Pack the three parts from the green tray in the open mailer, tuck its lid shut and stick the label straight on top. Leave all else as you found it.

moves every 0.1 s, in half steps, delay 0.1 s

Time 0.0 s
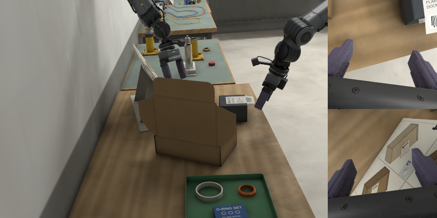C523 R505637639522593469442487419094e446509667 L582647585464592513546506589094e669545595

hold
R500486500 L500486500
R502464499 L500464500
R501446497 L501444497
R499434498 L499434498
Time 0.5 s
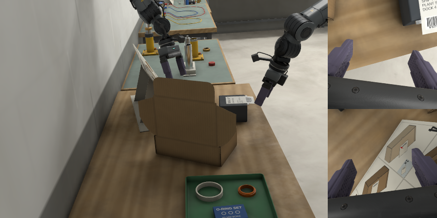C523 R505631639522593469442487419094e447505664 L582641585464592513546506589094e670543594

R500440500 L500440500
R500456500 L500456500
R501476502 L501476502
hold
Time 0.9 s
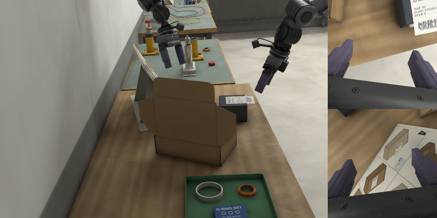C523 R505619639522593469442487419094e452489655 L582630585464592512546506589094e674536593

hold
hold
B500500498
B500501493
B500503487
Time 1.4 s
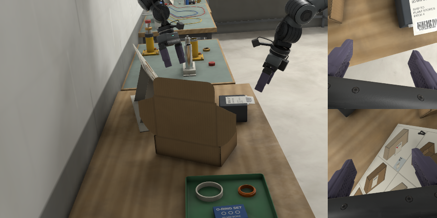C523 R505619639522593469442487419094e452488655 L582629585464592513546506589094e674536592

B499505480
R500500500 L500500500 B499506473
B500507466
B500509460
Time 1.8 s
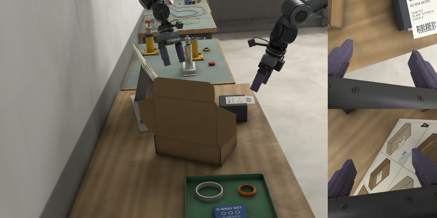C523 R504619644520593468438487423094e453488663 L578630586465592515551506586094e670536588

B499510454
B499511449
B499512444
B499513439
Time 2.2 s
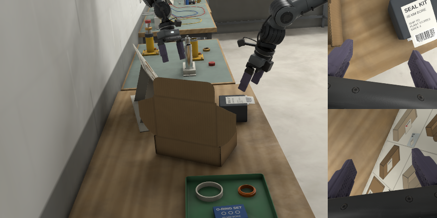C523 R504619657515593466427487432094e456488683 L569630589467592520563506578094e660536578

B499514435
B499515431
B500516428
B500516424
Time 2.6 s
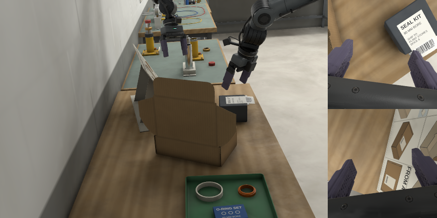C523 R506619675508593463415487448094e464488711 L556630596472592526577506564094e643536567

B499517422
B499517420
B499517419
B499518418
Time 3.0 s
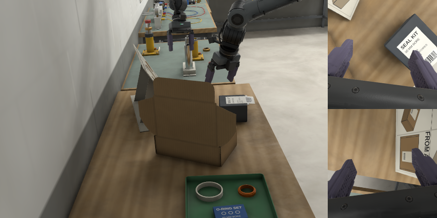C523 R514619696499593462405487470094e482488740 L544630607479592532590506543094e621536558

B500518418
B500518419
B499517420
B499517421
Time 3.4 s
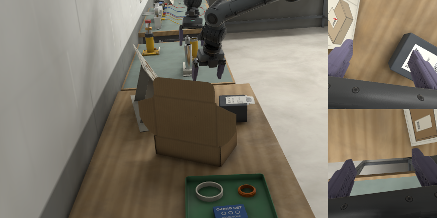C523 R528619715489593464401487495094e508488766 L533630621488592536598506519094e596536554

B499516423
B499516426
B500515430
B500515433
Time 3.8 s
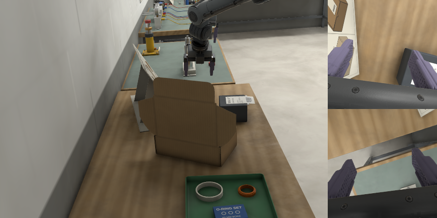C523 R545619729481593467403487519094e538488784 L528630637497592538600506495094e572536557

B499514437
B499512441
B499511446
B499510452
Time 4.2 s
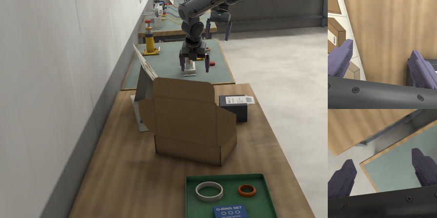C523 R561619738475593472408487538094e565488793 L526630651504592538597506475094e553536563

B499509458
B500508463
B500507469
B499505476
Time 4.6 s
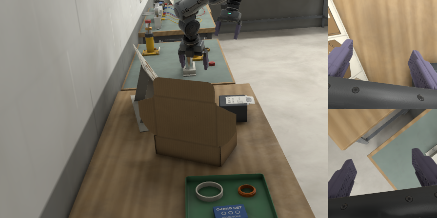C523 R573619742471593476415487550094e584488796 L526630660510592537592506462094e542536570

B499504483
B500502489
hold
hold
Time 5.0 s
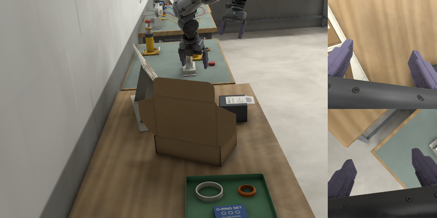C523 R578619743470593477418487555094e592488796 L527630664512592537590506457094e537536573

hold
hold
hold
hold
R500504500 L500504500
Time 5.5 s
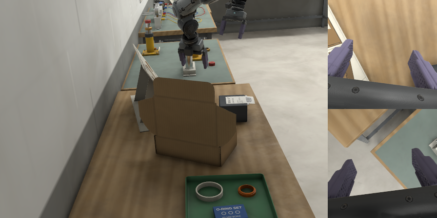C523 R578619743470593477418487555094e592488796 L526630664512592537590506457094e537536573

R500516500e500516500 L500516500e500516500
R500532500e499532498 L500532500e500532500
R502544499e501546502 L502544499e500544500
R500548500e506552506 L500548500e501544502
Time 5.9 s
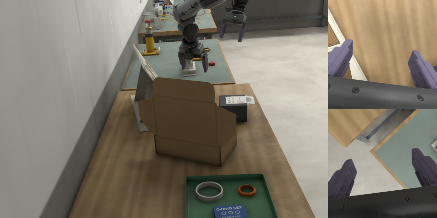C523 R578624743470593477418487555094e592492796 L526635664512592537590506457094e537540573

R500544500e505546504 L500544500e501540502
R500538500e501540502 L500538500e500538500
R500534500e499534498 L500534500e500534500
R500534500e499534498 L500534500e500534500
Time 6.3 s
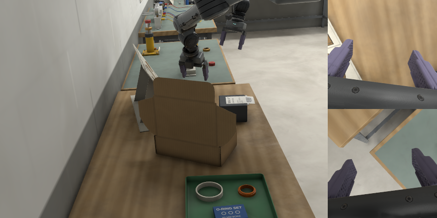C523 R578634743470593477418487555094e593503797 L526644664512592537590506457094e537549574

R500534500e499532498 L500534500e500534500
R500524500e493522493 L500524500e498530497
R502510499e493508493 L500510500e498516497
hold
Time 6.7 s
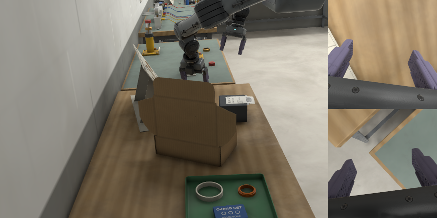C523 R578640743470593477418487555094e592509796 L527651664512592537590506457094e537556573

R498500501
hold
hold
L512500469495486499480
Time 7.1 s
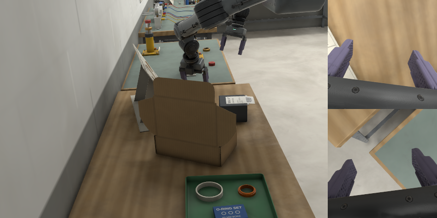C523 R578640743470593477418487555094e592509796 L526650664512592537590506457094e537557573

L522498437489472497500
L529498414486464497500
L533498405485458498500
L534496402485456498500
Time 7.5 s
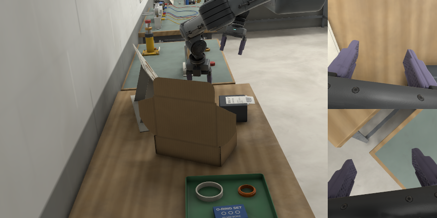C523 R578640743470593477418487555094e592509796 L531650650506595531598501478074e540556563

L537496400486454499500
L536498398487454501500
L536498401488454500500
L536496401488454500500
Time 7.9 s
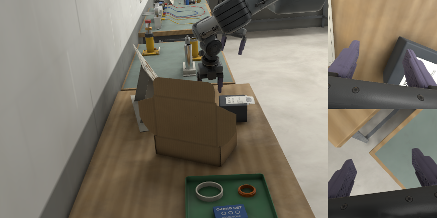C523 R578640743470593477418487555094e592509796 L539649627496598521599501514074e549554546

L534496399488454503500
L534498399489454505500e562482436
L534498399491454505500e572480437
L531498397493454507500e585482436
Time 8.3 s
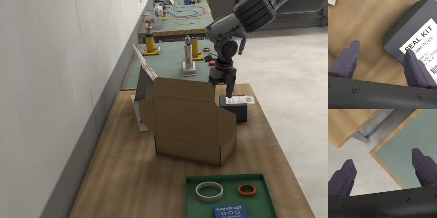C523 R578640743470593477418487555094e592509796 L547648604488599510588506548074e563551531

L528500396494454509500e596482439
L526500397495454510500e603478446
L523500397495454510500
L520502394497454511500
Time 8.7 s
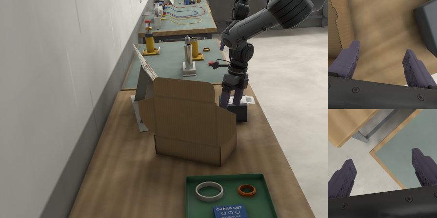C523 R578640743470593477418487555094e592509796 L553648581479598500564514575074e584547517

L515504395498454513500
L511506392498454513500
L508508394499456514500
L505508394500456516500
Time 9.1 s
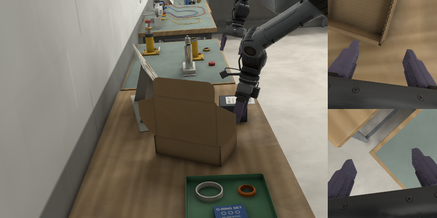C523 R578640743470593477418487555094e592509796 L556649557472595490532519593074e609540511

L503508393502456515500
L500510392503458517500e560480503
L496512394504458518500e547488504
L495512395504458518500e531492505
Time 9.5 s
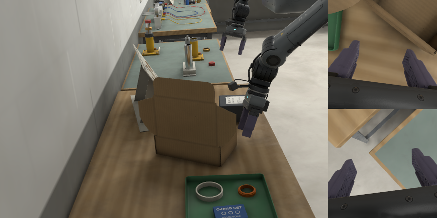C523 R578640743470593477418487555094e592509796 L557651533465592481497519598074e624534511

L492512395504460518500e520496502
L494512394505460520500
L492512395506462522500
L495514395506462522500
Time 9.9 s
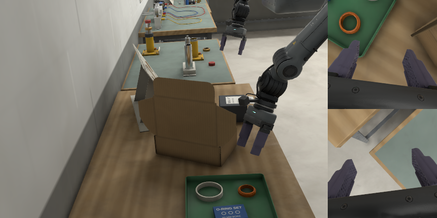C523 R578640743470593477418487555094e592509796 L555654509459587473464512592074e629533511

L493512401505464520500
L495508423505472516500
L496504448503480512500
L499504472501490506500
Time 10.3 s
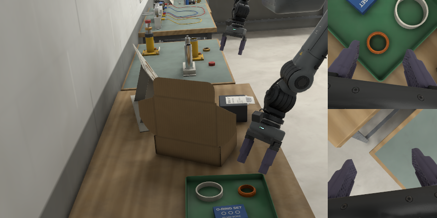C523 R578640743470593477418487555094e592509796 L554656490455583466442501581074e627534511

hold
hold
hold
L490518495
L479536489
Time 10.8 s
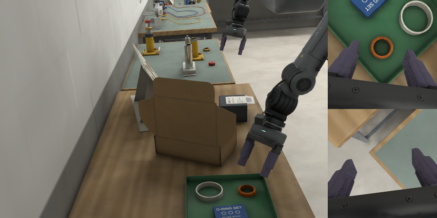C523 R578640743470593477418487555094e592509796 L554657488454582465440500580074e626534511

L476544487
L479546489
L486546492
L491542494
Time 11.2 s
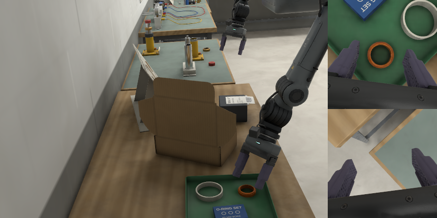C523 R578640743470593477418487555094e592509796 L549666485454582466440500580074e615540510

L495526496
hold
L503502501500500500500
L503502501500500500460
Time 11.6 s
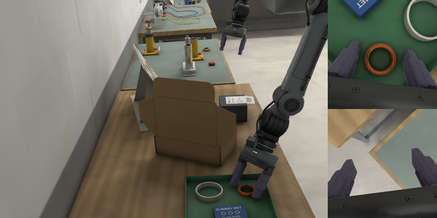C523 R578640743470593477418487555094e592509796 L547672484454582465440500580074e608544511

L503502501500500500460
L503502501500500500460
hold
hold
L500502500500500500460
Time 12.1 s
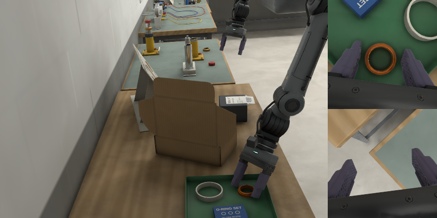C523 R578640743470593477418487555094e592509796 L548672484454582465440500580060e608544511

L499502503500500500490
L499502503502500499490
L499502503502500499490
hold
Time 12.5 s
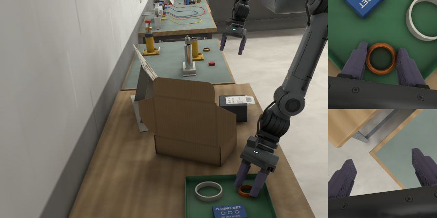C523 R578640743470593477418487555094e592509796 L548672484454582465440500580050e608544511

hold
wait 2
L502470503
L506440510500498500500
L527430528500492500500
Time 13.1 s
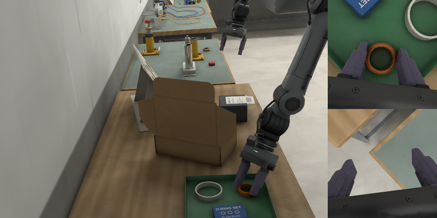C523 R578640743470593477418487555094e592509796 L548669485454582466440500580050e611542511

Re500500500 L544436553502488499500e569454502
L545444573502484499500
L535454584500482500500
L507468592500484500500
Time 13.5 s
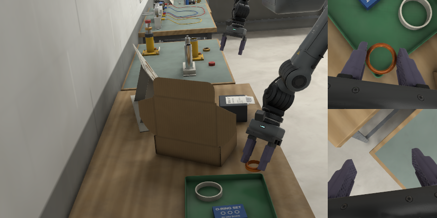C523 R578640743470593477418487555094e592509796 L556655495458582462433500574050e626532511

L482484598500488500500
L460492599500490500500
L452500597502490499500
L451502596502490499500
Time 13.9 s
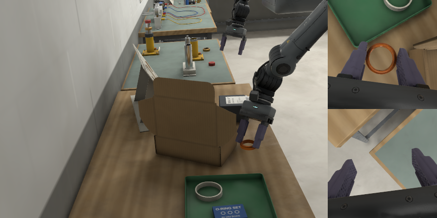C523 R578640743470593477418487555094e592509796 L554650516462582458426500567050e623534511

L451502596499490498500
L451502593499490498500
L444500586500488500500e348556543
L432502558498484501500e357546554
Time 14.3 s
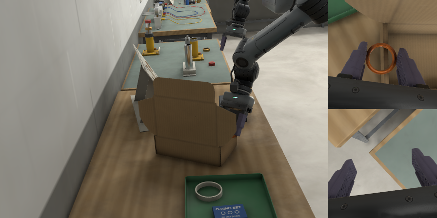C523 R578640743470593477418487555094e592509796 L543650538465583456421500562050e598545513

L417502525497480499500
L427504495499482498500
L444504478498486501500
L471502480498492501500
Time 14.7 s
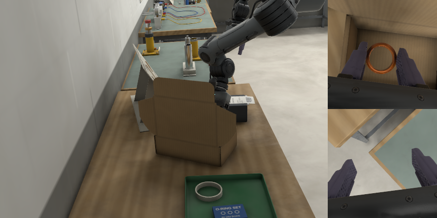C523 R577640743470593478418487555094e592509796 L526650545471582451414500551049e575553523

L491500496
hold
hold
L502528499
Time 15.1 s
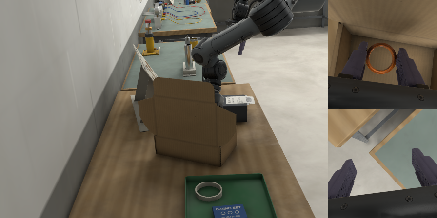C523 R578640743470593477418487555094e592509796 L523651543472582450412500548049e573553524

L501558497
L502570499
L503568501
L502562499e489520513
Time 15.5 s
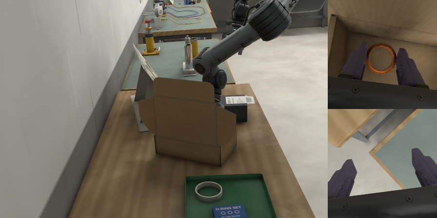C523 R578640743470593477418487555094e592509796 L523661543473582449412500548049e572557526

L502552499500500500515
L500528500
hold
hold
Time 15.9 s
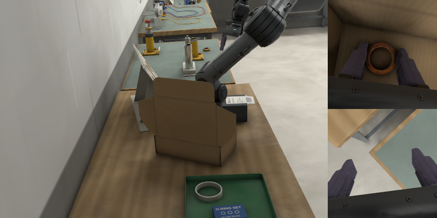C523 R578640743470593477418487555094e592509796 L523672542473581449412500548053e570561529

hold
hold
L500470500
L502440499502500499526
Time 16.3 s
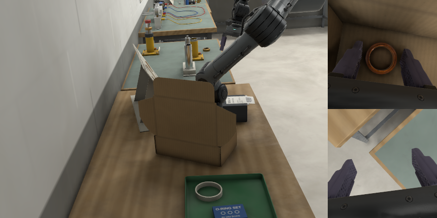C523 R578640743470593477418487555094e592509796 L523671542473582449412500548064e570561529

L504422495503500501500
L513418487503502501500
L538432470508506502500
L562450452513508506500
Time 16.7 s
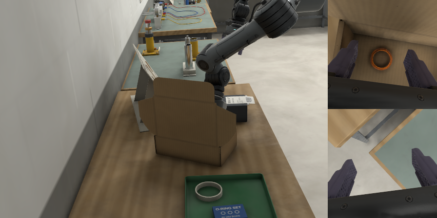C523 R577640743470593477418487555094e592509796 L525654541471583452413498549085e576554523

L576462444516510507500
L577464446518510506500
L575466447518510506500
L574466445517512508500e661436502
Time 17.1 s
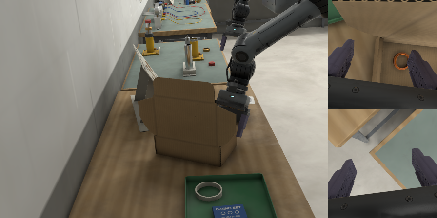C523 R578640743470593477418487555094e592509796 L542645529465587464417488554090e608540511

L575464442517514508500
L571466440517518508500
L562474429516526507500
L546482422511536507500
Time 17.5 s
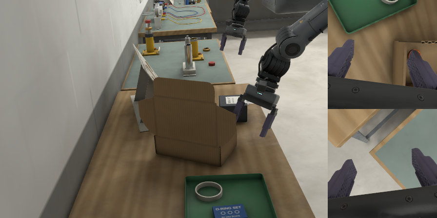C523 R578640743470593477418487555094e592509796 L558638516457588480425477562090e640526514

L512498420504552507500e517488508
L477516425494564506500e468514487
L443532441487566506500e434532472
L423542455483562506500
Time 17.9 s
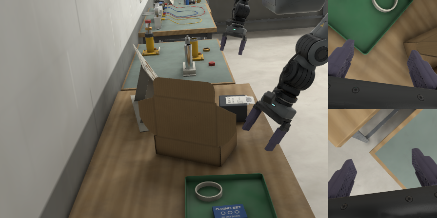C523 R578640743470593477418487555094e592509796 L558639498449586500457474587090e644523516

L415548465479558508500
L415548468477554509500
L416546470477552509500
L418544470480548510500
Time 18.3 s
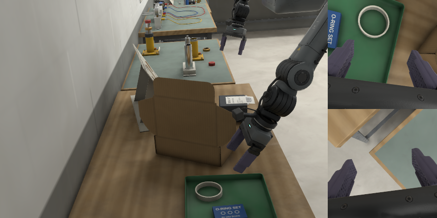C523 R578640743470593477418487555094e592509796 L539650490446584511502488599090e623533511

L436536476483538510500
L456524485486528508500
L480512491492514502500
L495504496
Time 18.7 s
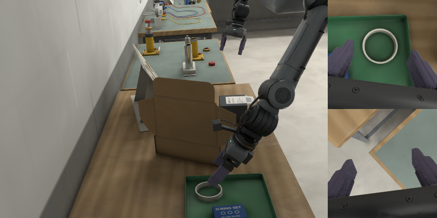C523 R578640743470593477418487555094e592509796 L526656486445582517529500596090e606543511

hold
hold
L500500500
hold
L494510501
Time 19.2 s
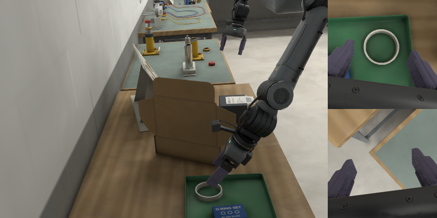C523 R578640743470593477418487555094e592509796 L526657486445582516529500596090e605544511

L483528506
L476540510
L476546510
L483546506
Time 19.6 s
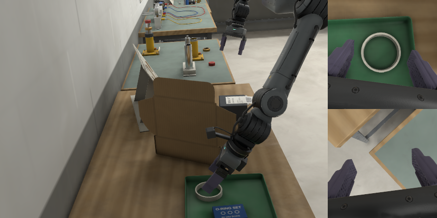C523 R578640743470593477418487555094e592509796 L522663487445582517529500596090e600548513

L487546506
L492534502
L497516502
hold
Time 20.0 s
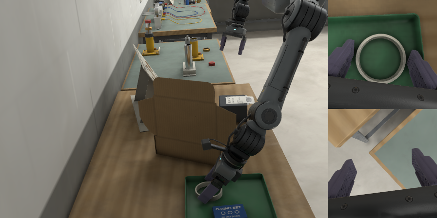C523 R578640743470593478418487555094e592509796 L519672488445582517529500596090e594557516

hold
L500500500500500500460
L500500500500500500460
L500500500500500500460
hold
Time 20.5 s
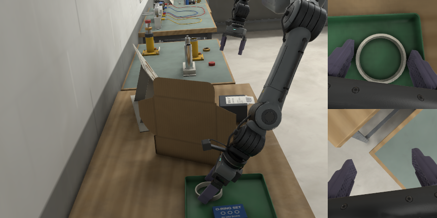C523 R578640743470593477418487555094e592509796 L519672488445582517529500596090e594557516

L500500500500500500460
L500500500500500500490
L500500500500500500490
L500500500500500500490
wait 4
L501470502500498500500
L510442505502494499500
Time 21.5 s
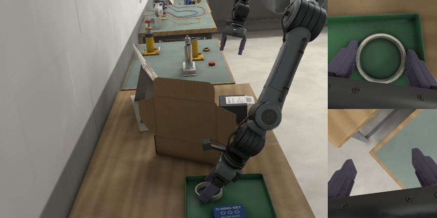C523 R578640743470593477418487555094e592509796 L519672488445582517529500596078e594557516

L544448518511476495500
L576470540523458491500
L591484552526450489500
L591486552524450490500
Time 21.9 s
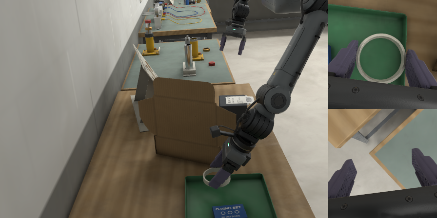C523 R578640743470593477418487555094e592509796 L529662493445583513510491599078e607544511

L591486550525448492500e567454499
L591488550526448493500e568460500
L591488550525448494500
L588484552524448493500
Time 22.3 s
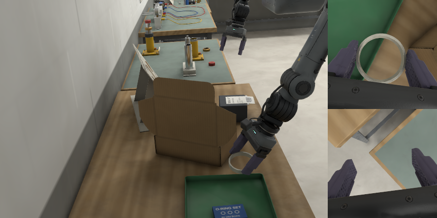C523 R578640743470593477418487555094e592509796 L549659504447585507470473591078e623533511

L580476559522450494500
L560462564517454497500
L526446569511466498500e555464518
L491436569503480498500e545474517
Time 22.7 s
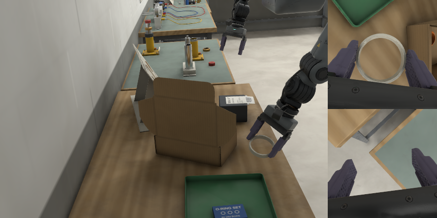C523 R578640743470593477418487555094e592509796 L567652517449586500437462568078e635524513

L461438566495488496500
L442450562490490495500
L424478551483488492500
L414504539478486487500
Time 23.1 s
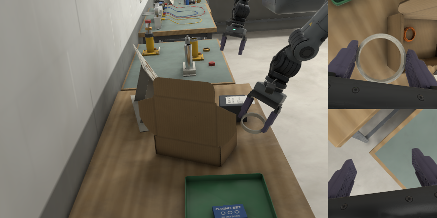C523 R578640743470593477418487555094e592509796 L560639532452587491427466560078e639521515

L408524530474484488500
L407536524472484489500
L408538521472484489500
L411536519472484489500e316586547
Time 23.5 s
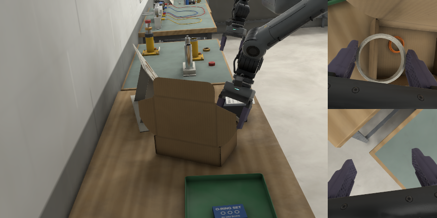C523 R578640743470593477418487555094e592509796 L541644539461587470419483555078e610539511

L424530518475486490500
L440522513479488492500
L469516507487492494500
hold
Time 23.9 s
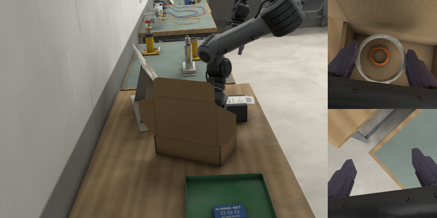C523 R577640743470593478418487555094e592509796 L524650543471582451413498549078e578554522

hold
hold
hold
hold
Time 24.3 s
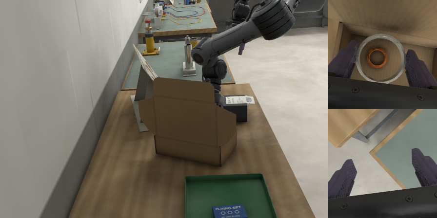C523 R578640743470593477418487555094e592509796 L523650543473582449412500547078e575556524

L501528497
L501556497
L502568499
L502570499
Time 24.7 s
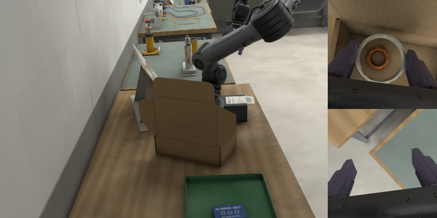C523 R578640743470593477418487555094e592509796 L523657543473582449412500547078e574558525

L502562496
L501550497501502502514
L500530500
hold
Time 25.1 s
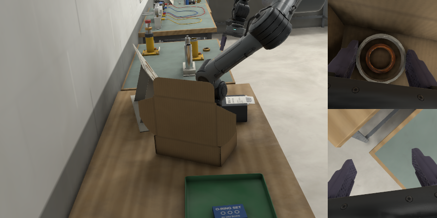C523 R578640743470593477418487555094e592509796 L523671542473582449412500548078e574563527

hold
hold
hold
hold
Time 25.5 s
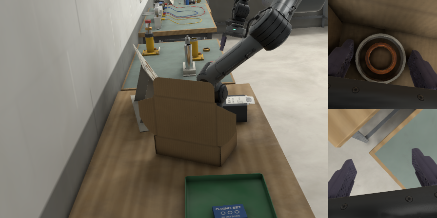C523 R578640743470593477418487555094e592509796 L523672542472582449412500548092e574564527

hold
L500470500
L502438499500500500488
L507420496500502500500e514462480
L517416494501504497500
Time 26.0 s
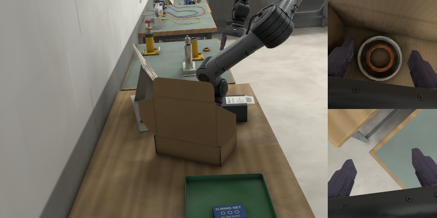C523 R578640743470593477418487555094e592509796 L523665543472582450412499548092e575561525

L546424486501508497500
L573440477502514496500
L588450472502518496500
L590452471502520496500
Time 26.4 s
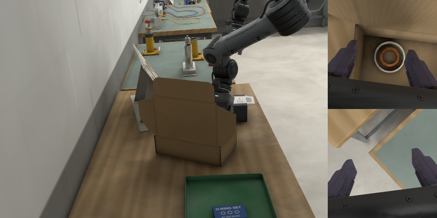C523 R577640743470593477418487555094e592509796 L533648540470583453416500554080e587551517

L588454472502520496500
L588458467502522496500
L578466455503524498500
L562470441503528498500
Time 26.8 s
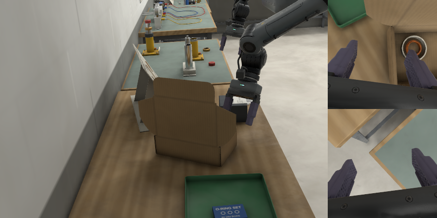C523 R578640743470593477418487555094e592509796 L553638533465584459425502567080e618535510

L537484423502532499500
L515500409503534501500
L492516402501532502500
L474526403501530502500
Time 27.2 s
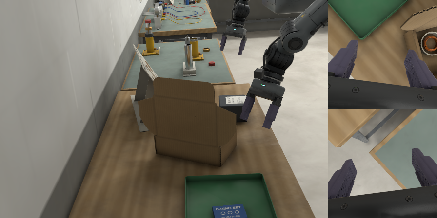C523 R578640743470593477418487555094e592509796 L562635517458586470443501582080e640519515

L464534410501528502500
L459536410501526502500
L458536413499524503500
L458536413500524504500
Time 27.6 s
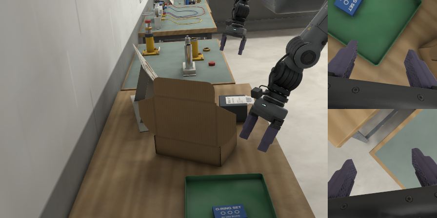C523 R578640743470593477418487555094e592509796 L554642496452585480462500593080e634522513

L458538413500524504500
L458536413498524504500
L458536413498524504500
L461534416499524505500
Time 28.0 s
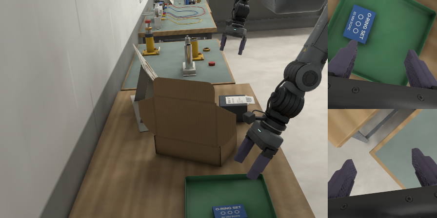C523 R578640743470593477418487555094e592509796 L545650476446584490481499598080e621532511

L467526431498518504500
L477520451498512504500
L489512474499506503500
L498504492
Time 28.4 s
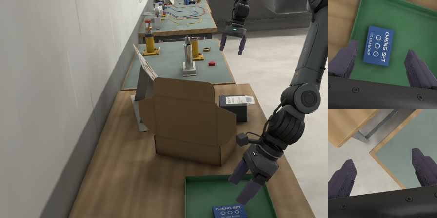C523 R578640743470593477418487555094e592509796 L537656461443582498496500600080e607546511

hold
hold
L488518500
L479538501
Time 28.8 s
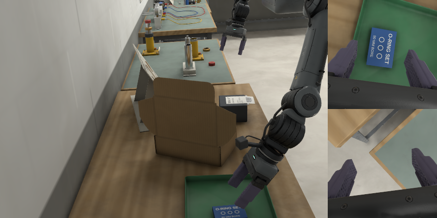C523 R578640743470593477418487555094e592509796 L537657460442582498496500600080e606547512

L474546504
L478546502
L484546500
L488542500
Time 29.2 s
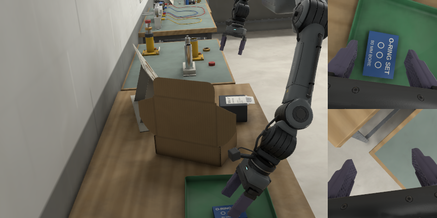C523 R578640743470593477418487555094e592509796 L532666460443582498497499600080e599558515

L496526500
hold
L501500497499500498460
L500500500500500500460
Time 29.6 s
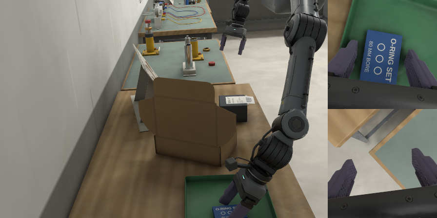C523 R578640743470593477418487555094e592509796 L531672460442582498496500600080e596567519

L498500501500500500460
hold
L500500500500500500460
L500500500500500500460
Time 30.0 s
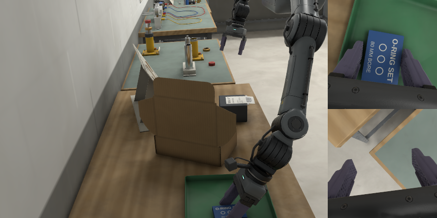C523 R578640743470593477418487555094e592509796 L531672460443582498496500600058e596567519

L500500500500500500490
L500500500500500500490
L500500500500500500490
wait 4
L501468502500498500500
L505442509500496500500
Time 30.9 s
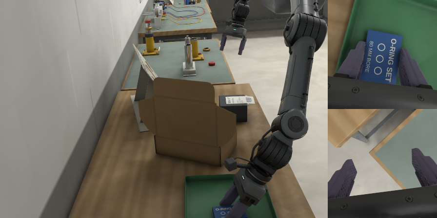C523 R578640743470593477418487555094e592509796 L531671461443582498496500600056e596566519

L526452527501488497500
L543480556501480495500
L552492574501474495500
L555492582501472495500
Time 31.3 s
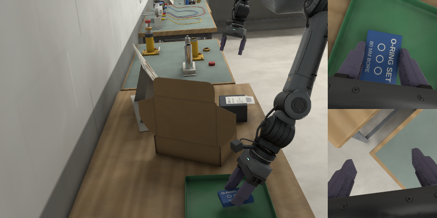C523 R578640743470593477418487555094e592509796 L537663469445583491484501599056e606547512

L558490584501470495500
L560492587501468495500
Re500500500 L561494589501468497500e543472502
L560494587499468498500e539480502
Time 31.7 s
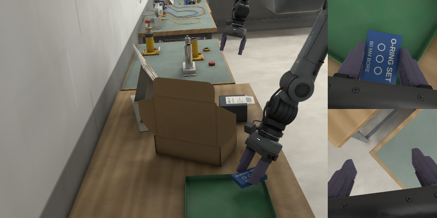C523 R578640743470593477418487555094e592509796 L551660488453585478461502592056e618535510

L556490588499470498500
L546482591499472498500
L533474592497478499500
L515464594498484501500
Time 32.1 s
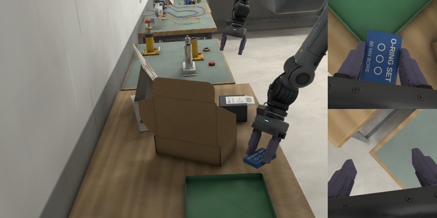C523 R578640743470593477418487555094e592509796 L562657508459585467441503581056e625531511

L501456593500490500500
L485454591500494500500
L466460586500494500500
L449474573500492500500
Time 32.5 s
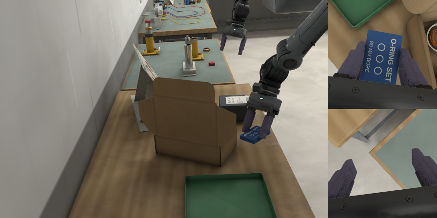C523 R578640743470593477418487555094e592509796 L562647529462585464435503576056e626530511

L436484560500490500500
L422496545500486500500
L408506533498482501500
L398510529498480501500e350560535
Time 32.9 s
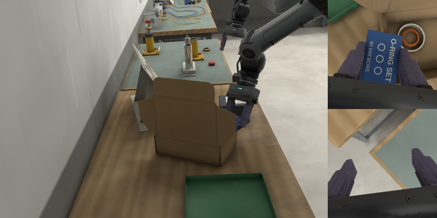C523 R578640743470593477418487555094e592509796 L546645541464585461429503570056e609540511

L397514528499480503500e363546549
L397514528498480504500e379542555
L398514529497480502500e391538560
L399514531498482501500e404530566
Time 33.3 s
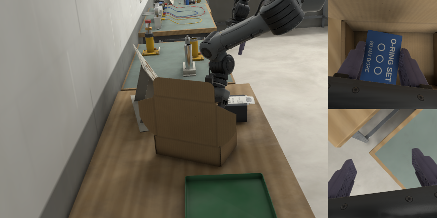C523 R578640743470593477418487555094e592509796 L524647548468583455419501559056e580552520

L401516530499482503500e410514567
L417512525498484504500e420502565
L437506520498490504500e441492553
L467504511499494503500e467490530
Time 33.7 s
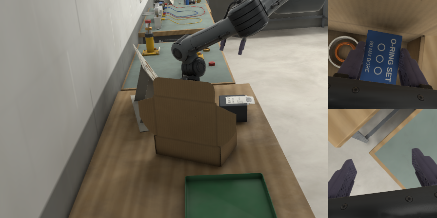C523 R577640743470593477418487555094e592509796 L504650554473582450412501548056e559555535

L489502502
hold
hold
L500528500
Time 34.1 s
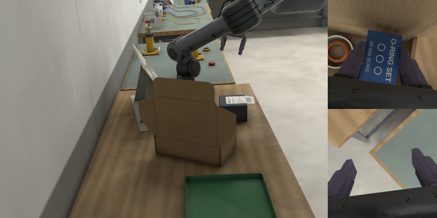C523 R578640743470593477418487555094e592509796 L501651554473582449411500547056e555554539

L501556497
L502568496500502500500
L502568496
L502564496
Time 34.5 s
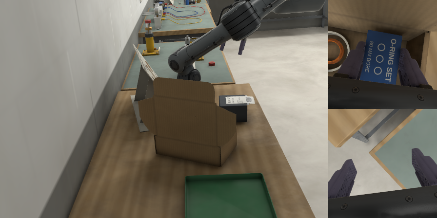C523 R578640743470593477418487555094e592509796 L501663554473582449412500547056e555559541

L503552498500502500514
L502530499
hold
hold
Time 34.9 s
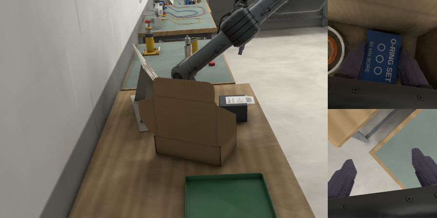C523 R578640743470593477418487555094e592509796 L501672553473582449412500548058e555564544

hold
hold
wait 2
R487508482493522500500 L498468501
R473516463487546498500 L499436503
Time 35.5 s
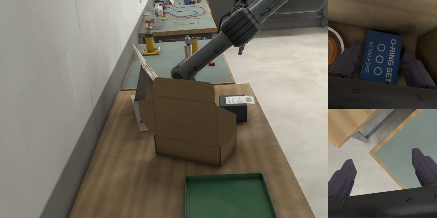C523 R578640743470593477418487555094e592509796 L501672553472582449412500548070e555564544

R463522447482560497500 L501416502504500502500e509456469
R457524442477568497500 L508408509509502506500e518450463
R456524440473570498500 L519408531518508517500
R456524440471570499500 L529414551528512527500
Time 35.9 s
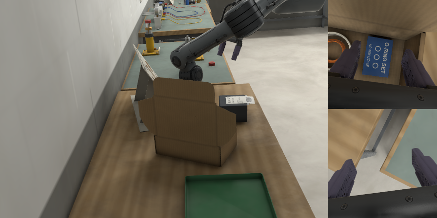C523 R570645733462590480449498586094e603527802 L502655555470583452413496549070e558555537

R457524437471570499500 L535418561538514531500
R457524437469568500500 L532418567541514533500
R455524438466566502500 L519416577547508535500
R457522444468562501500 L504418584550504532500
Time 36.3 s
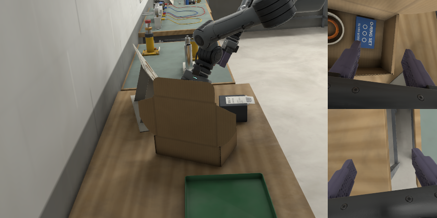C523 R560650719452586483500520598094e625561799 L509636568447582478422464552070e578546520

R466516455473550502500 L489422589555500529500
R477512467480534503500 L478428586556498527500
R489506486491518501500 L478442572548498520500
L484458554536498513500
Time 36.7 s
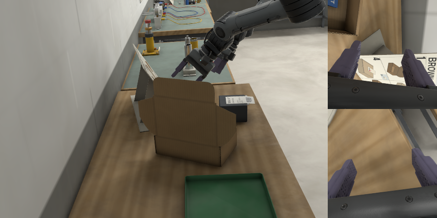C523 R552654709445582485536539585094e636583785 L507619586430571509434431530070e592543514

R498500501 L490478530520500506500
L496494509
R500500500498500501500
L500500500501500502500
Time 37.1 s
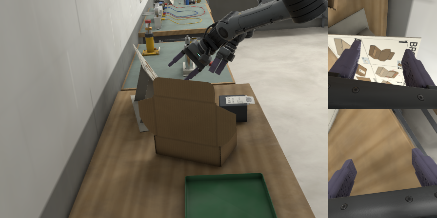C523 R552655708445582486538540583094e637585784 L505613593426565520438424517070e593544514

hold
hold
hold
R500494500e500494500 L500494500e496488500
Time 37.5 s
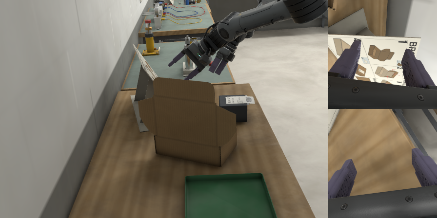C523 R552655708444582485538541583094e637584784 L505613593426564520438423517070e593544514

R500482500e500482500 L500482500e496476500
R500468500e499470498 L498468501e498468501
R500458500e500462500 L500458500e500462500
R500450500e498458504 L500450500e502458499
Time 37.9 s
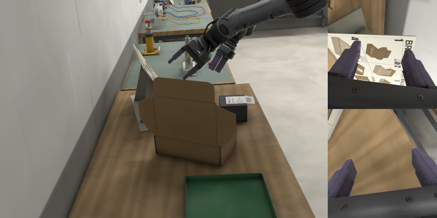C523 R552650708444582485538541583094e637580784 L505609593426564520438423517070e593539514

R499454498e497460502 L500454500e502460499
R499462498e500462500 L500460500e500462500
R500462500e500462500 L500462500e498462501
R500464500e500462500 L500464500e498462501
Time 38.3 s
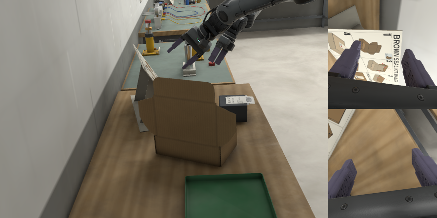C523 R552640708444582485538541583094e636571785 L505599593426564520438423517070e593530514

R500462500e500462500 L500464500e500462500
R500464500e502462499 L500464500e500462500
R500464500e502462499 L500464500e500462500
R500460500e500460500 L500460500e500462500
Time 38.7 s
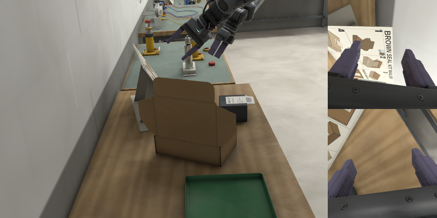C523 R552632708444582485538541583094e637563784 L505591593426564520438423517070e593521514

R500460500e500460500 L500460500e500460500
R500460500e500460500 L500460500e500460500
R500462500e500460500 L500460500e498460501
R500462500e500462500 L500462500e498460501
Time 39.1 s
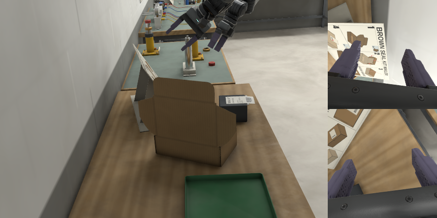C523 R552623708444582485538541583094e637554784 L505582593426564520438423517070e593512514

R500468500e501466497 L500470500e498466501
R500480500e501472495 L500480500e498474501
Re502486496
hold
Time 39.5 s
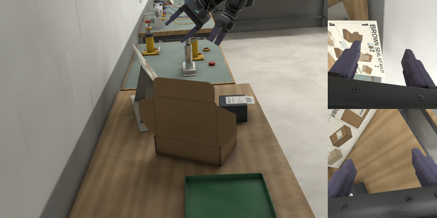C523 R552616708444582485538541583094e637546784 L505575593426564520438423517070e593505514

hold
hold
R500498500
B500500501
B501499505
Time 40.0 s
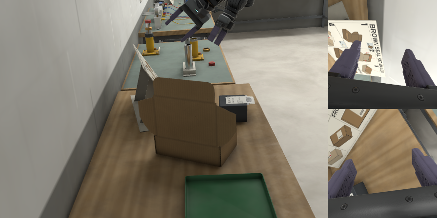C523 R552616708444582485538541583094e637546784 L505575593426564520438423517070e593505514

B503498513
B506497523
B508495532
B509494540
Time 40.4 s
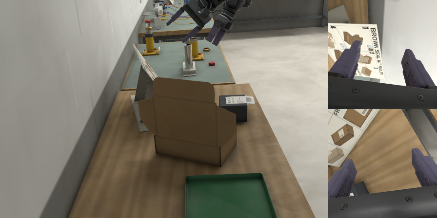C523 R549616706445582483535541585094e631546785 L507575590425564517438423515070e597505513

B511493548
B513493555
B514492561
B516491566
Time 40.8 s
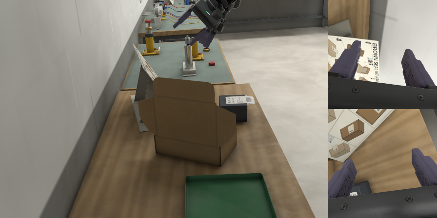C523 R537616697448582475522541589094e607546787 L513575576423564506436423505070e613505514

B517490571
B518490574
B518490577
B518490578
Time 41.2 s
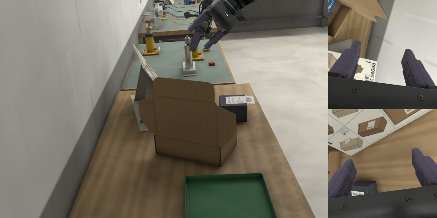C523 R523616681455582465502541591094e571546784 L525575557424564489437423491070e637505518

B519490579
B519490578
B519490577
B518490575
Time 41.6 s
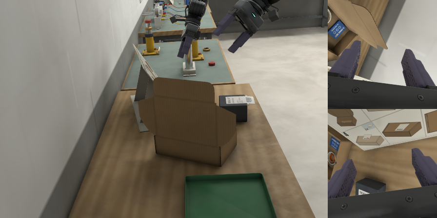C523 R511616659465582455480541589094e534546771 L544575540429564471441423476070e662505529

B517490571
B515491566
B514492561
B513493555
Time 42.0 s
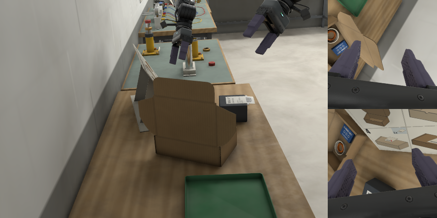C523 R506616638476582448461541582094e503546751 L564575528437564456447423464070e682505545

B511493547
B509494539
B507495532
B505497524
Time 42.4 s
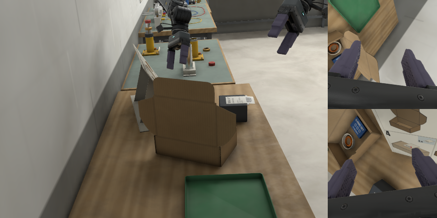C523 R505616623484582445449541576094e485546735 L579575524444564447454423456070e693505557

B503498514
B502499505
hold
hold
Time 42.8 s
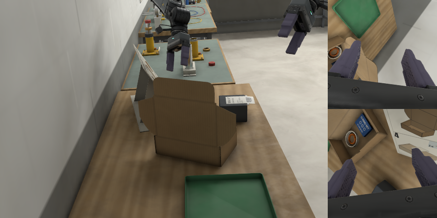C523 R505616618487582444445541573094e479546729 L584575522447564444456423454070e696505562

hold
hold
hold
R513514478505496504460
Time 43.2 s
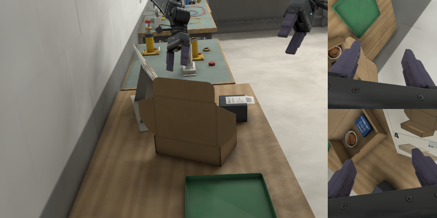C523 R505616618487582444445541573094e479546729 L584575522447564444456423454070e696505562

R525528457510490505460
R539538437513486506460
R540544431515484509500
R541548426517482508500
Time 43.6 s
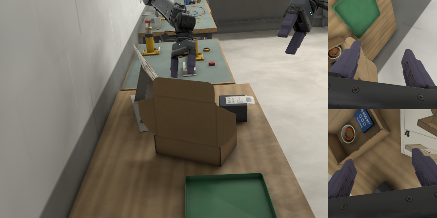C523 R511623608487586450437532571091e485557720 L584575522447564444456423454070e696505562

R531550425518482510460e549564411
R509554427520480509471e555554417
R486558431521478508500e554544420
R458556439521478508500e547532427
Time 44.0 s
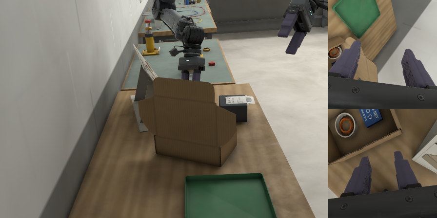C523 R515635591487591461425517564040e496572701 L584575522447564444456423454070e696505562

R442554451519478507500e534522432
R433550459518480506500e516512434
R433546464516482504500
R446534470513486502500
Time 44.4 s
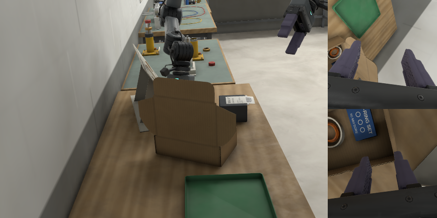C523 R502647580487595473415504553040e503577684 L584575522447564444456423454070e696505562

R462522481508492502500
R481512493504496502500
hold
hold
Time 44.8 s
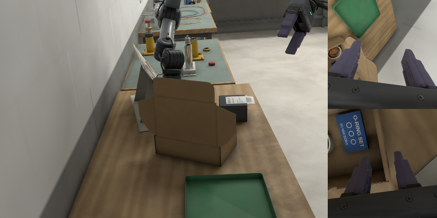C523 R495652576488597477412500548040e502577675 L584575522447564444456423454070e696505562

hold
R495518496
R493538493
R492544491
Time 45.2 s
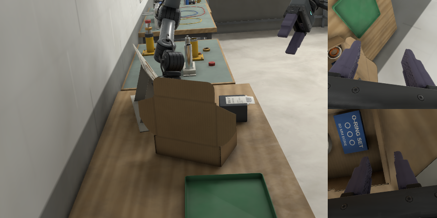C523 R495655576488597477412500548040e501577674 L584575522447564444456423454070e696504562

R495546491
R495540491
R496532493
R498518497
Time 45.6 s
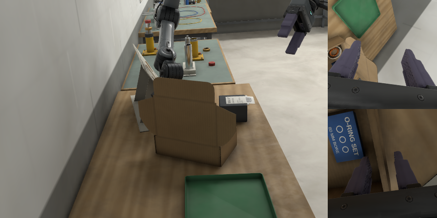C523 R493664574487597477412500548040e500576669 L584575522447564444456423454070e696505562

R500506500
hold
R497500499500500500460
hold
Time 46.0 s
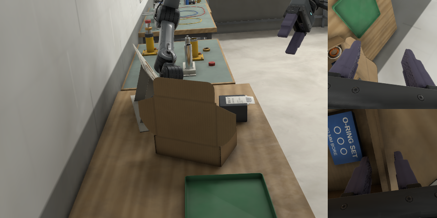C523 R493666573488597477412500548040e500575668 L584575522447564444456423454070e696505562

R500500500
hold
hold
hold
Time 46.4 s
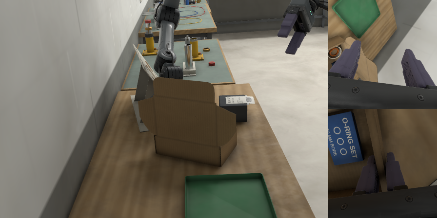C523 R493666573488597477412500548014e500575668 L584575522447564444456423454070e696504562

hold
hold
R526500496500496500500e513504499
R551500492500494500500e520506497
R566500490500492500500e519506493
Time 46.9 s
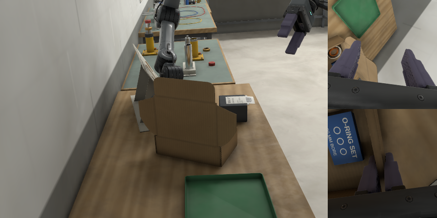C523 R495666573488597477412500547013e501576668 L584575522447564444456423454070e696504562

R565500488500492500500
R565500488500490500500
R565500488500490500500
R559500490500492500500
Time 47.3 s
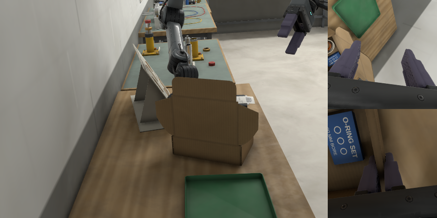C523 R509666571489597477409500541013e505577665 L584575522447564444456423454070e696505562

R546500491500494500523
R526500496
R509500499
hold
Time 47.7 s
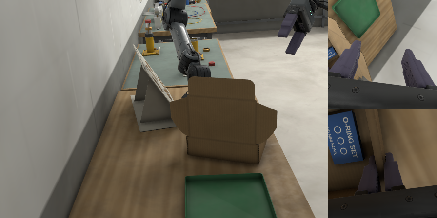C523 R520666569490597476407500537013e507577663 L584575522447564444456423454070e696505562

hold
hold
hold
hold
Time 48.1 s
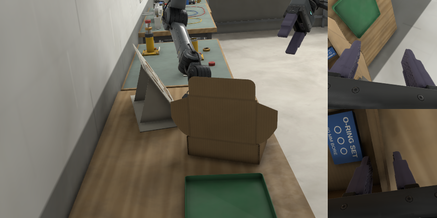C523 R520666569490597476407500537036e507577663 L584575522447564444456423454070e696505562

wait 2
R502470508 L498526497516502507470
R503440512500496500504 L495554496533504515500
R489430509502478499500e495504534 L494572494544504518500
R469434500502458499500e496502521 L495580491551504518500
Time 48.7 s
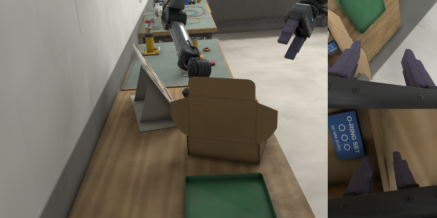C523 R520659570490597476407500536036e506577667 L584581522443567453459427445068e695505561

R449450486500440500500e486496497 L493584493554504516500
R438470479500426500500 L496584493555504513500
R435476474498422501500 L496584493556504511500
R435476474495422499500 L496582493556504508500
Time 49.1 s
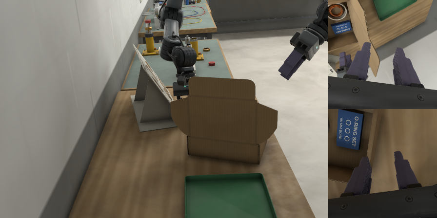C523 R510648568501597474400500494040e502576667 L582599520433573484465450421040e689510556

R439474474492422495500e424454445 L496580493557504505500
R447470471489426493500e412438441 L496576493555504502500
R462464469484432486500e417430441 L497560495542504500500
R475460471484438477500e433428436 L501542497529502498500
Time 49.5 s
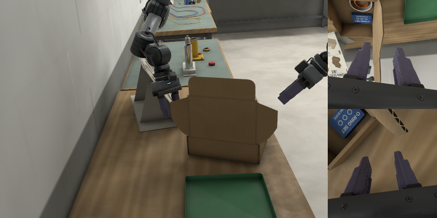C523 R498642562518595474420499440040e486566655 L581617519430570517464487408040e674520549

R489462474486452473500e454434439 L503522498515500498500
R502464476487466475500e464438445
R507468477487472475500e466428444
R502472480488474477500e473424444
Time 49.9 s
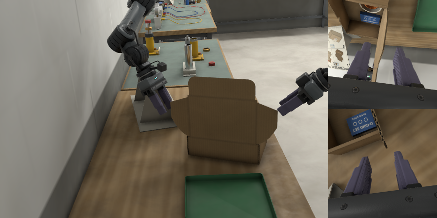C523 R495634556544586475448501414040e474552643 L581623518431567527463500407040e666524546

R495472484489478481500e482436452
R498482492493488488500e492462472
R501494497497496495500
hold
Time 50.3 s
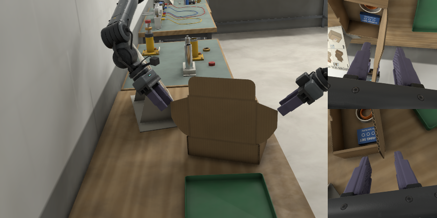C523 R495628553559577476462500407040e470539633 L581623518431567527463500407040e666524546

hold
R513514494 L484514505
R524530490e520506483 L470528512
R530538491e522506479 L464532515
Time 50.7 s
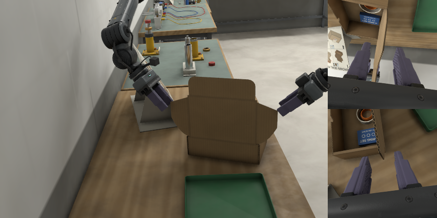C523 R496630552560576476463500407040e471539632 L580624518431567527463500407040e665525546

R526538489e527506479 L465532512
R526534489e527506479 L469530510500502500500
R522526489e525504483 L475524508
R511516495 L484514505
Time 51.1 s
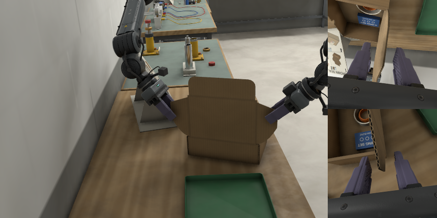C523 R502638550560576476463500407040e477540626 L572631521431567528462500407040e658530546

hold
hold
R500500500500502500460 L502500499500500500460
hold
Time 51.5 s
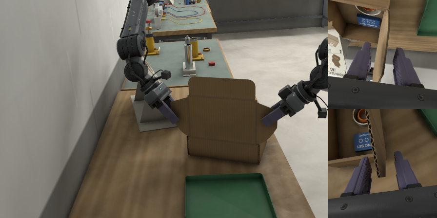C523 R504640549560576476463500407040e479541625 L570633522431567528462500407040e656532546

L501500502
hold
hold
hold
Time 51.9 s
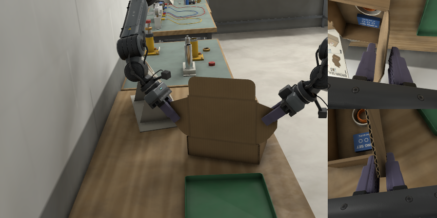C523 R504640549560576476462500408009e479541626 L571633522431567528462500407018e656532546

hold
hold
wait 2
R501502502500506500500 L501502502500492500500
R503502505500516500500 L500502504500482500500
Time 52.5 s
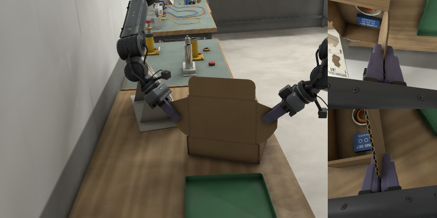C523 R504640549560576475462500408007e479541626 L571633522431567528462500407007e656532546

R505502509500526500500e457514559 L502502508500474500500
R507502512500532500500 L502502511500468500500
R507502512500536500500 L502502511500464500500
R509502511499536498500 L500502512501462502500e539508521
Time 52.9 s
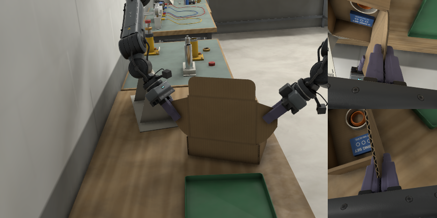C523 R504640551554577465446500416007e471544637 L571633523427567515480500402007e665533550

R509502511499536498500 L500502512501462502500
R511502510499536498500 L500502512498464501500
R510502508497536499500 L498502513498464501500
R511502507497538499500 L498502513499464503500
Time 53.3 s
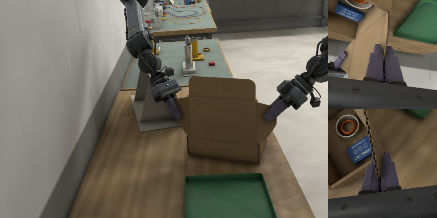C523 R506640553542577451425499434007e467549651 L571633525426567493508499400007e673535555

R511502507497538499500 L498502513499464503500
R512502509496536498500e514530543 L498502513498464504500
R511502507495536499500e521532541 L496502512498464504500
R513502506495536499500 L496502512498462504500
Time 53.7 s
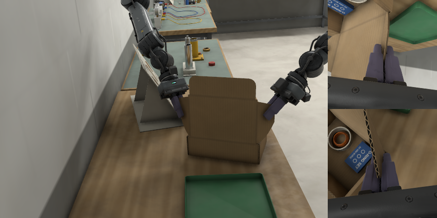C523 R508640555526575440409498458007e468555661 L571633528430565472535497406007e677538560

R512502504495536499500 L496502512498464504500
R512504504495536499500 L495504510496464505500
R514504503495534499500 L495504510496464505500
R514502503495534499500 L493504511496464505500e474540518
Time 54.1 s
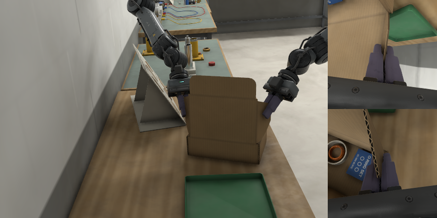C523 R511641556508573432401497485007e474561668 L571634530439563452560496420007e676545565

R514504503495536499500 L492504510496464505500
R514504503493536500500 L492504510497464507500
R515504502493536500500 L493504511495464508500
R514504501490534499500 L493504511493466507500
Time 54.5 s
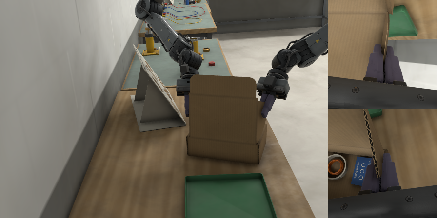C523 R514641557489569429401497513006e482567669 L569634533453559434580497440007e669555570

R514506501488532500500 L494506513492468510500
R514508503484530500500 L495508515488470512500
R513512506476524503500 L500512519481474514500
R511514510474518507500 L502516522476480515500
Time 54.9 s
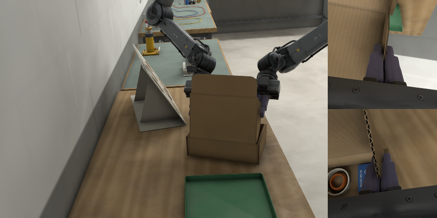C523 R517642557471562427407500538006e493573666 L568635535467551420592500462007e658566578

R508516514471508511500 L505518523472492515500e457540564
R506516513471500513500 L509520523470502512500e471532567
R503516512474492516500 L510518520471508506500e482524558
R499514510480486517500 L509516515475512501500e488516545
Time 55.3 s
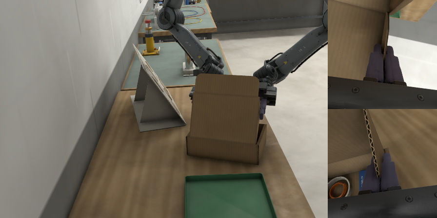C523 R518646560462542418410503544006e504576665 L570639540469528409595503468007e648575592

R497510507488486515500 L506512510481514500500e496508528
R498504504493490511500 L504508507489512497519e502504515
R500502500 L502504503493506497500
R500500500498498501500
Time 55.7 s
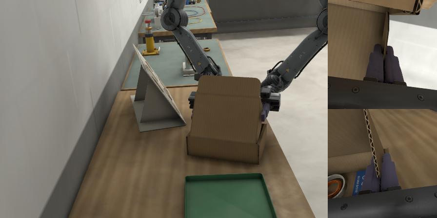C523 R518648562467528410406498534006e507577664 L571641542460515409591498459007e647577599

hold
hold
L501500497
hold
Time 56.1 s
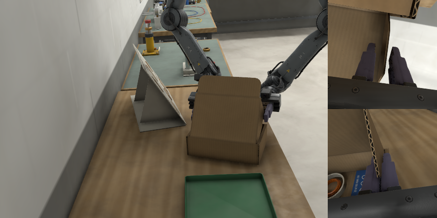C523 R518648561467528410406497533006e507577664 L571641542460514410591497459026e647577599

hold
hold
L512496528e520502521
L524494555502502499524e543502539
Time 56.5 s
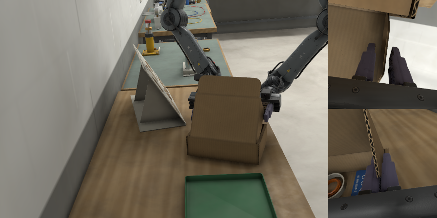C523 R518648561467528410406497533006e507577664 L572641542460514410591497459026e647577599

L532498572511510495500e572492533
L530502568521518492500e595476517
L524506555530526488500e601462492
L515510547536532485500
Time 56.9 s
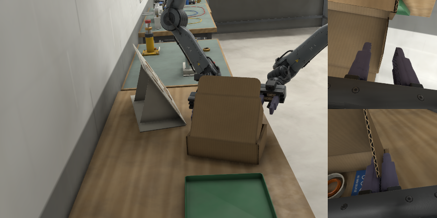C523 R518648562467528410406497533006e507577664 L578641558452527416586498450045e662575605

L512506539537536484500
L509496537537538484500
L504470530533538482500
L498444520530540480500
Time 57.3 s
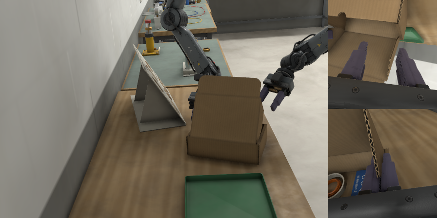C523 R518648562467528410406497533006e507577664 L581641566438553443570505429050e681562594

L489422505522538482500
L483408492512532485500
L478404487508528486500
R500500500 L478402483506528487500
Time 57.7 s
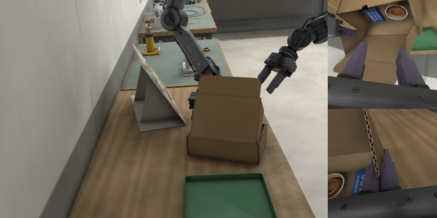C523 R518648561467528410406497533006e507577664 L578622567434568468550508414050e692543579

L478400483505528490500e504430446
L477402481504528491500
L466410479501534490500
L449424475495542489500
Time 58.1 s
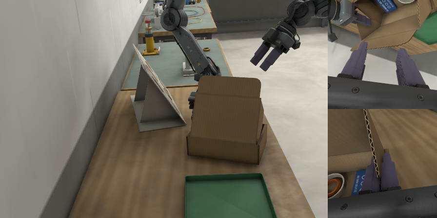C523 R518648561467528410406497533006e507577664 L572601564434574484531507405050e693529568

L430462470485550488500
L416502470476554491500
L409532474472552496500
L415550479472546496500
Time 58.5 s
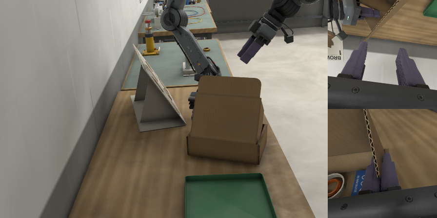C523 R518648561467528410406497533006e507577664 L556595558436577499492492401050e678531556

L424554483473540498500e416530478
L439548488478534499500
L470542504488520500500
L500542523
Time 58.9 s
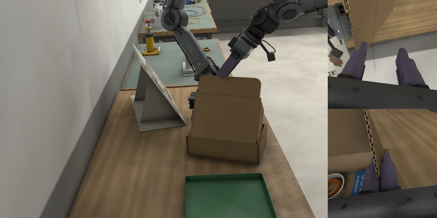C523 R518648561467528410406497533006e507577664 L541606555438578503464475410050e660539552

L516548535
L517552532503498498500
L511560519509498495500
L503564505510500494500
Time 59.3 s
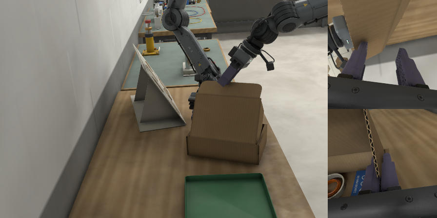C523 R518648562467527410406497534006e508577664 L543616562438578505464477410049e660543555

R500498500502500499500 L498562489515500493500
L494554478518498491500
L493540476516498492500
L495530480514500492484
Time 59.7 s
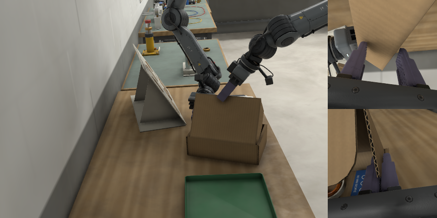C523 R518648561467528410406497534006e507577664 L542628559442580515462490408051e654547556

L500520488509498495500
hold
hold
hold
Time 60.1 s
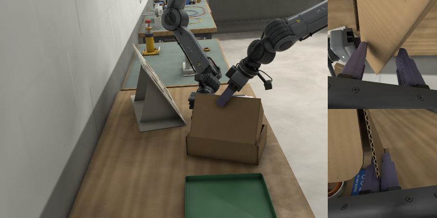C523 R518648561467528410406497534006e508577664 L541630557443580519462495407044e650548555

hold
hold
hold
R499498498500500500510
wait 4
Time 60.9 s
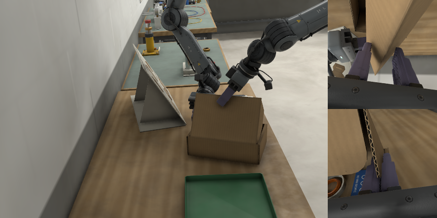C523 R518648562467528410406497533008e507577664 L541630557443580518463494407037e650548555

hold
R505498516
R513492537
R518486557
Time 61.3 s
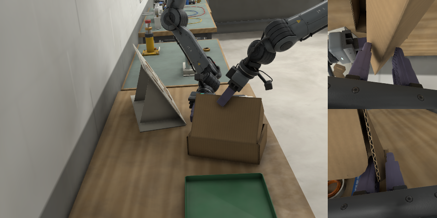C523 R518647562467528410406497533016e507577665 L542630557444581518462495407037e650548555

R522482566
R522482559
R519486550
R511490533 L503510505496500500500
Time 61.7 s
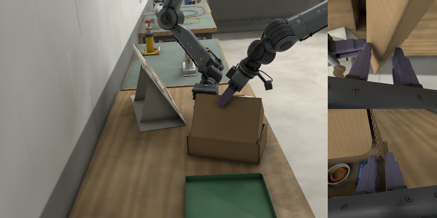C523 R523644575467528410406497533016e503577674 L542630557444581518462495407037e650548555

L506518513486500504500
L510528520477500509500
L510532524472500512500
L512536523470498512500e531520528
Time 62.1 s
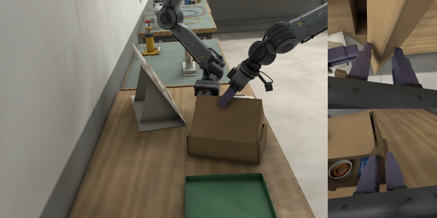C523 R524643579467528410406497533016e503577676 L542633560440580510462484409036e654550558

L511538522468498513500
L510538520468498513500
L509538518468498513500
L509534515472498512500
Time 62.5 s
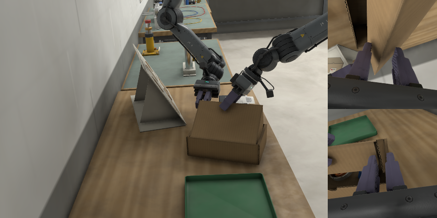C523 R524643579467528410406497533016e502577676 L544641565433574491465458416037e659555565

L509526511479498508500
L510522513489500505525
L511520522500500500500
L514524527507498496533
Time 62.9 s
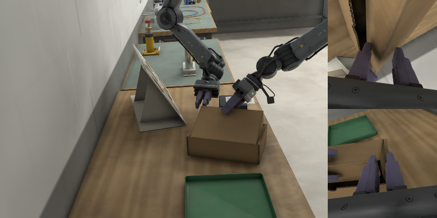C523 R524643579467528410406497533016e502577677 L545646567428566480469443424037e660560571

L512528528511500495500
L510532524511500495500
L506530513510498496500
L504530507509500495500
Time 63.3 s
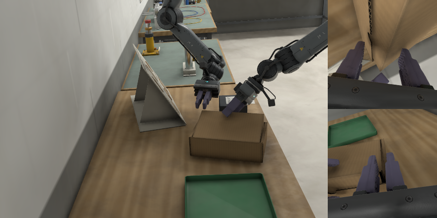C523 R525643579467528410406497533016e502577676 L548652572429569483468448421066e660562573

L502528503507500496500
L504526502
R501500502 L502526503503500498500
L501520502
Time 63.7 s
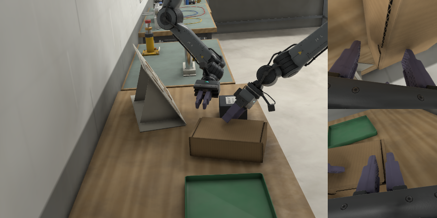C523 R524642579467528410406497533016e502577676 L548658573431571486467452419071e657563574

L501512502
hold
L501510502503500498500
hold
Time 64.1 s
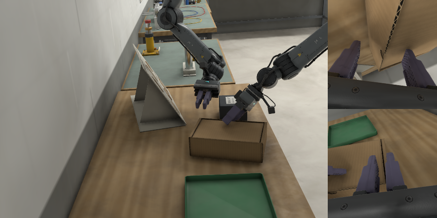C523 R525643579467528410406497533016e503577676 L548659573430570486467451419071e657564575

hold
L507482503e511486484
L513452506502502496473e529472475
L524428516496508498500e546464476
L536426532490518499500
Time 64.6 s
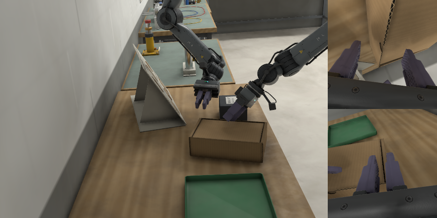C523 R524643580467528410406497533016e502577677 L550654574431571487466452419070e660561572

L551444556481532500500
L560464576474542500500
L566480584469546500500
L567490583468548501500
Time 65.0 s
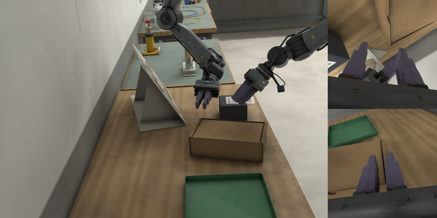C523 R525642579467528410406497533016e502577677 L560642586430571492449443436044e672553570

L567502583467548504500e532484511
L566514581467546504500e524492513
L563524581467544504500e519500519
L560530576470542504500e513506520
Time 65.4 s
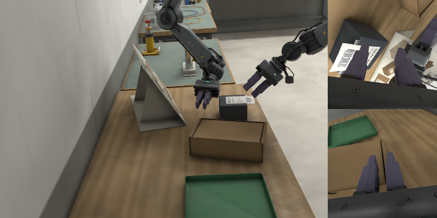C523 R525642579467528410406497533016e502577677 L576642604427569501433430474044e680550572

L548526560477534505500e508506516
L532518541484524505500e505506511
L516510523492512502500e501504506
hold
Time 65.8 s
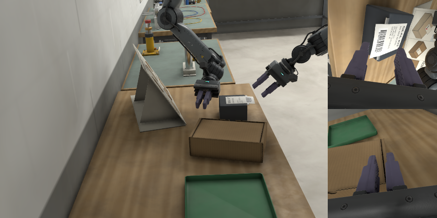C523 R525642579467528410406497533016e502577677 L586647618426567507433426505044e682551576

hold
hold
L486512499
L472524501
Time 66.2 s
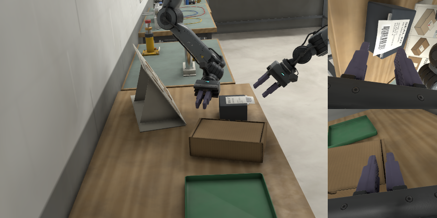C523 R525642579467528410406497533016e502577677 L587648618426567508433426506044e682551576

L464526503
L466526502
L471526502
L475522501
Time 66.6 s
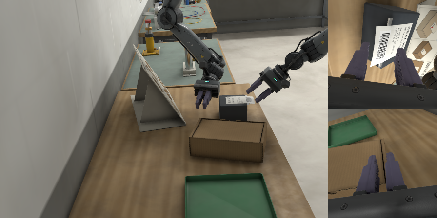C523 R525642579467528410406497533016e502577677 L579654619426567508433426506044e676557578

L487512501
hold
hold
L500500500500500500460
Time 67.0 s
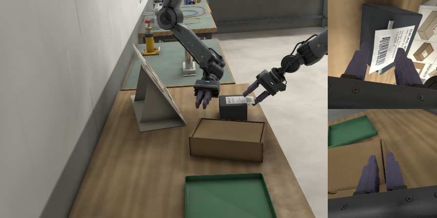C523 R525642579467528410406497533016e502577677 L577656619426567508433426506044e673559579

L498500501500500500460
L500500500500500500460
L500500500
hold
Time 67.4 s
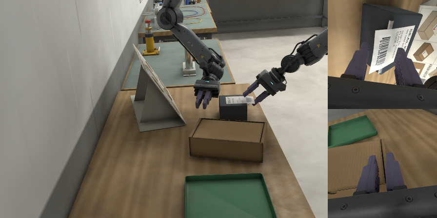C523 R525642579467528410406497533016e502577677 L577656619426567508433426506038e673559579

L500500500500500500470
hold
hold
hold
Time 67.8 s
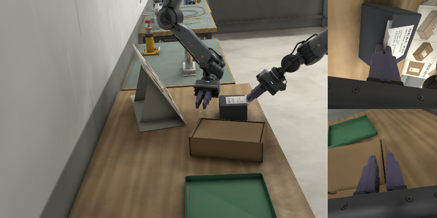C523 R525642579467528410406497533016e502577676 L577656619426567508434425506001e673559579

hold
hold
hold
L491488501
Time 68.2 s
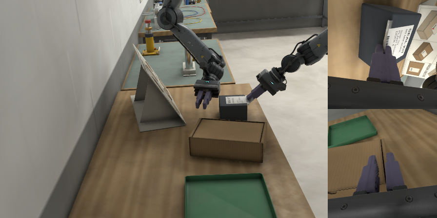C523 R525643579467528410406497533016e503577677 L577656619426567508434425506001e673559579

L482470502
L473458502
L472462503
L480460503
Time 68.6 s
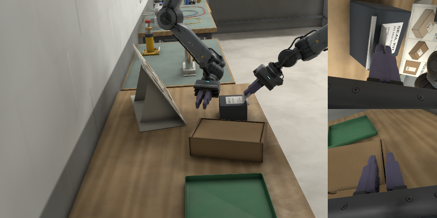C523 R524642580467528410406497533016e503577676 L573649619426567508433426507001e673558577

L482460502
L480462503e496494486
L481460500
L484458500
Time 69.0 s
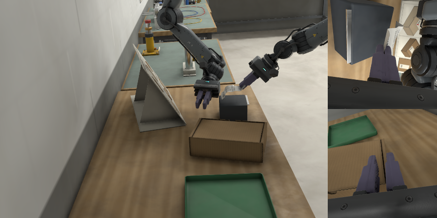C523 R525643579467528410406497533016e502577677 L569641620426567508433426506000e673556575

L487454501
L491454501
L493458500
L496474500
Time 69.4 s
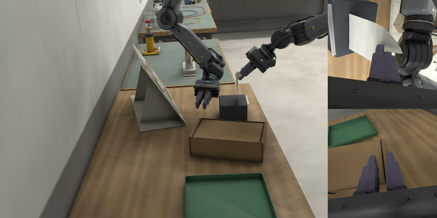C523 R525642579467528410406497533016e502577677 L566631620426567508433426506000e675554573

hold
hold
hold
R490502487501502478484 L496490482501490497500
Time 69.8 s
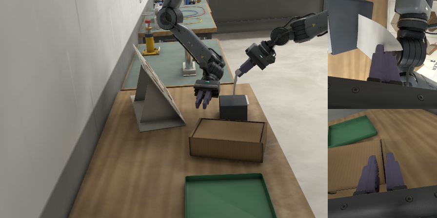C523 R525642579467528410406497533016e502577677 L566628620426567508433426506000e675554573

R480504475502504457500 L490480464501480495500
R469504465505506443500 L481472450502474492500
R470506462508510432500 L482470443501468490500
R467506462508514429500 L480468440502466492500e486504497
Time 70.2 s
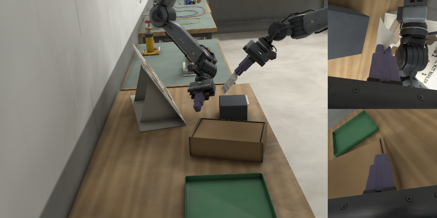C523 R520644574475540412412529538000e494575677 L563624611429571497430429495000e675553572

R467504462511514430500 L481468442502466492500e482506494
R469504460515516432500 L481470439500464493500e481512500
R469504460518520433500 L481474442500464496500e477518505
R475504466520522434500 L482482440500466496500
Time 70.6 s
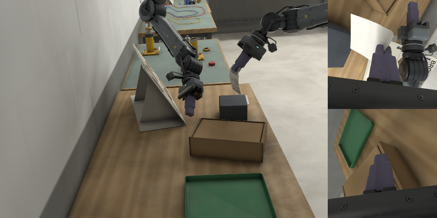C523 R513645565490557418443564552000e484569678 L559617598437575479430433474000e672555572

R482502467525522438500 L482488440498466497500
R492500467530522442500 L482496440499464498500
R504500472534520444500 L482502440497464499500
R518498475538518447500 L484508439496464500500
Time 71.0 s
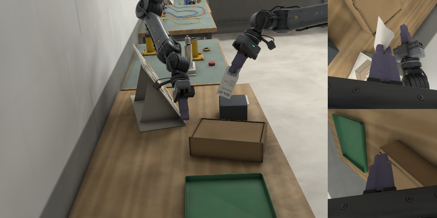C523 R509645557508573432487569571000e480567674 L555615585446576463438435457000e665560573

R527496479542516451500 L482514440496464500500
R539494483546514456500 L484522439496464500500
R547492485548512459500 L484528439494466501500e442518505
R550490486550512463500 L484532439493466504500e443518507
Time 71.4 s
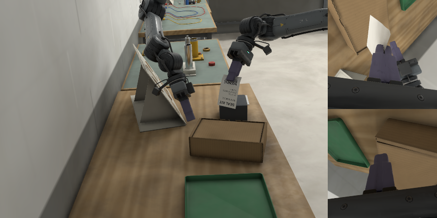C523 R516644553529584454518542589000e484566659 L551619572458574448452433443000e653565575

R548488487550510467500 L482534440493466504500e445518513
R540490492542508477500 L483534442493466504500
R529492494528506485500 L485532446491468505500
R516498500516502492500 L489526460493476504500
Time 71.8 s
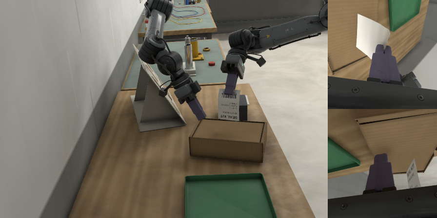C523 R525641550545587480531506595000e492561637 L547626558471570434471428437000e641569578

L493516474495484503500
L496508486
L498502497500498500500
hold
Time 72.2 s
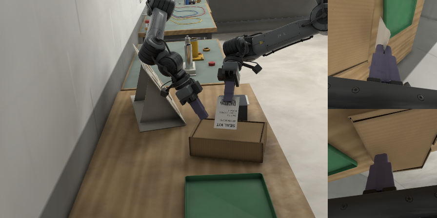C523 R526641550547587484532501595000e494558631 L546630553477567429479426437000e635571581

hold
L501520502
L503540501
L504546507
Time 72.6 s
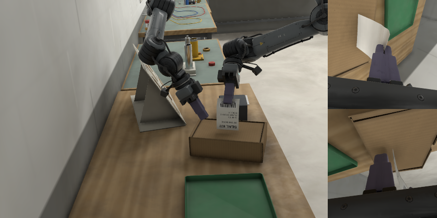C523 R526641550547587483532501595000e494558631 L546633553477567430478426437000e635571582

L505542511
L507536519
L508532525
L508534525
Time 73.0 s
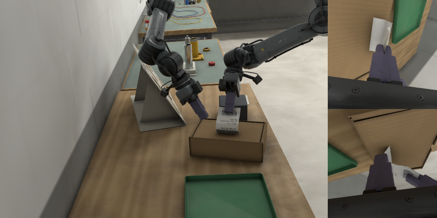C523 R526641550547587484532501595000e494558631 L547641556477567429478426437000e636574587

R504502500 L506534522
R525510492 L506532517500498500500
R551520483 L507532515
R568524477 L505530511
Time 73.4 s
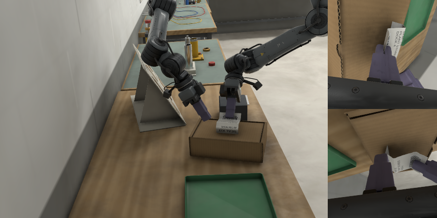C523 R530643549547587484532501595000e496558630 L549649561477567429479426436000e635576591

R568526477 L502526508
R556530480 L500516504
R540534485 L501504502
R524534490
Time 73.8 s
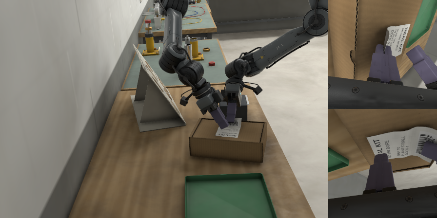C523 R544650544548586484531501595000e507556623 L549654562477567429479426436000e634577595

R511530491e547464455
R506522499e540464462 L500500500500500500514
R507512503e521480480
R506510506
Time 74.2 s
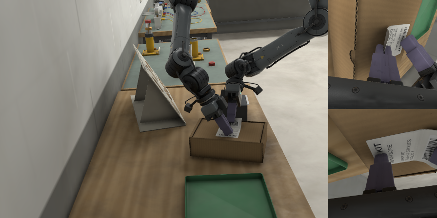C523 R546654543547586483531501595000e516549613 L549653562477567429480426436000e634577594

hold
hold
hold
L504494507500502500526
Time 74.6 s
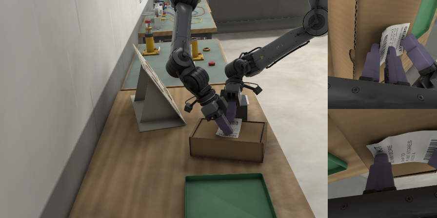C523 R546654543547587484531501595000e517547612 L549653562477567429479426437014e634577594

L508482516e505496490
L513476537
L516468542
L515462540
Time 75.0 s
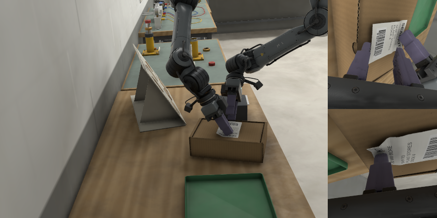C523 R546654542547587483531501595000e517547612 L550649567476567429479425437040e635576593

L516462542e502506518
L514464538e509512537
L511470533e518516560
L509480523500498500500e518514560
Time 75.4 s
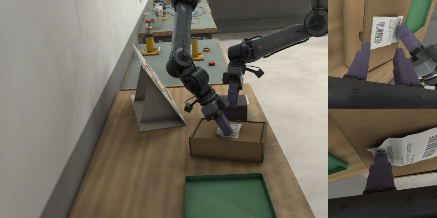C523 R546654542547587483531501595000e517547612 L553640575476567430479426436040e636577597

L506490510e510506531
hold
hold
hold
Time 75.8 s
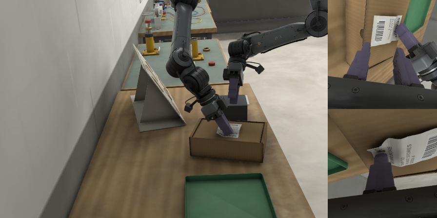C523 R546654542547587483531501595000e517547612 L554638577477567430479426436040e639579605

hold
hold
L504500500
hold
L504502502
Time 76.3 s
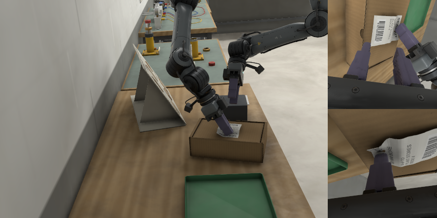C523 R546654542547587483531501595000e517547612 L554638577477567429479426436040e639579605

hold
hold
R498500501498502501500e482522520
R504492507500500500500e463538539
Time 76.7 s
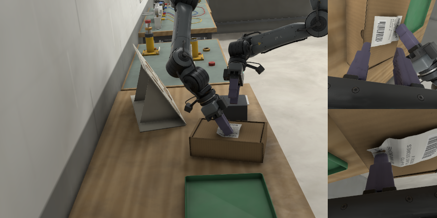C523 R546654542547587483531501595000e517547612 L554638577477567429479426436040e639579605

R512490528e449552559
R515494540
R516502549
R515508544 L500500500
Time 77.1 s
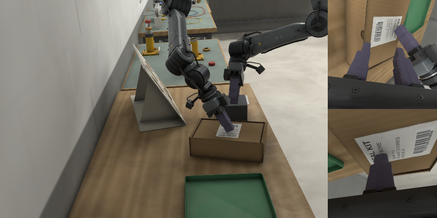C523 R548652547547587484531501595000e508558624 L554638577477567429479426436040e639579605

R509514527
R501514509
R500510500
R500506500500500500540
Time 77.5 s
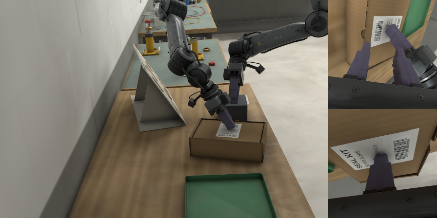C523 R550654553547587483531501595000e505563631 L554638577477567429479426436040e639579605

R500500500500500500540
R500492500500500500540
R502490499500500500540
R502496499500500500537
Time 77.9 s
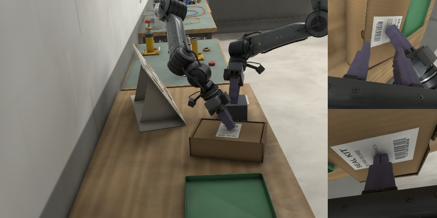C523 R550654553547587483531501595007e505563632 L554638577477567429479426436040e639579605

R500508500
R500514500
R500510500
R501506502500500500540
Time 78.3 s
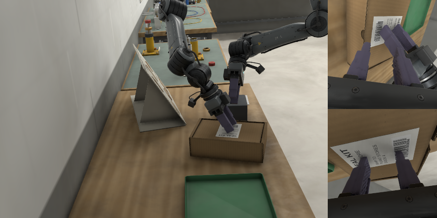C523 R550654553547587483531501595044e505563631 L554638577477567429479426436040e639579605

R501500502500500500540
R498492501501500502530
R500490500
hold
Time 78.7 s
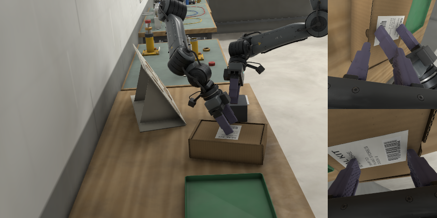C523 R550654553547587483531502595084e505563632 L554638577477567429479426436040e639579605

R500508500
R500516500
R500512500
hold
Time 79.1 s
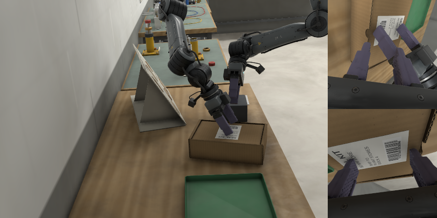C523 R550654553547587483531502595087e505563631 L554638577477567429479426436040e639579605

R499506503502500499500
hold
hold
R501478502 L527490495505508497520e544496499
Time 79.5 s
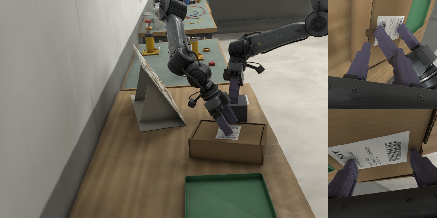C523 R550654553547586482531502595087e505563632 L554638577477567429479426436040e639579605

R500450504 L557480489509516495500e592488497
R494428509499500503500 L578476483509522492500e623476498
R475424520495502508500 L585472481512526493500e635458483
R450436537488502515500 L587468482512528493500
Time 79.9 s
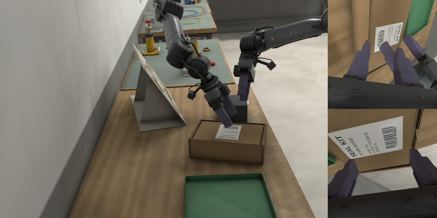C523 R549645554546587482531502595088e500564636 L565635575473572436470430435040e656577604

R435452551484502519500 L589466481512528493500
R427460561483504522500 L588468483513528494500
R426460559483504522500 L584470484511526495500
R428460558483502522500 L565478488510520496500
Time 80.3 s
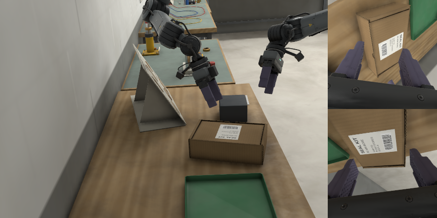C523 R536632565533590472533518593088e486566654 L585627571464579450452439437060e686558592

R423460559482504525500 L545486493506514499500
R423460561483504527500 L522494498504508500500
R425458562485502526500
R425458558485504526500 L499500498
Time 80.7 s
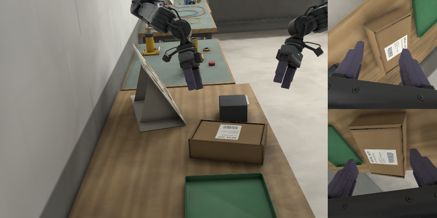C523 R519623578515590459530535589088e474562674 L596624569461582458444443440060e698541585

R425458558485504526500
R429460560486502523500
R431460556486504523500
R444468543489504521500
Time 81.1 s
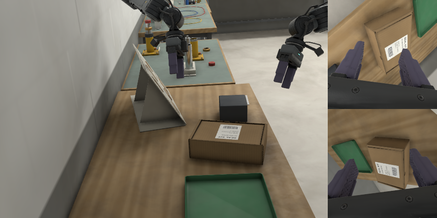C523 R503614591497586449524550583088e463550693 L596623569461582459444443440060e698541584

R464480529494502513500
R482490513497500507500
hold
hold
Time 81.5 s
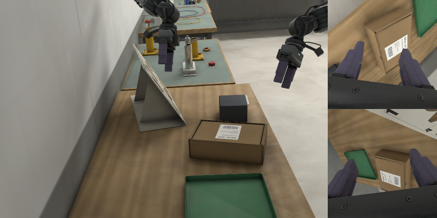C523 R494609598487582445519557580088e458540703 L595624569461582459444443440060e698541584

hold
hold
hold
L497500499
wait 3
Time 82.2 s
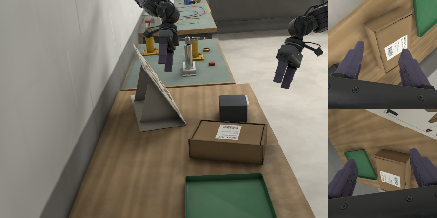C523 R494609598487582445519557580088e458540703 L595624569461582459444443440060e697541584

hold
hold
hold
hold
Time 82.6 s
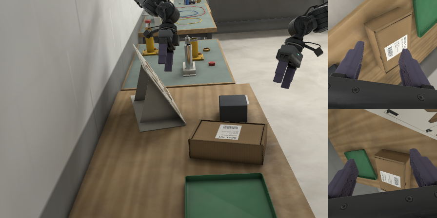C523 R494609598487582445519557580088e458540703 L595624569461582459444443440060e697541584

hold
hold
hold
hold
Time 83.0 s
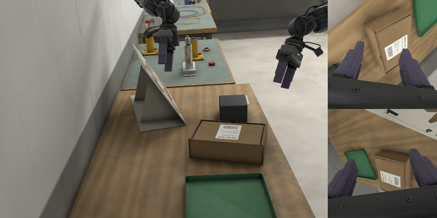C523 R494609598487582445519557580088e458540703 L595624569461582459444443440060e697541584

done
